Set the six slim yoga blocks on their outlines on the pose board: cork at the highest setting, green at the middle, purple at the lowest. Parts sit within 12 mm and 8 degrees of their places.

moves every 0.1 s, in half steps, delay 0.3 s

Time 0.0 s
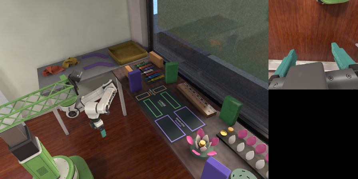C539 R416743448501600500435501576094e431706526

hold
R500498500
R500490500e500490500
R500480500e500480500
R500472500e500472500
R500466500e500466500
R500456500e500458500
R500446500e498452498
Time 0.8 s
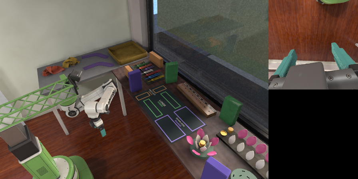C539 R416740448501600500435501576094e431703526

R500450500e498454498
R498456500e500458498
R498456500e500458500
R500458500e500458500
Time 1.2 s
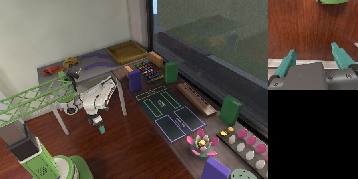C539 R416732448501600500435501576094e431696526

R500458500e500458500
R500458500e500458500
R500458500e500458500
R500456500e500458500
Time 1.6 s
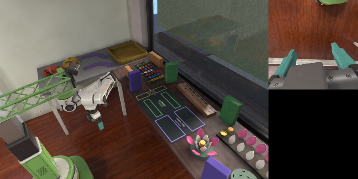C539 R416722448501600500435501576094e431687526

R500458500e500458500
R498460500e500458500
R498458500e500458500
R500458500e500458500
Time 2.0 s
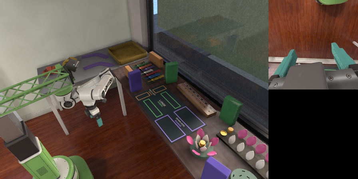C539 R416712448501600500435501576094e431676526

R500456498e500458500
R500458500e500460500
R500462500e500462500
R500464500e500462500
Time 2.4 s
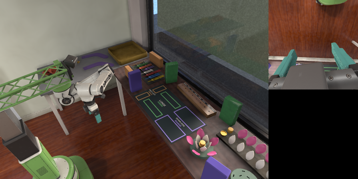C539 R416704448501600500435501576094e431667526

R500462500e500462500
R500460500e500460500
R500460500e500460500
R500460500e500460500
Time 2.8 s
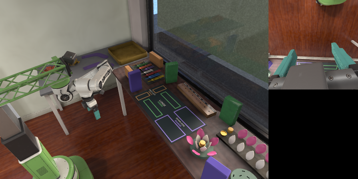C539 R416695448501600500435501576094e431658526

R498460500e500460500
R498458500e500460500
R500460500e500460500
R500462500e502462500
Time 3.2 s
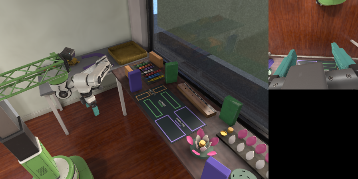C539 R416687448501600500435501576094e431650526

R500470500e502464500
R500478498e502472500
R500488500
hold
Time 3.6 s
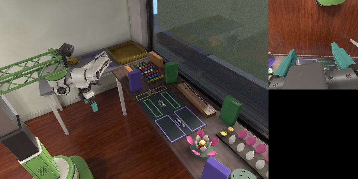C539 R416680448501600500435501576094e431644526

hold
hold
hold
E501502
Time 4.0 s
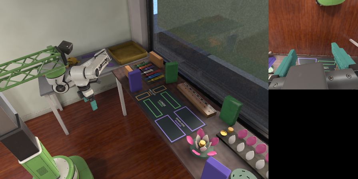C539 R416677448501600500435501576094e431640526

E510519
E526548
E544581
E555603
E557606
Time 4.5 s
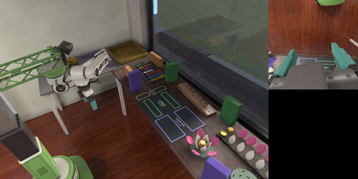C539 R416677448501600500435501576094e431640526

E548588
E530556
hold
hold
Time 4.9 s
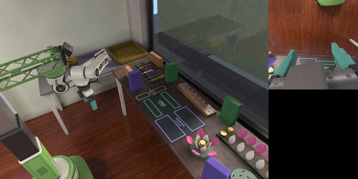C539 R416677448501600500435501576094e431640526

hold
hold
hold
hold
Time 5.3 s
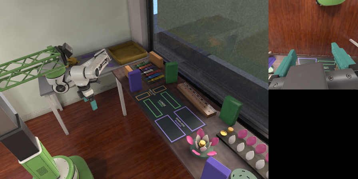C539 R416677448501600500435501576094e431640526

hold
B501496501
B503489504
B505482507
B507475510
B509467513
B511461515
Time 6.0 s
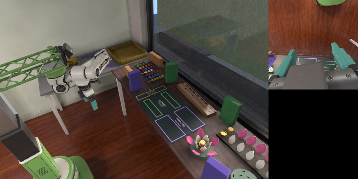C539 R419677447501600500434501575094e434640525

B513455517
B514450519
B515445521
B517441523
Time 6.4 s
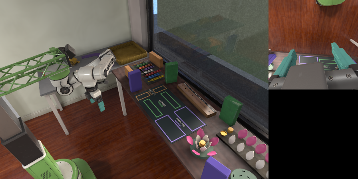C539 R432677443501600500431501573094e444640521

B518438524
B519436524
B519435525
B519434526
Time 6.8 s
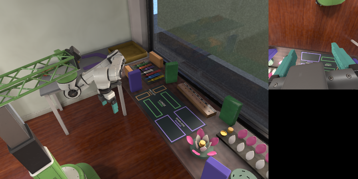C539 R453677437501600500426501568094e461640516

B519434525
B518436525
B518438524
B517441523
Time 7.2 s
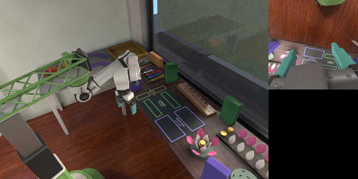C539 R479677433501600500421501562094e481640512

B516444521
B514449520
B513454518
B511460515
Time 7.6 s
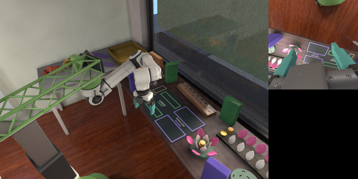C539 R503677430501600500417501556094e498640509

B509466513
B508473510
B506481507
B503488505
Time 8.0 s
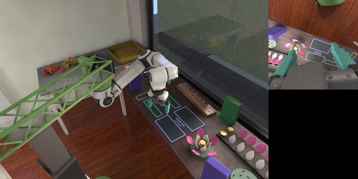C539 R520677429501600500414501552094e511640508

hold
hold
hold
hold
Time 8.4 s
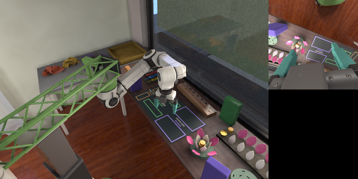C539 R527677429501600500413501550094e515640508

hold
hold
E498499
E482496
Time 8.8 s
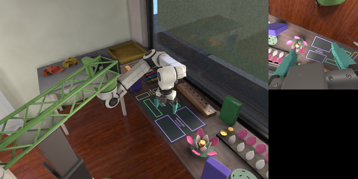C539 R526677429501600500413501550094e514640508

E453490
E424483
E407480
E412481
E438487
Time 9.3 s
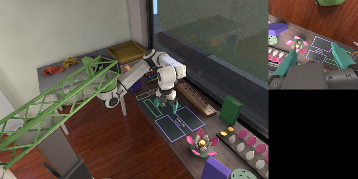C539 R526677429501600500413501550094e514640508

hold
hold
hold
hold
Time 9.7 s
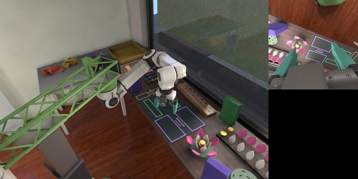C539 R526677429501600500413501550094e514640508

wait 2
R509510493498496498500
R522524487495490495500
R537542478489480493500
R550554470485474490500
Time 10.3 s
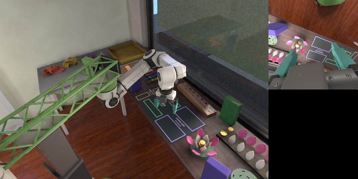C539 R527677429501600500413501550094e515641508

R557564465481470490500e514534502
R559566461479468489500
R557564463479468489500
R557564461479468489500
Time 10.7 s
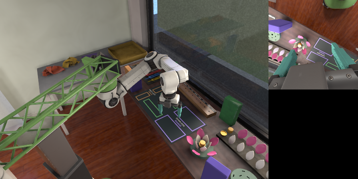C539 R535687424507599492407510535094e517647508

R557564463477468491500
R555562463477470491500e512542498
R553558462477470493500
R553556462474470495500
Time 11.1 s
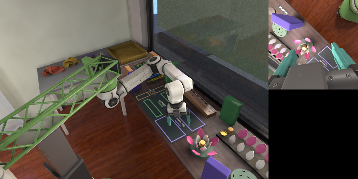C539 R548700416518597481403520511094e521656507

R553556462474470495500
R553554462474470495500
R553552462472472497500e509556493
R553550462472472498500
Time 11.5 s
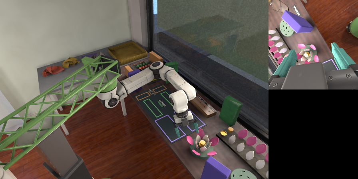C539 R559713408527591469404523485094e524667506

R553546462472472498500
R551544462470474498500
R551544464470474498500e504558484
R549542464470474500500
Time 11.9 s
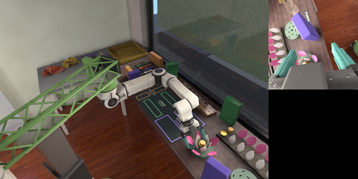C539 R569723401535585460409521464094e526675504

R545540463469478502500
R540536469471480502500
R529528477480484501500
R518518484488490500500
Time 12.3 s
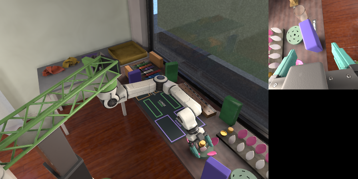C539 R581733392544574449419509442094e527692499

R507508493494496499500
R502502498
R500500500
hold
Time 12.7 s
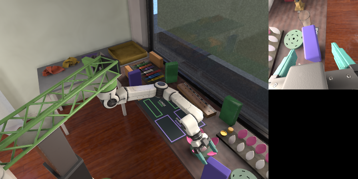C539 R586739388548568444425500434094e526699497

hold
R504504502500498500500
R510514501
R519536492500498500500e502514484
R527556479498498500500e504524468
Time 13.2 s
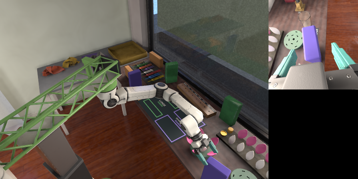C539 R586740388549567444425500434094e526699497

R530566470
R528564469
R521548476
R514532486500500500460
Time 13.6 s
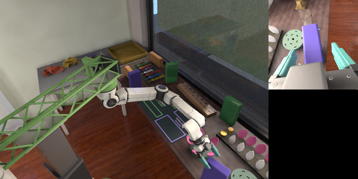C539 R592750384550567444426499433094e527704491

R509518491500500500460
R505510495500500500460
R502502498500500500460
R500500498500500500460
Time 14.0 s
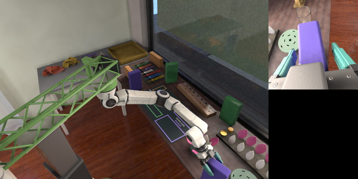C539 R595758381549567444426499433094e527708486

R500498500500500500468
hold
hold
hold
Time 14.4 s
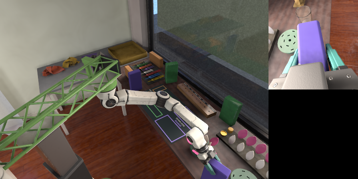C539 R596758380549567444426499433059e527709485

hold
hold
R498484502500498500500
R496466503498494500500
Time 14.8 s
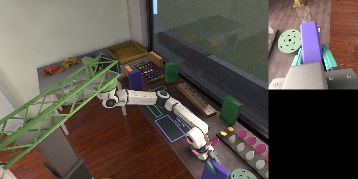C539 R596758380549567444426499433044e527709485

R486436514492486503500e502472529
R477420525487478504500
R476426529487478504500
R481448524489482505500
R488472515
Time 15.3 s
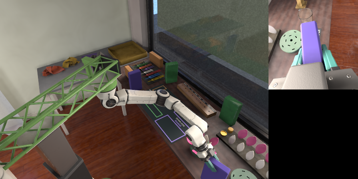C539 R594752381551566445429497430044e527706487

hold
hold
hold
R493482511494494501500
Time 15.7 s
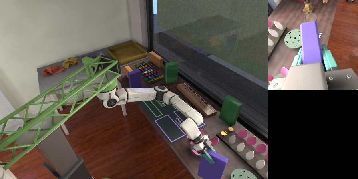C539 R590740386556564447439490422044e526704494

R485464526489486505500
R474444545485478506500e482498544
R467432554481472506500e480494550
R465426566479468505500e472500559
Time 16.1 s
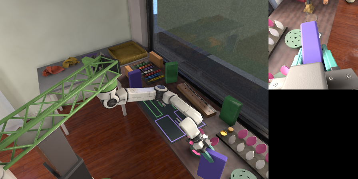C539 R589738388557563447441487420044e525704495

R467428572479468505500e471500557
R470430581479470505500
R473432587479472505500
R478438592479476503500
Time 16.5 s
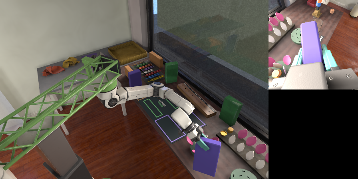C539 R582722402566558453462472412044e519704508

R484442595482478502500e452496562
R489448599486482502500
R495452602488484502500
R501460605488486500500
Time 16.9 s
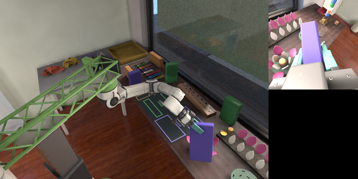C539 R577709422573554457479458412044e510704521

R505464605490488501500
R509472608492488501500e435504550
R513480608492490501500e431506548
R514490611492490499500e431514540
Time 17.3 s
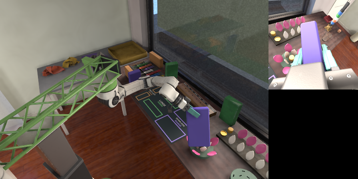C539 R576700444576551461489451414044e497705534

R516500611490490499500
R517512609490490501500
R517522607490490501500
R515534603490488501500e445540507
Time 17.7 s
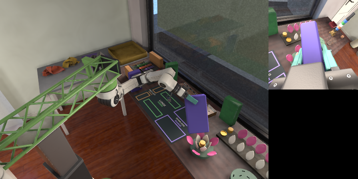C539 R579698467579549463495445416044e483708542

R516544599490486501500e447542501
R515556593488486499500e450550494
R511566586486486498500
R510576580486484500500
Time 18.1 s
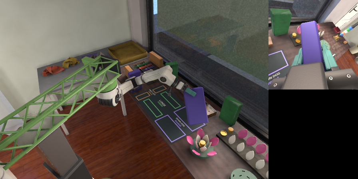C539 R583705489581547467503439420044e471716544

R509578576486484500500
R508586567486484500500
R506590563484484498500e466556465
R505592557484484498500
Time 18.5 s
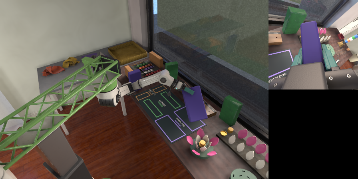C539 R585720506585544471510432428044e462729539

R503594553484484498500
R504598545484484500500
R503600541484484500500
R502600532486486498500e488544452
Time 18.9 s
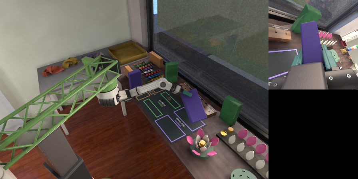C539 R586740519589540476517424437044e456741531

R501596526488486499500e492538455
R500574516490490499500e497530463
R499548508494494499500
R500522502
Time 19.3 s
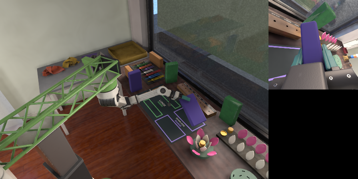C539 R587761526591537482523418448044e453751521

hold
R500500498498500500500
hold
R500498500
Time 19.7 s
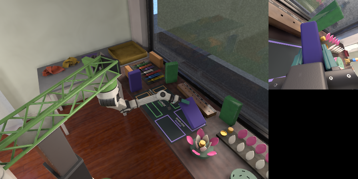C539 R587768527592537483524417450044e453753518

hold
hold
hold
R500496498
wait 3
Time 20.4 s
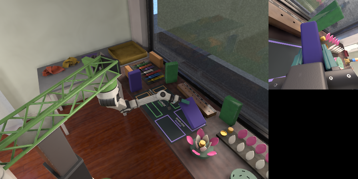C539 R587768527592537483524416451044e453753518

R502504502498498498500
R505510507
R507518507498498498500
R507524507
R503526504
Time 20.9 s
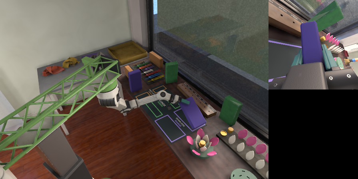C539 R587769528592536484524416451044e454754517

R500522502498500500500
R500514500
R500508500500500500540
R500502500500500500540
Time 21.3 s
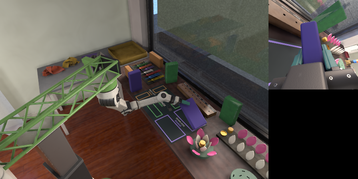C539 R589774529592535484524416452044e455755515

R500500500500500500540
R500498500498500500540
R500498500498500498540
R498498500500500500538
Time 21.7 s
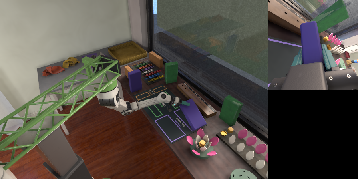C539 R589775529592536484524416452044e456755514

hold
R500498500
hold
hold
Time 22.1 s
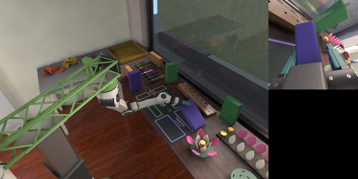C539 R589775529592535484524416452079e456755514

R500502500
R497512506
R495526511
R490540519
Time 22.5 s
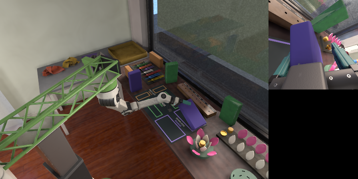C539 R589775529592535484524416452094e456755514

R487548525
R486550529
R486548529
R485544526
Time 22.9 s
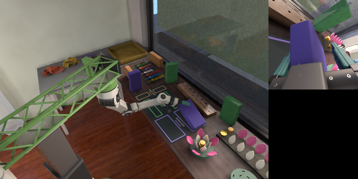C539 R587782532592535484524415452094e456757511

R487536525
R487520527
R487506527
R487500527
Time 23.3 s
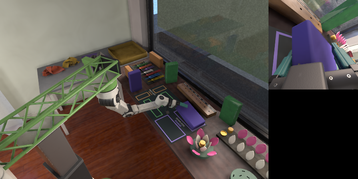C539 R584791538592535483524415452094e458758509

R487498527e494492513
R487500527e494492513
R487500525e497494510
R492498515e497498506
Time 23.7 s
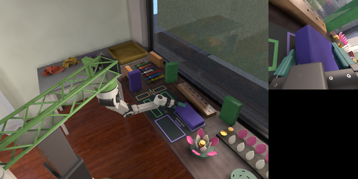C539 R581793543592535484524415452094e458757511

R497498506e498498502
hold
hold
hold
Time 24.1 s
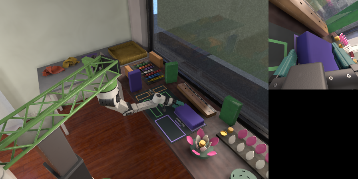C539 R579793548592535484524415452094e457756513

hold
R494484503
R487464508
R478440517502500498500
R466426526504498500500
R445428539514498504500e442490527
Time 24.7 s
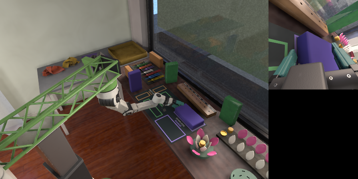C539 R579791548592535484524416452094e456756513

R427440553522498505500e432488526
R417450564528496505500e433488520
R415456566529496508500
R413458566529498510500
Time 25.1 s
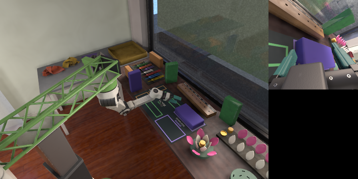C539 R572779553592537487525418449094e448755517

R413458568527498509500
R415458566527498509500e443476521
R415458566527498511500
R413456564525500513500
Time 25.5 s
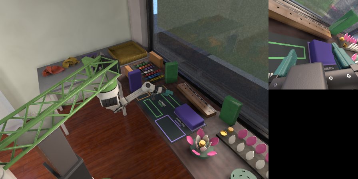C539 R551768568590544499532434432094e432752521

R413452564523500513500
R416448562523500511500e449462522
R416448562521500511500e449458524
R414448560521500513500
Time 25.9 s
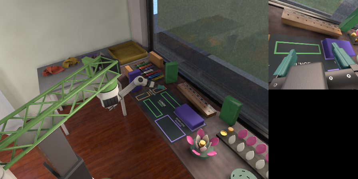C539 R533759582586551509537451422094e420745525

R414450560519500512500
R412452559517502512500
R410456559515502512500e460456515
R408462559515500512500e460458511
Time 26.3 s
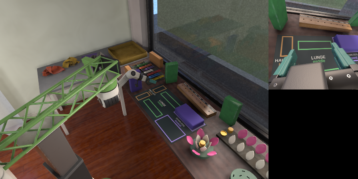C539 R517749594582556516541465416094e412739529

R406470559515500510500e463462507
R404480560513502510500e469468506
R401486562511502509500e473468507
R401494562511500509500e479470507
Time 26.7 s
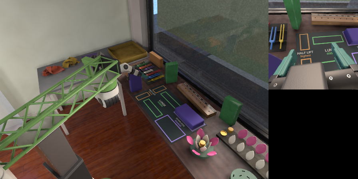C539 R496740608576561523543480412094e402728532

R403500562511500509500e483470508
R416510558511502511500
R431516552511502511500
R460516533507500509500
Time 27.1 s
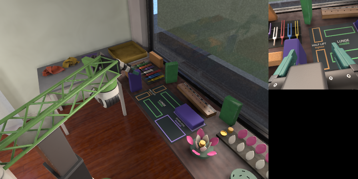C539 R475737621572563528543490410094e397722534

R486512514505500505500
R500508504
hold
hold
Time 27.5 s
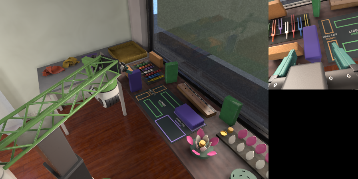C539 R463740630568566531542499409094e398719535

hold
R508508503
R517518506500500502500
R529538512
R536552515
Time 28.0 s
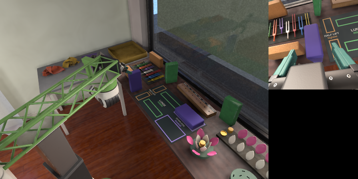C539 R463741630568566531542500409094e398720535

R536558515
R532552514
R523538511
R515526508500500500460
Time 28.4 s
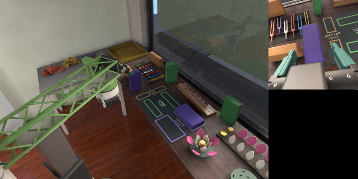C539 R469750633568567531541500409094e405722537

R510514503500500500460
R506508503500498500460
hold
R500500500500500500460
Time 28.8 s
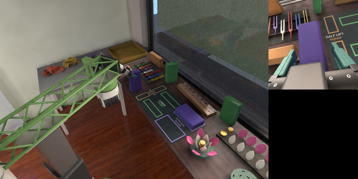C539 R474758635568567531541500409094e409724539

R500498498500500500461
hold
hold
hold
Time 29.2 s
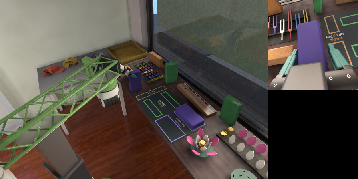C539 R474758635568567531542500409067e409724538

hold
hold
hold
R500490498e492492503
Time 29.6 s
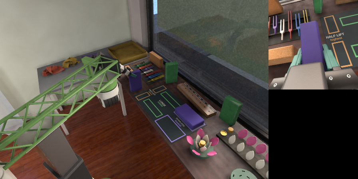C539 R474758635568567531542500409045e409724538

R503480494500500500497
R508466483496500498500
R516460468493500495500
R529462447491498491500
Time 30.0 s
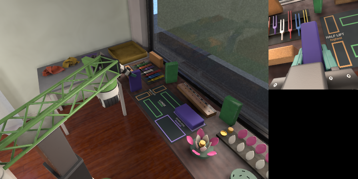C539 R474758635568567531542500409044e409724538

R537472430489498489500
R532484438491500491500
R524490457493500493500e488514484
R513496477
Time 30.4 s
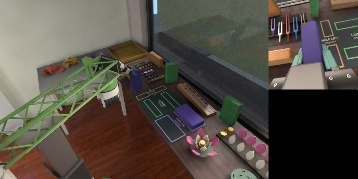C539 R479750627570565529543493410044e404726535

hold
hold
hold
R513498475496502498500
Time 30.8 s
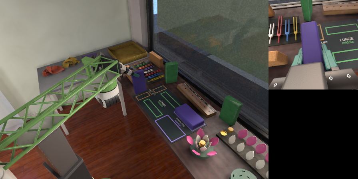C539 R483748619572564526543488411044e402728532

R529498449493500493500
R544500423487500490500
R552502408485498488500e495540461
R557504398483498488500e497542459
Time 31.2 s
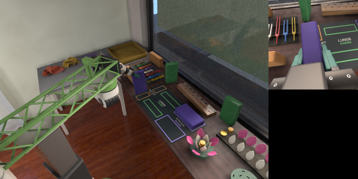C539 R486748614574563524542484411044e402731530

R559506397483500488500e503546458
R561508397485500490500e511546459
R561508399485500490500e515544460
R561508401485500490500e519542460
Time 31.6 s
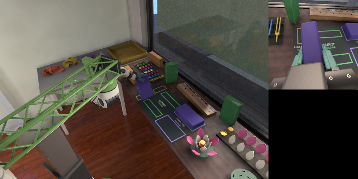C539 R498749594579559518542471414044e402740522

R563510401485500492500e525540463
R565508401485500492500e529538461
R565508401485502492500e531538462
R563510401483502492500e533538460
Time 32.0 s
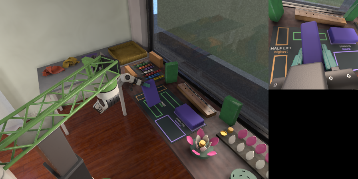C539 R511751572582555513540460418044e405749513

R561510399483502492500e534538456
R559510399483500492500e537538450
R557510396481500492500e537538444
R552512394479502491500e534536438
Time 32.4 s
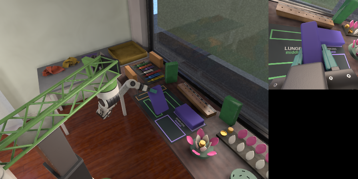C539 R524753551585552506537448423044e412757504

R546514391477504489500e526530435
R540516390473504489500e509520443
R534522391469504490500
R527534399467504492500
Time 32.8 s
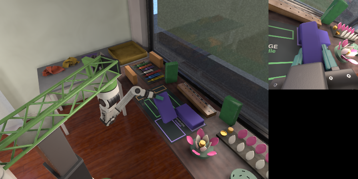C539 R535756529589546498532435431044e419764491

R519546412469504492500
R511542443476504495500
R503532476486502498500
R499518494
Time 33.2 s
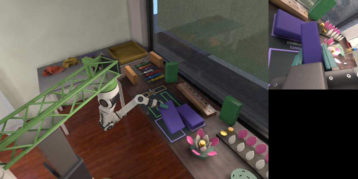C539 R542763508592538487526419447044e415765485

hold
hold
hold
R504508500498500498500
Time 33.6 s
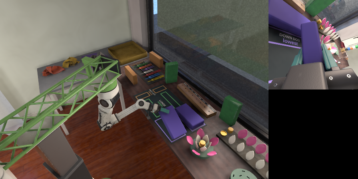C539 R542768505592536484525416452044e413764485

R506518501
R504526502
R502528502e499502494
R500524500
R500514500500500498540
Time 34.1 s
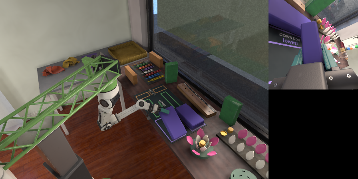C539 R543770505592536484524415452044e413764485

R500506500500500500540
R500502500500500500540
R500498500500500500540
R500500500500500500537
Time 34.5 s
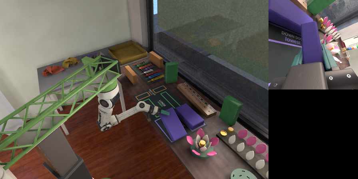C539 R543775505592535484524415452044e413765484

hold
hold
hold
hold
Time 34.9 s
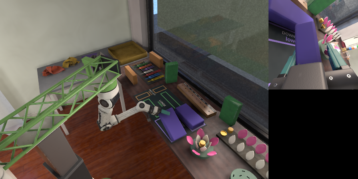C539 R543775506592535484524415452075e413765484

hold
R500502500
R497512506
R493526511
R490538519
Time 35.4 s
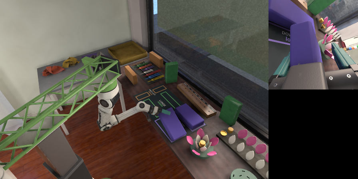C539 R543775506592535484524415452094e413765484

R487548525e499500494
R486552529e501502490
R486550529
R487544527
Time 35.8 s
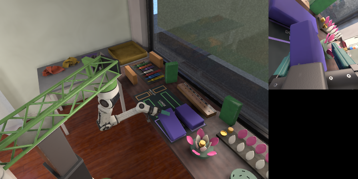C539 R541781508592535484524415452094e412764484

R487536527500500500500
R487520525
R487506525
R487500525
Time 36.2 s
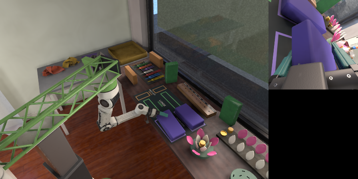C539 R538791514592535483524415452094e413765483

R487500527
R487500527
R487498525
R492500515
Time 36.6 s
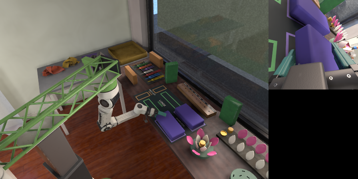C539 R536793520592535484524415452094e413765484

hold
R500500500
hold
hold
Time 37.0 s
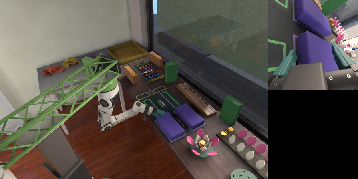C539 R534793524592535483524415452094e413765484

R496488503
R491472507
R482450512e481492510
R476428515e476488513
R474412517
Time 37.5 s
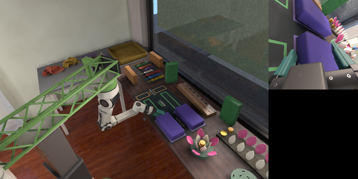C539 R533792524592535484524415452094e413764485

R478406515
R487410510
R491422505
R496442501
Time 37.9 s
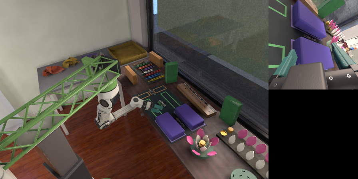C539 R528776527592535484524415452094e407761490

R498462500
R500482500
hold
R500500500
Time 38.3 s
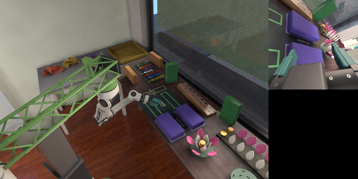C539 R526761528592535483524415452094e405758494

hold
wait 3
B502500499
B506501497
B511503495
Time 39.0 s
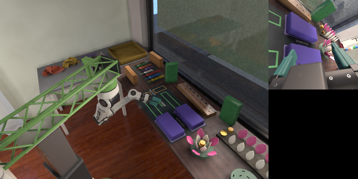C539 R526760529592535484524415452094e405758494

B516504494
B520505492
B523505490
B527506488
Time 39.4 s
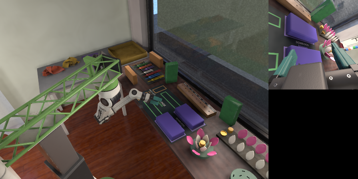C539 R529760530592535483523415452094e407758497

B530507487
B533507486
B536508485
B538509484
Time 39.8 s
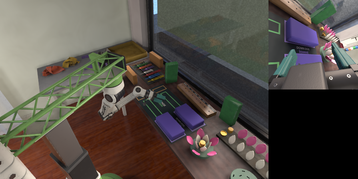C539 R539760537591535479521415451094e416758509

B540509483
B541509483
B541509483
B541509482
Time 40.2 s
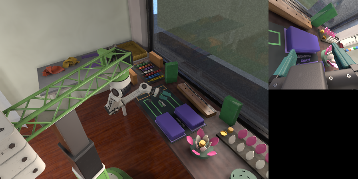C539 R553760546590535475519415450094e428758524

B541509482
B540509483
B539508484
B537508484
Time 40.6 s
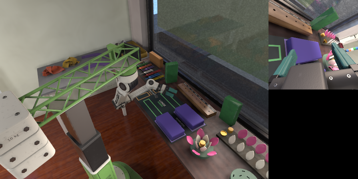C539 R568760554589535470516415449094e443758539

B534508485
B531507487
B528506488
B525505489
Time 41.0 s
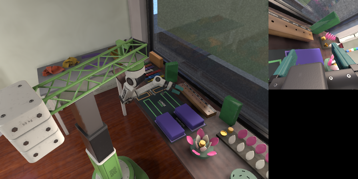C539 R582760561587535465514415449094e456758552

B521505491
B517504493
B513503495
B508502497
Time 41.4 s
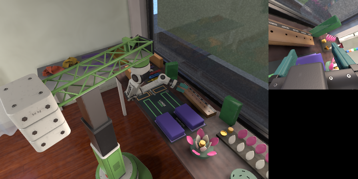C539 R592760565586535462512415448094e466758560

hold
hold
R509494493504504500500
R522490485510508499500
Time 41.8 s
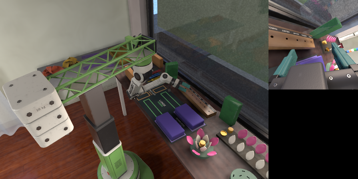C539 R595760567585535462512415448094e469758563

R541484473516514498500
R554478461522520497500
R561476458526526497500
R563478458526526495500
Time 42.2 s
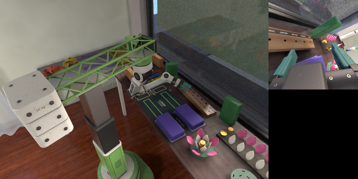C539 R598759565584537460509418444094e471758565

R563480458526526495500
R559482459525526493500e578462559
R558482461527528493500
R556484461525528493500
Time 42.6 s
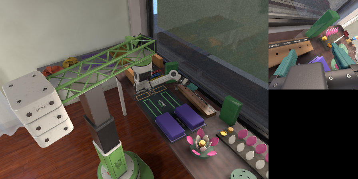C539 R613754555576543451493431428094e490753579

R556484461523528491500
R554486463523526491500
R554486465525526491500
R552484465523528489500
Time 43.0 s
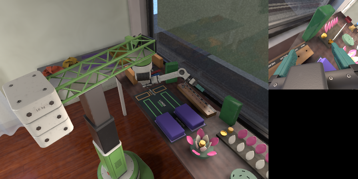C539 R625750546567549445474446420094e507745589

R550482468521530489500e578454513
R551482470521530489500e578450509
R550480468523528489500
R550478468521528489500
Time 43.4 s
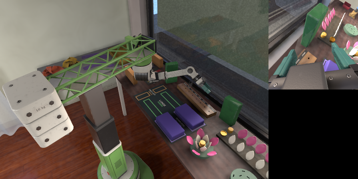C539 R636747539559555440454462420094e524736593

R549478470521530489500
R549478470521530487500
R547478470519530488500
R545482470519530488500
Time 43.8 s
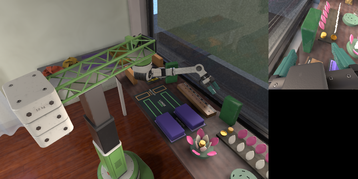C539 R646743533551559438437476426094e537728593

R541488471517528490500
R533496474515524490500
R522502481511518493500
R511506491507510495500
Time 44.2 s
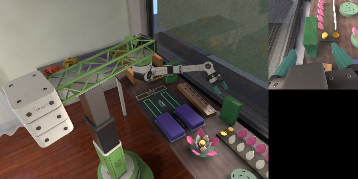C539 R657739526541565436419493442094e555717586

R503504496504504498500
hold
hold
R500500500
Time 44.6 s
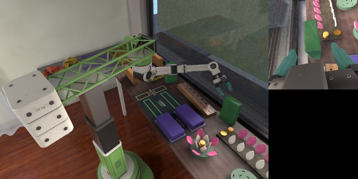C539 R660740524537567436414500450094e560715583

hold
R504506498
R507516491500502500500
R514534480e512508482
R522556467e516516470
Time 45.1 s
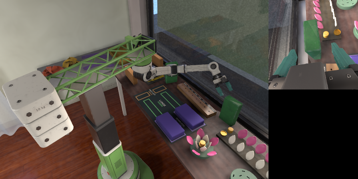C539 R660741523537567436414500450094e560715582

R525568459498500498500e519524459
R523570459
R518558468500500500500
R513542476
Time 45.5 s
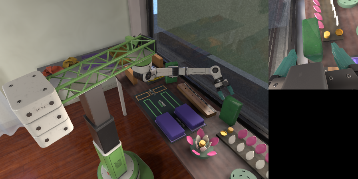C539 R664751517537567435413500451094e563719576

R510524485500500500460
R505514491500500500460
R502506496500500500460
hold
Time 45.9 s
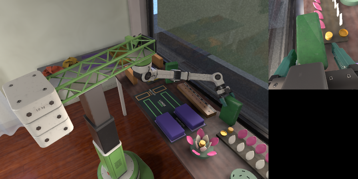C539 R667761512536567435413500451094e566722570

R500500500500500500460
R500500500500500500464
hold
hold
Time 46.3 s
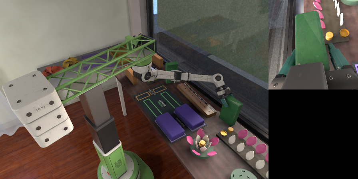C539 R668762511536567435413500451069e566722569

hold
hold
hold
hold
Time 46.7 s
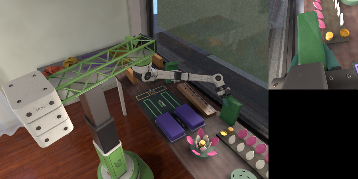C539 R668762511536566435413500451046e566722569

R498484498
R498466498500500500497
R500436500
R500414500
R500398500e511450525
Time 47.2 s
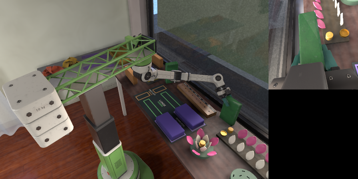C539 R668761511536567435413500451045e566722569

R500394500e513444525
R500392500e516442518
R500392500e514442514
R500390500
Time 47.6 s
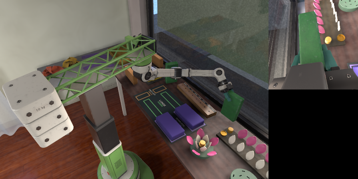C539 R668742511536567435413500451045e568712574

R500392498
R500392498
R500392498
R500400500e512440499
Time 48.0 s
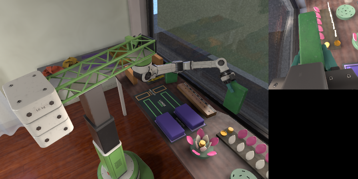C539 R668720511536567435413500451044e571699577

R500414498e510446497
R500436500e506460497
R500460500
R500480500
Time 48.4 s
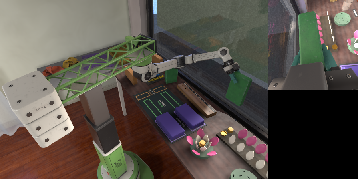C539 R668698511536567435413500451044e574687576

hold
hold
hold
hold
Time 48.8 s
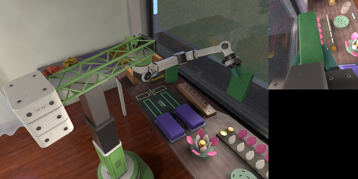C539 R668691511536567435413500451044e575684576

hold
B502504501
B505510503
B507517505
B509524507
B512531509
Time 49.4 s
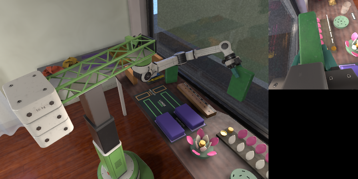C539 R667691512536567435413500451044e574684578

B515538511
B517543512
B518548514
B520553515
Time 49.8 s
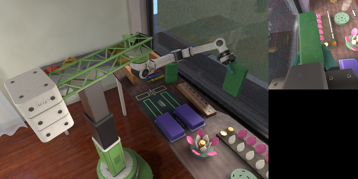C539 R662691530538567436414500449044e566684596

B522557516
B523560518
B524563519
B524565519
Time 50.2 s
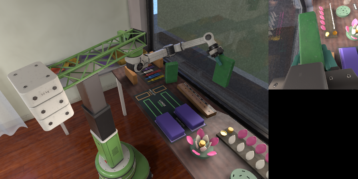C539 R651691562541567438416500445044e551684625

B525565519
B525565519
B525565518
B524563518
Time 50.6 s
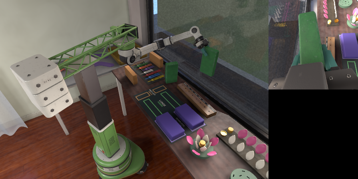C539 R634691603544567440420500440044e531684660

B523560518
B522557517
B520554515
B519550514
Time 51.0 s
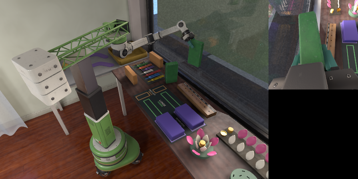C539 R615691643548567443423500436044e510684693

B517544513
B515538512
B512532510
B510526507
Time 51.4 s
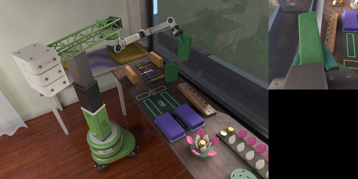C539 R598691674550567445426500432044e491684718

B507519505
B505511503
hold
hold
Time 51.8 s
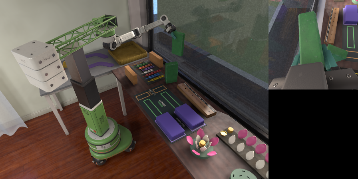C539 R588691692552567446428500430044e481684731

hold
hold
hold
hold
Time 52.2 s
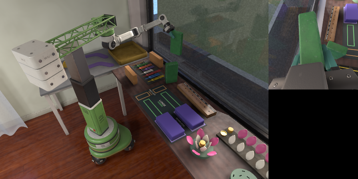C539 R587691694552567447429500430044e480684733

R494498489503504496500
R485496478507510493500
R475496460512518490500
R469496449516522484500
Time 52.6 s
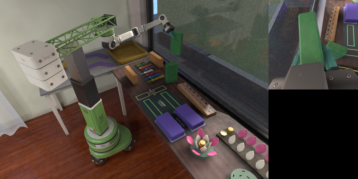C539 R586691694552567447428501431044e480684733

R462498440519526482500
R461498436519528480500e491502509
R459500433519530480500
R459502433519530481500
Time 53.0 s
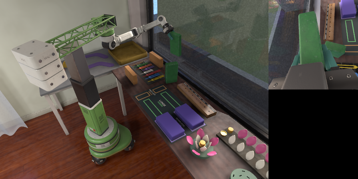C539 R580690684551567446419516443044e478686734

R459504435519528482500
R459504435519528482500
R457506433517528480500e500502500
R457510433517530480500
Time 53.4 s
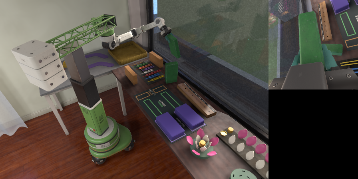C539 R573691671549568445413532462044e477687735

R457514433517530480500
R457518433519530481500
R455522433517528480500e507502493
R453526431517528480500
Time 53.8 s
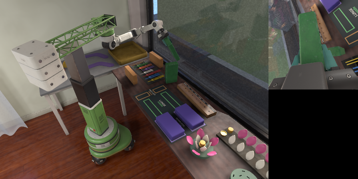C539 R564693658547569444413548486044e477688735

R451532430517528482500
R451538430517530482500
R451546430517530480500
R449550432517530480500e512514486
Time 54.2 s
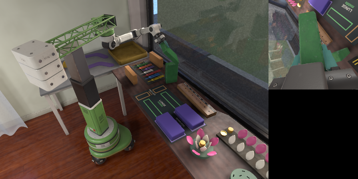C539 R553699641545569444422561513044e479690733

R449556432517530480500e514512484
R451560432517528480500e517514482
R451564436515528480500e515520480
R452564439515530480500
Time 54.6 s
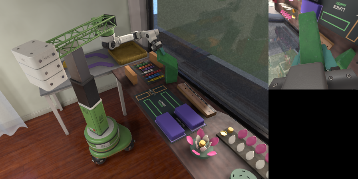C539 R543710627543570443437568537044e481693730

R454564443517530480500
R457564445517530480500
R461560448515530480500
R462556452515530480500
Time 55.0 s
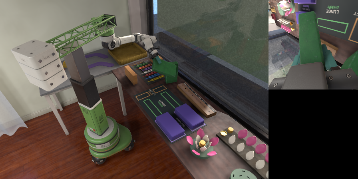C539 R534722615541571442455571554044e484697727

R464552456515530480500
R468550459515528480500
R471546460515528480500
R471540462515530480500
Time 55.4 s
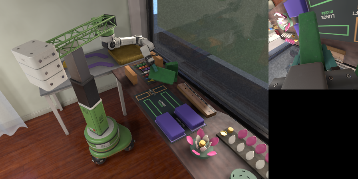C539 R525737603539572442482568571044e489701719

R473536466515530480500
R476534468515530480500
R478532469513530478500
R478530471513530478500
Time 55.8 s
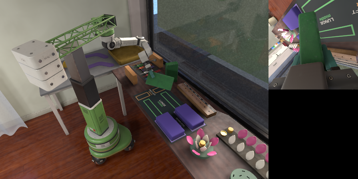C539 R519746595537572442508560580044e494701712

R478530471513530480500
R480530471513530480500
R482530473513530480500
R481530475513530480500
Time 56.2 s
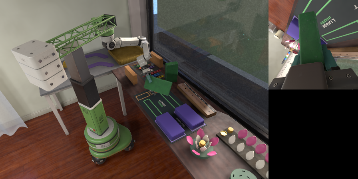C539 R514753589535573441534549580044e499699705

R483530475513530478500
R483530475513530478500
R485532478513530480500
R487536480513530480500
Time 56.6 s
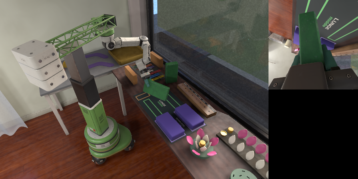C539 R511760583533573441558534574044e503697698

R487540480511530479500
R486544482511530479500
R488550484511528479500
R490554488511526481500
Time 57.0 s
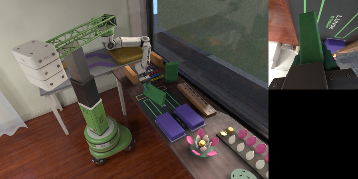C539 R508767579531574441577517561044e506695690

R495548493508520487500
R497536495503512490500
R498520498
hold
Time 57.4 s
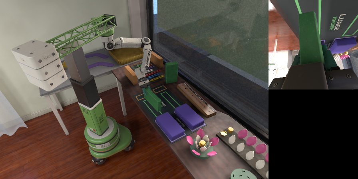C539 R506778576529575441589502546044e508696682

R502498502500500500500
hold
R500498500
R500504500500498500500
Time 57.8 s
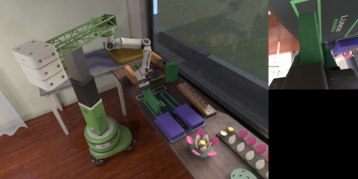C539 R506781576530575440590500544044e507698682

R502514502500496502500
R502524502
R502530502
R500528500498500500532
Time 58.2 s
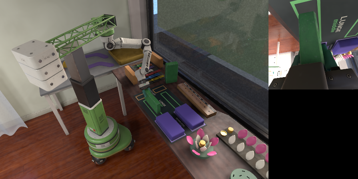C539 R506782576530575441589500545044e507699681

R500518500
R500510500
hold
hold
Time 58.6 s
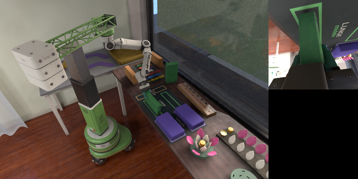C539 R506788576530575441589501546044e506703681

hold
hold
hold
hold
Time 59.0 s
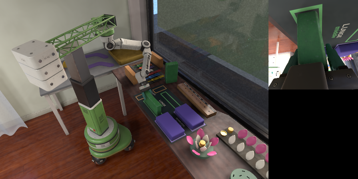C539 R506788576530575440589501546074e506703682

R495486507
R492468517500500500518
R486442528
R482424538
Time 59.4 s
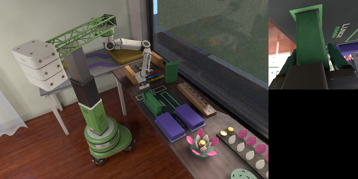C539 R506788577530575440589501546076e506703682

R482414544502496500500
R487418547502492500500
R508436554500482500500
R533458563498470500500
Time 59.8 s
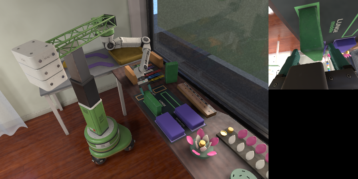C539 R502773584531575441588501547087e506692690

R549474568498464500500
R555482568500462500500
R559486567500462500500
R559488569500462498500
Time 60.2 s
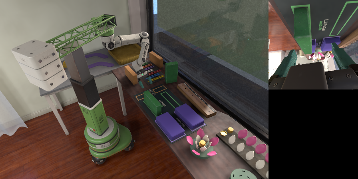C539 R508763597541574447578501563094e502687702

R558486571500462498500
R558482571500462498500
R558474575501462496500
R560468577501462496500
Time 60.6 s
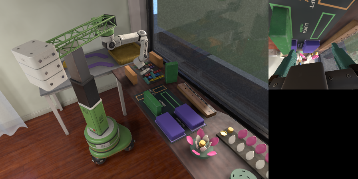C539 R520760612554574461558501582094e497686712

R561462582501462496500
R561458583500462498500
R561454583501462496500
R563452582501462496500
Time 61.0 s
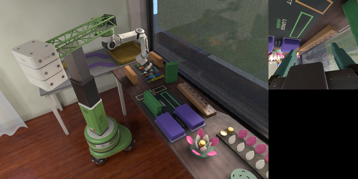C539 R533754628565573477533500594094e492683720

R563454582501462496500
R561458580501464496500
R555472568501466496500
R549484555501470496500
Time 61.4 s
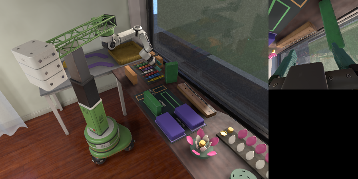C539 R546744646570571496506499600094e488677725

R534496533500478498500
R516502514500488498500
R506504503
hold
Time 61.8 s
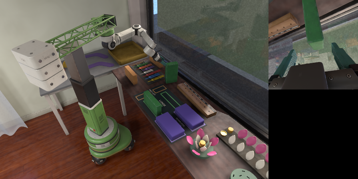C539 R556740658571570511485499599094e487675726

hold
hold
R506512499
R514526500
R530548504498500500500
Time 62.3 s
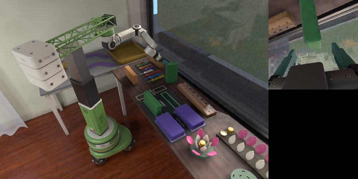C539 R557741658571569513483499599094e488676726

R540564506
R543572508
R540564506
R530548504
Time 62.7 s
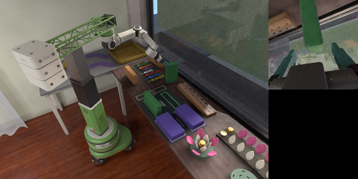C539 R561748659571569512483500599094e489683724

R520532503500500500460
R512518502500500500460
R506510501500500500460
hold
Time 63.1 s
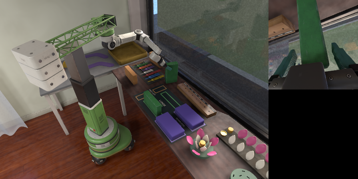C539 R568759660571570512483500599094e490689721

R500500500500500498460
R500498500500500498460
R500498500500500500500
hold
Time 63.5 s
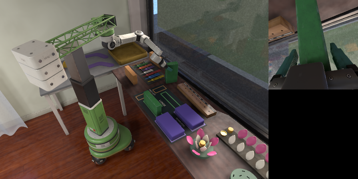C539 R570762660571569512483500599078e491691721

hold
hold
hold
hold
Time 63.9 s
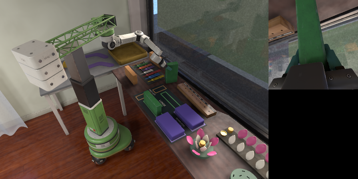C539 R570762660571569512483500599050e491691721

R498484498498500500500
R496466497494498499497
R491446495484492500497
R486436488474488498500
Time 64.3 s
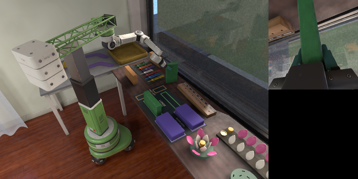C539 R570762660571569512483500599045e491690721

R482436485468486499500
R480448483468486499500
R484466486472488500500
R487480490480492501500
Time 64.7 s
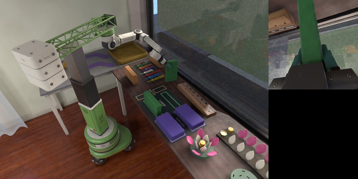C539 R568751658571570507477514596045e487687725

R495490495490496501500
R498496498496498499500
hold
hold
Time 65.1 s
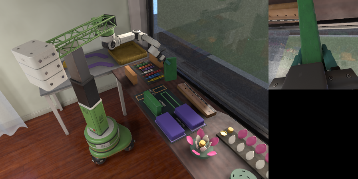C539 R564744656570572499470531590045e484689728

hold
hold
hold
R498500500
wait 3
R497492495492496499500
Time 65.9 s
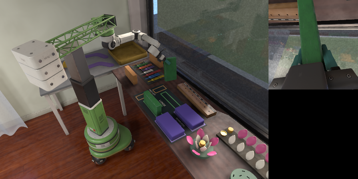C539 R564744656570571499469531590045e484690728

R491486491484490500500
R486482486473486502500
R483482479467486505500
R483484479465484507500
R483490477465484507500
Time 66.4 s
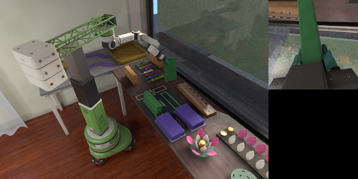C539 R563742654570572495464541584045e482692729

R485496478465484507500e488532500
R487500476466484509500
R487506476466482511500
R489512476466482511500
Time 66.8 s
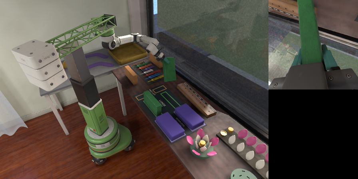C539 R559740649567573485452558566045e479699731

R491516477466482513500
R494518475467484516500
R494524473467484516500
R494528471469482516500
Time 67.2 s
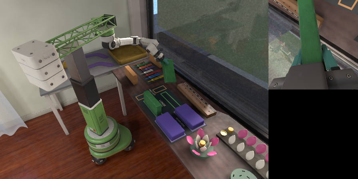C539 R557743644563574475439567543045e477708729

R496530469469482518500
R499532467469484518500
R499536465469482518500
R497538463471482520500
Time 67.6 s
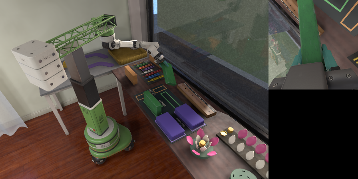C539 R556749638557574465427565519045e475719725

R496540459473484522500
R498540457473484522500
R497540451473482522500
R496540447474482525500
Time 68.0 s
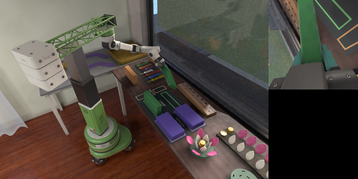C539 R556757631551574456417555496045e474729719

R494540441476482525500
R493540434476482525500
R490540428476484527500e509526449
R490540428476484527500e511522449
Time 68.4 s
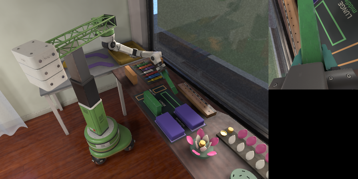C539 R555765621545574450411539478045e473735712

R491540434478482527500
R490542442480484525500
R491536462485488520500
R496526483490492515500
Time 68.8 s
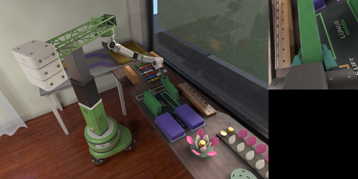C539 R553775605536573442409513460045e476743698

R499514496
hold
hold
hold
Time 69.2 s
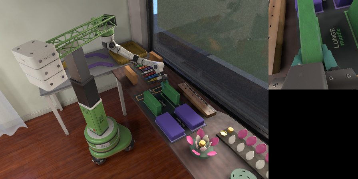C539 R552781600532572439411500454045e475745694

hold
hold
R500496500
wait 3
R500508500498500498500
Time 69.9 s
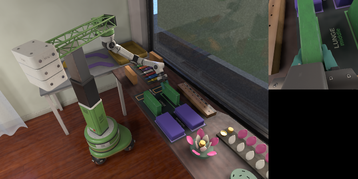C539 R552781600532572439411500454045e475746693

R500518498
R498528498498500498500
R498530500498500498531
R500522500
R500512500
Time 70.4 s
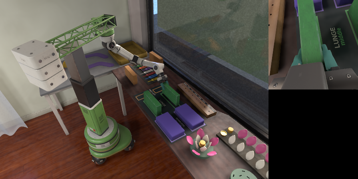C539 R552784599532572438411500454045e474747693

hold
hold
R500500500
hold
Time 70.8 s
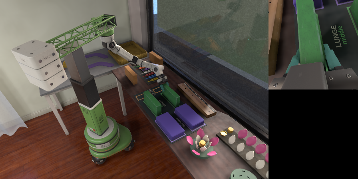C539 R552788599533571438411501454063e472749692

hold
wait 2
R495484507
R489464519500500500518
R483438534
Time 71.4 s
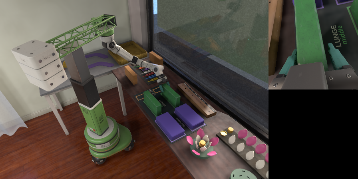C539 R552788599533571438411501454076e472749692

R479420546
R480420558505498497500e492478553
R486434571511494494500e490476557
R495458592520492489500
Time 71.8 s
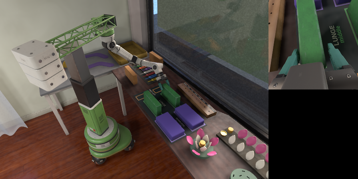C539 R550778604533571438411501454079e470747698

R504480612528490486500
R509496622534488487500
R510504625536488491500
R510508625537488495500
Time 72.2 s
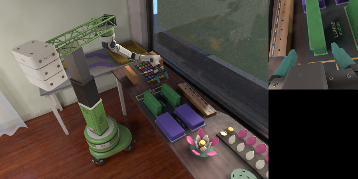C539 R547767621540575447414511451094e466743710

R510510627539488497500e491460551
R510508627538490501500e495454548
R510506627538490505500e500452542
R508504626539490510500e505450537
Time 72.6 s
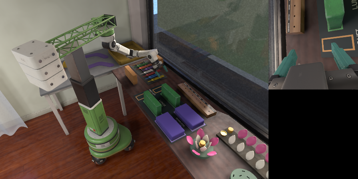C539 R549767644548582468419528449094e462739719

R504502624538490514500e509448534
R502500626534490517500e512446532
R500500625531490521500
R498498625531492525500
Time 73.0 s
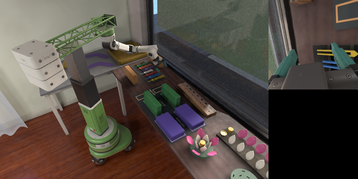C539 R551769674546589499421540453094e462726730

R497496621529492526500
R493494620524492530500
R489494622520492531500
R487494621516492531500
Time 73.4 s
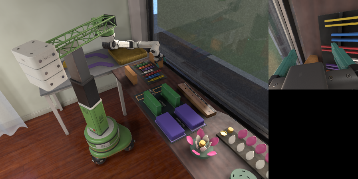C539 R551769701531592522418538457094e465716735

R485496619512492530500
R483496617508492531500
R482500615504494531500e520464499
R481506606500494528500
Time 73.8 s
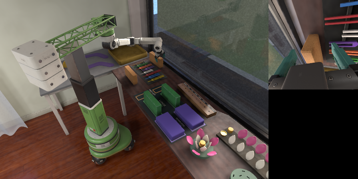C539 R549768727509593536413525456094e467708737

R480512594498494526500
R485514561497496518500
R492512529499498508500
hold
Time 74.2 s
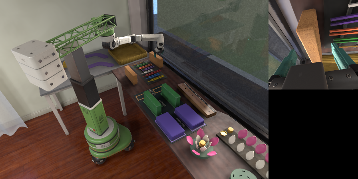C539 R545768748489592538412508453094e471703736

R500502500500500500500
hold
hold
R498512502
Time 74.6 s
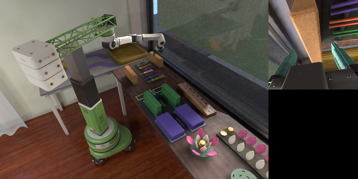C539 R543771756480591536413500451094e474702734

R497526508
R494550513
R492566515
R490572517
R490564517
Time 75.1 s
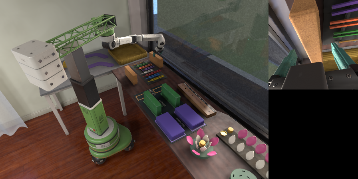C539 R543775757480591536413500451094e474705733

R492548513
R497532510500500500460
R497518504500500500460
R498508502500500500460
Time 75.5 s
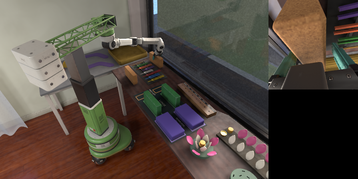C539 R541789761480591536413500451094e474711730

hold
hold
R498502502500500500460
R498502502500500500460
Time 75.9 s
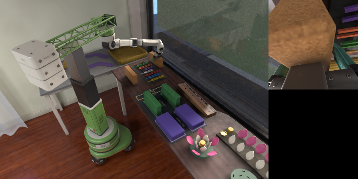C539 R541792761480591535413500451091e475712729

R498502502502500500460
R498502502502498500460
R498502500502498500490
R498502500502500500490
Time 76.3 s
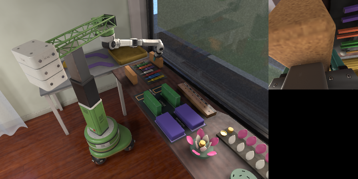C539 R541792761480592535413500451060e474712729

R498502502502500500490
hold
hold
R498488500
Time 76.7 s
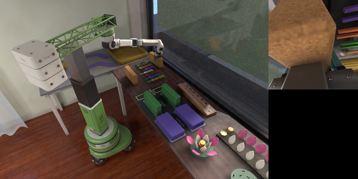C539 R541792761481592535413500451059e474712730

R498472500
R500442502e497468522
R502420500e492456527
R502400500
R502396498
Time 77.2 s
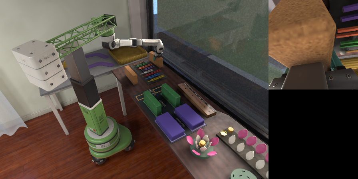C539 R540789762480591535413500451059e473710732

R502404498
R500420498
R500440498
R500460500
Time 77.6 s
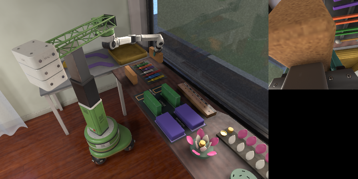C539 R541770761481591535413500451059e470700737

R500480500
hold
hold
hold
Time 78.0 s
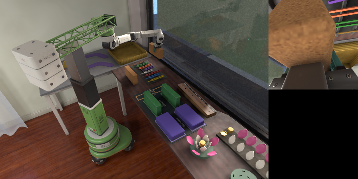C539 R541759761481591535413500451059e470696739

B494501500
B484502500
B474504500
B464506499
B455507499
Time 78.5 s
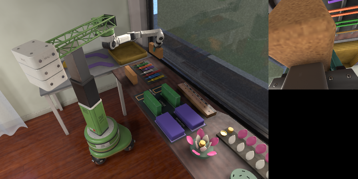C539 R540760760480591535413500451059e468696736

B447507499
B442508499
B438509499
B436510499
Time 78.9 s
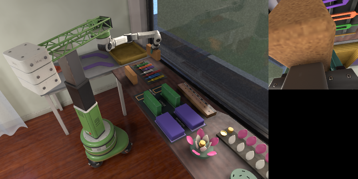C539 R528759747480591535413500451059e455696722

B436510499
B438509499
B441508500
B447508500
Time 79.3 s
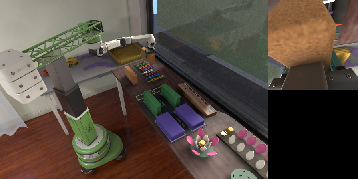C539 R509759725481591536413500452059e436696701

B455507499
B464505499
B474504500
B484502500
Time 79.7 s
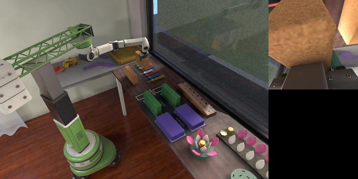C539 R493759707481591536412500452059e420696683

hold
hold
hold
hold
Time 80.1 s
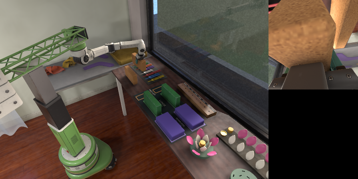C539 R486759699481591536412500452059e415696677

hold
hold
hold
R505496491505496497500
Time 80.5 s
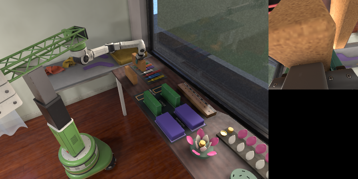C539 R486759699481591536412500452059e415696677

R513496482507492493500
R523496465512486487500
R530494456515482482500
R535494448517480476500
R538494447516480474500
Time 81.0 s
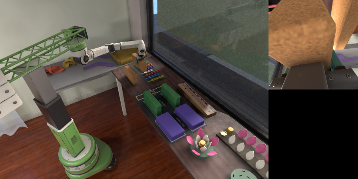C539 R488759697483591538415505448059e416697676

R538494447516480472500
R536492446514480472500
R536492446512480471500
R535492448510482469500e516508484
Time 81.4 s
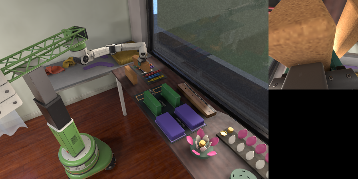C539 R496759686492588546426526438059e419700673

R535490448511484467500e518504484
R535490448509484467500
R535490448507484467500
R535490448507484467500
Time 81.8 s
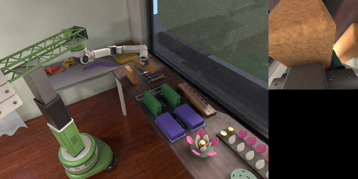C539 R503758675504584553444546432059e422702670

R533488448505484466500
R533488448503486466500
R531490452501488464500
R531492452499490464500
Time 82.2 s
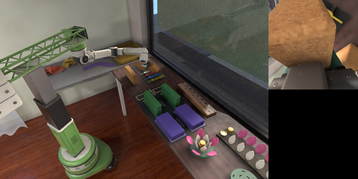C539 R511757664518579559465561428059e426705665

R531492452497490465500e508516483
R531492454495490465500e508514483
R530494456493490465500e506518483
R528496459493490465500e502524484
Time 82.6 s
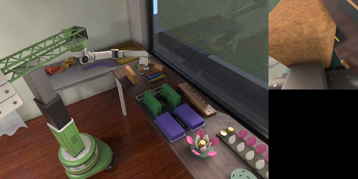C539 R518755654532573560489566426059e427709662

R526500459491492464500e500528484
R525502461489494464500e496528487
R525504465487494464500e494532485
R522508469486494466500e492532487
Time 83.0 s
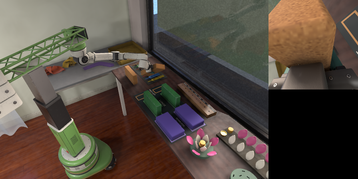C539 R524755645546566559512562422059e428714658

R520510468486494468500e490534485
R520512470484496468500e488536486
R522514473482496467500e486536486
R520516474480498467500e482538487
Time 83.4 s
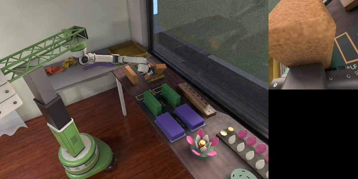C539 R529757638559558555530548417059e426721655

R517518476478498469500e480538487
R515522478478498469500e478540487
R513524482479500473500e476538487
R508526485481500475500e475536489
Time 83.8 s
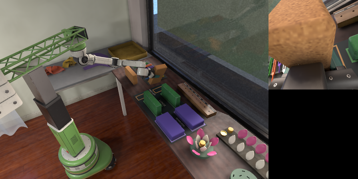C539 R534761632571550549541527413059e423729652

R505520493484500482500
R501516494489500488500
hold
R500500500
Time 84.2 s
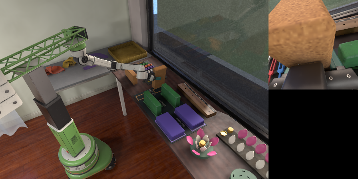C539 R537766629579543543545507411059e419735650

hold
hold
R498496500500500498500
hold
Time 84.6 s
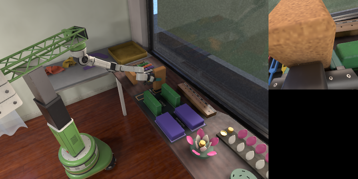C539 R537768629581542541545501411059e418737649

hold
R500506500501500496500
R502516500501498494500
R502526500
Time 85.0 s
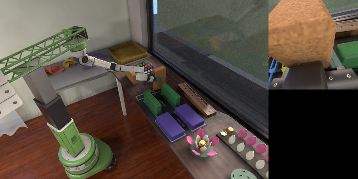C539 R537768629581541541545501411059e417738649

R500528500500500498517
R500522500
R498512498
R498504498
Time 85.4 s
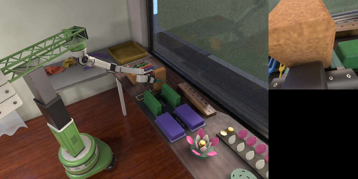C539 R537773629582539542545500411059e416740647

hold
hold
hold
hold
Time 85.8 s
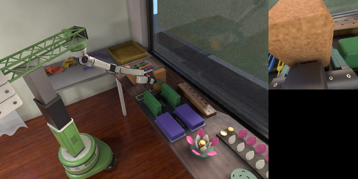C539 R537775629582539542545500411076e416741646

hold
hold
hold
R500500498
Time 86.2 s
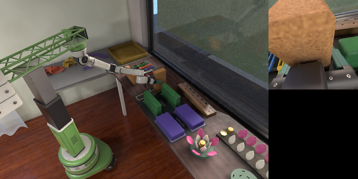C539 R537775629582539542545500411076e416741646

hold
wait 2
R485492492
R468484484500500500518e483506510
R445472472e470514514
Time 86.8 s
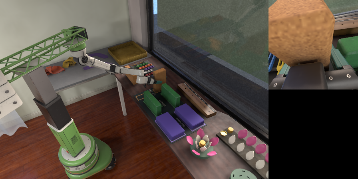C539 R537775629582539542545500411076e416741646

R428464464502498500500e460520513
R420460467505498505500e462518513
R424460480511498512500e474506517
R437468504517500521500e489490525
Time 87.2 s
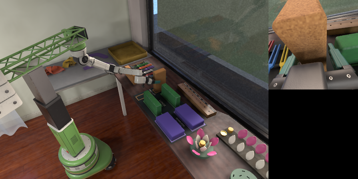C539 R531772625582539541545500411076e412742648

R448476523523500527500e500478530
R457482537524500530500e506470533
R462486543524500532500
R466488546524502533500
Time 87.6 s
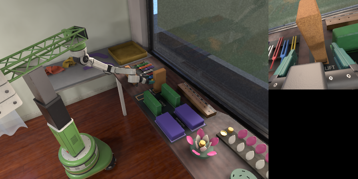C539 R514764622578543545545513411094e406743654

R468492546522502533500
R468492546520502533500
R469494546518504535500
R471494549516504534500e504460531
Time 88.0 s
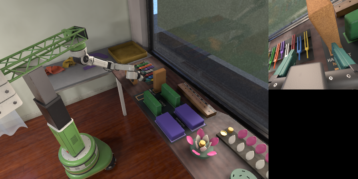C539 R507761630569550552539534415094e407738659

R471494549515504536500
R469496546513506536500
R471496547511508536500
R471498547511508536500
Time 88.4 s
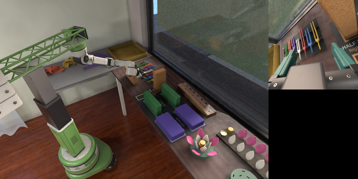C539 R500760641556560558524555420094e408728667

R471498547509508536500
R472500545507510537500
R470500544505510537500
R470500542505512537500
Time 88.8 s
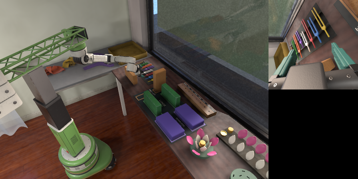C539 R494759650542567561503566425094e407721672

R470502540503512537500e495464522
R472502541501512536500
R473502539499514534500
R471506534497516534500
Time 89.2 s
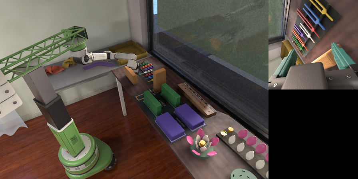C539 R488760659530574561482567428094e406717675

R469506534495516536500
R469508532495516536500
R468508528493516533500
R468510524492518531500e490474515
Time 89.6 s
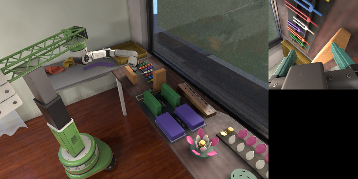C539 R481761668514580558455557431094e403709680

R466508526490518531500e494458517
R467510522488520531500e492464515
R465512518488520531500e488482511
R464516513486522528500e485490510
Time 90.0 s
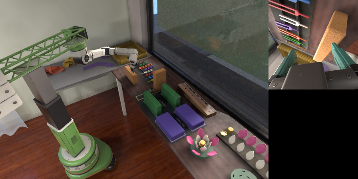C539 R475763674501585552434540436094e401704683

R464518511484522526500e485496508
R468520510485522524500
R475522509485520522500
R483522506488514516500
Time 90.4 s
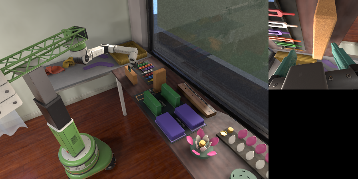C539 R468765677491588546420521444094e399701685

R491518505493510509500
R496510501495506503500
hold
hold
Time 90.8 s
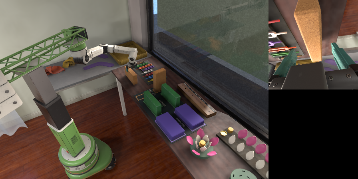C539 R463770679482591538411502455094e397702686

hold
R500510502
R497526508
R494550513
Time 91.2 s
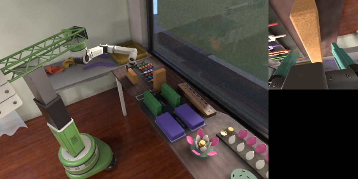C539 R462771679482591537410500456094e396702686

R491566519
R491570519
R492562517
R494548513
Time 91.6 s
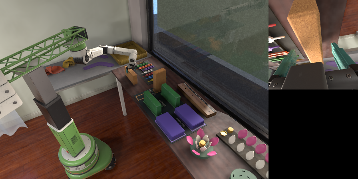C539 R462777681482591537410500456094e396705685

R495532509500500500460
R497518504500500500460
R500508502500500500460
R500502502500500500460
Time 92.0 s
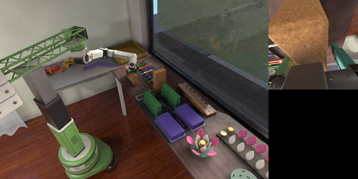C539 R460791685482591537410500456094e394712683

R500502500500500500460
R498500502502500500460
R498500500502500500460
R498500500502498500490
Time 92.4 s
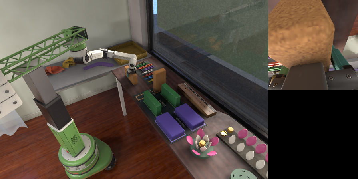C539 R460792685482591536410500456068e394713683

R500500500502498500490e504494501
R500500500502500500490
hold
hold
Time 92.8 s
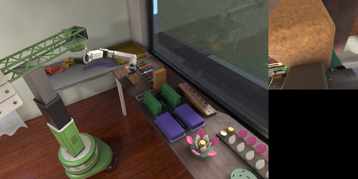C539 R460792685483591536410500456059e394713683

R502486500502498498500
R504470499505494497500
R509452493510488489500
R514448486515482482500
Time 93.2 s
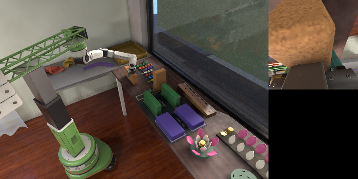C539 R460792685483591537410501455059e394712683

R516456484517478476500
R519468482518478474500
R519476480516478474500
R519480480514480472500
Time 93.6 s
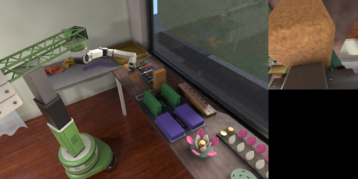C539 R462783683489590543417516446059e393709684

R517484480512480469500
R515486480510482469500e496508497
R513488482507486475500
R510490487506490483500
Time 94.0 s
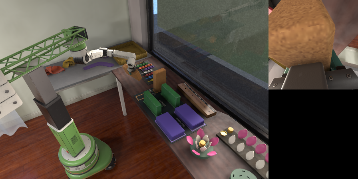C539 R466779679498586550430535438059e393711684

R505494493503494490500
hold
hold
R503492494501496494500
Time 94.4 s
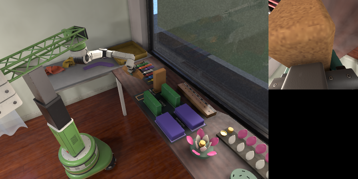C539 R468777676507583555444549433059e392713683

R506488489502490484500
R511486481503488476500
R513484478506486471500
R514482474505484466500
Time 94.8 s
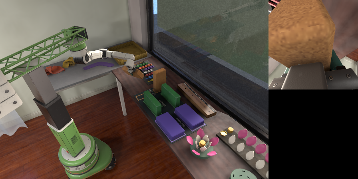C539 R469776675510583555449552432059e392714683

R512480471503484464500
R510476471499486464500
R510474469499488464500
R511472465497488463500
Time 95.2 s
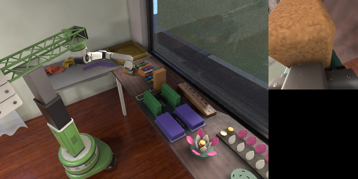C539 R472773670523577559471564429059e390718682

R509470461495488465500
R508468459493490465500e491522491
R506466454493490465500e493522489
R507464450491490464500e494526485
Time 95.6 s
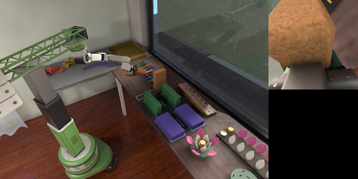C539 R474768663537571560495566425059e387724680

R510464445489492464500e499530480
R510466439489494464500e503534476
R513468431486494466500e510536471
R517472422484494466500e519538462
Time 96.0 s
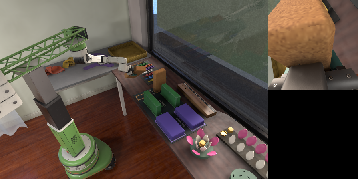C539 R476761652551564558517559421059e385730676

R522478414482494465500e526540455
R527488405482496467500e531544448
R532496399480498467500e534546440
R536510396478498467500e529548435
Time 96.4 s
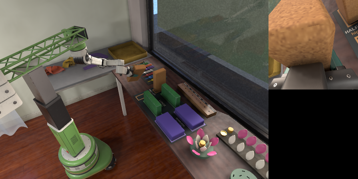C539 R479756637563556554534543416059e389738669

R538524400478498469500e521546432
R534540414478500471500e504542440
R526552431479500475500e488538452
R516548458484500482500e482526471
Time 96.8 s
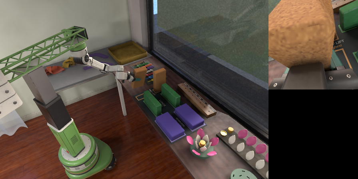C539 R486757618573549548543523412059e394745659

R507536481489500488500e483514490
R503518496495502493500
hold
R498498500500500500500
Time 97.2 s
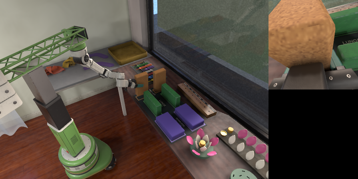C539 R491766605580542542545504411059e393753648

hold
hold
R502508500500500498500
R502518502501500496500
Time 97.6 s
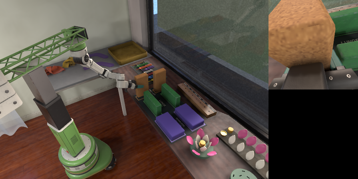C539 R491768605581542541545501411059e392754648

R502526502
R500530500500500498517
R500522498
R498512498
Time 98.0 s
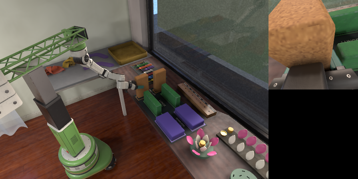C539 R491772606582540541545501411059e391754648

R498504500
hold
R500500500
hold
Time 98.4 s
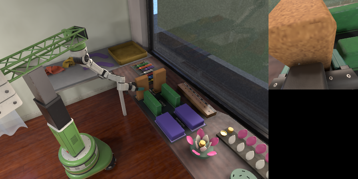C539 R491775605582540541545500411076e390755648

hold
R500500500
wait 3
R489492494
R474486486500500500518
R449474475e490502501
R432464465e490504501
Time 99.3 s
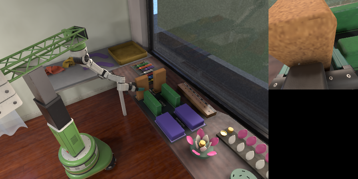C539 R491775605582540541545500411076e390755648

R423456461e491506495
R423450461e493508489
R434440467500498500500e500508484
R451436475e494516473
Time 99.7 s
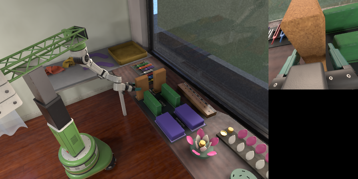C539 R480769600582540541544500410077e387756648

R474444486e482524465
R489460494e486520472
R496480497
R498494500500500500500
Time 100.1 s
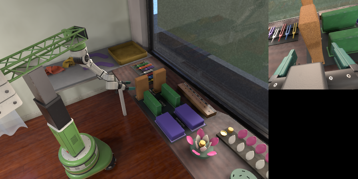C539 R467757593582540541545500411094e385759643

hold
hold
hold
hold
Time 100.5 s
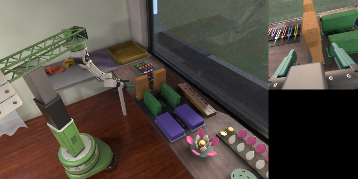C539 R466753593582540541545500411094e385760641

hold
hold
hold
hold
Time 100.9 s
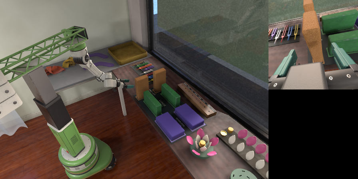C539 R466753593582540541545500411094e385760641

hold
hold
hold
hold
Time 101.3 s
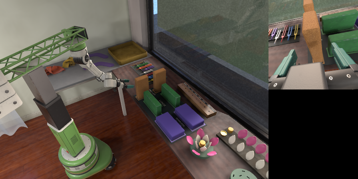C539 R466753593582540541545500411094e385760641

done
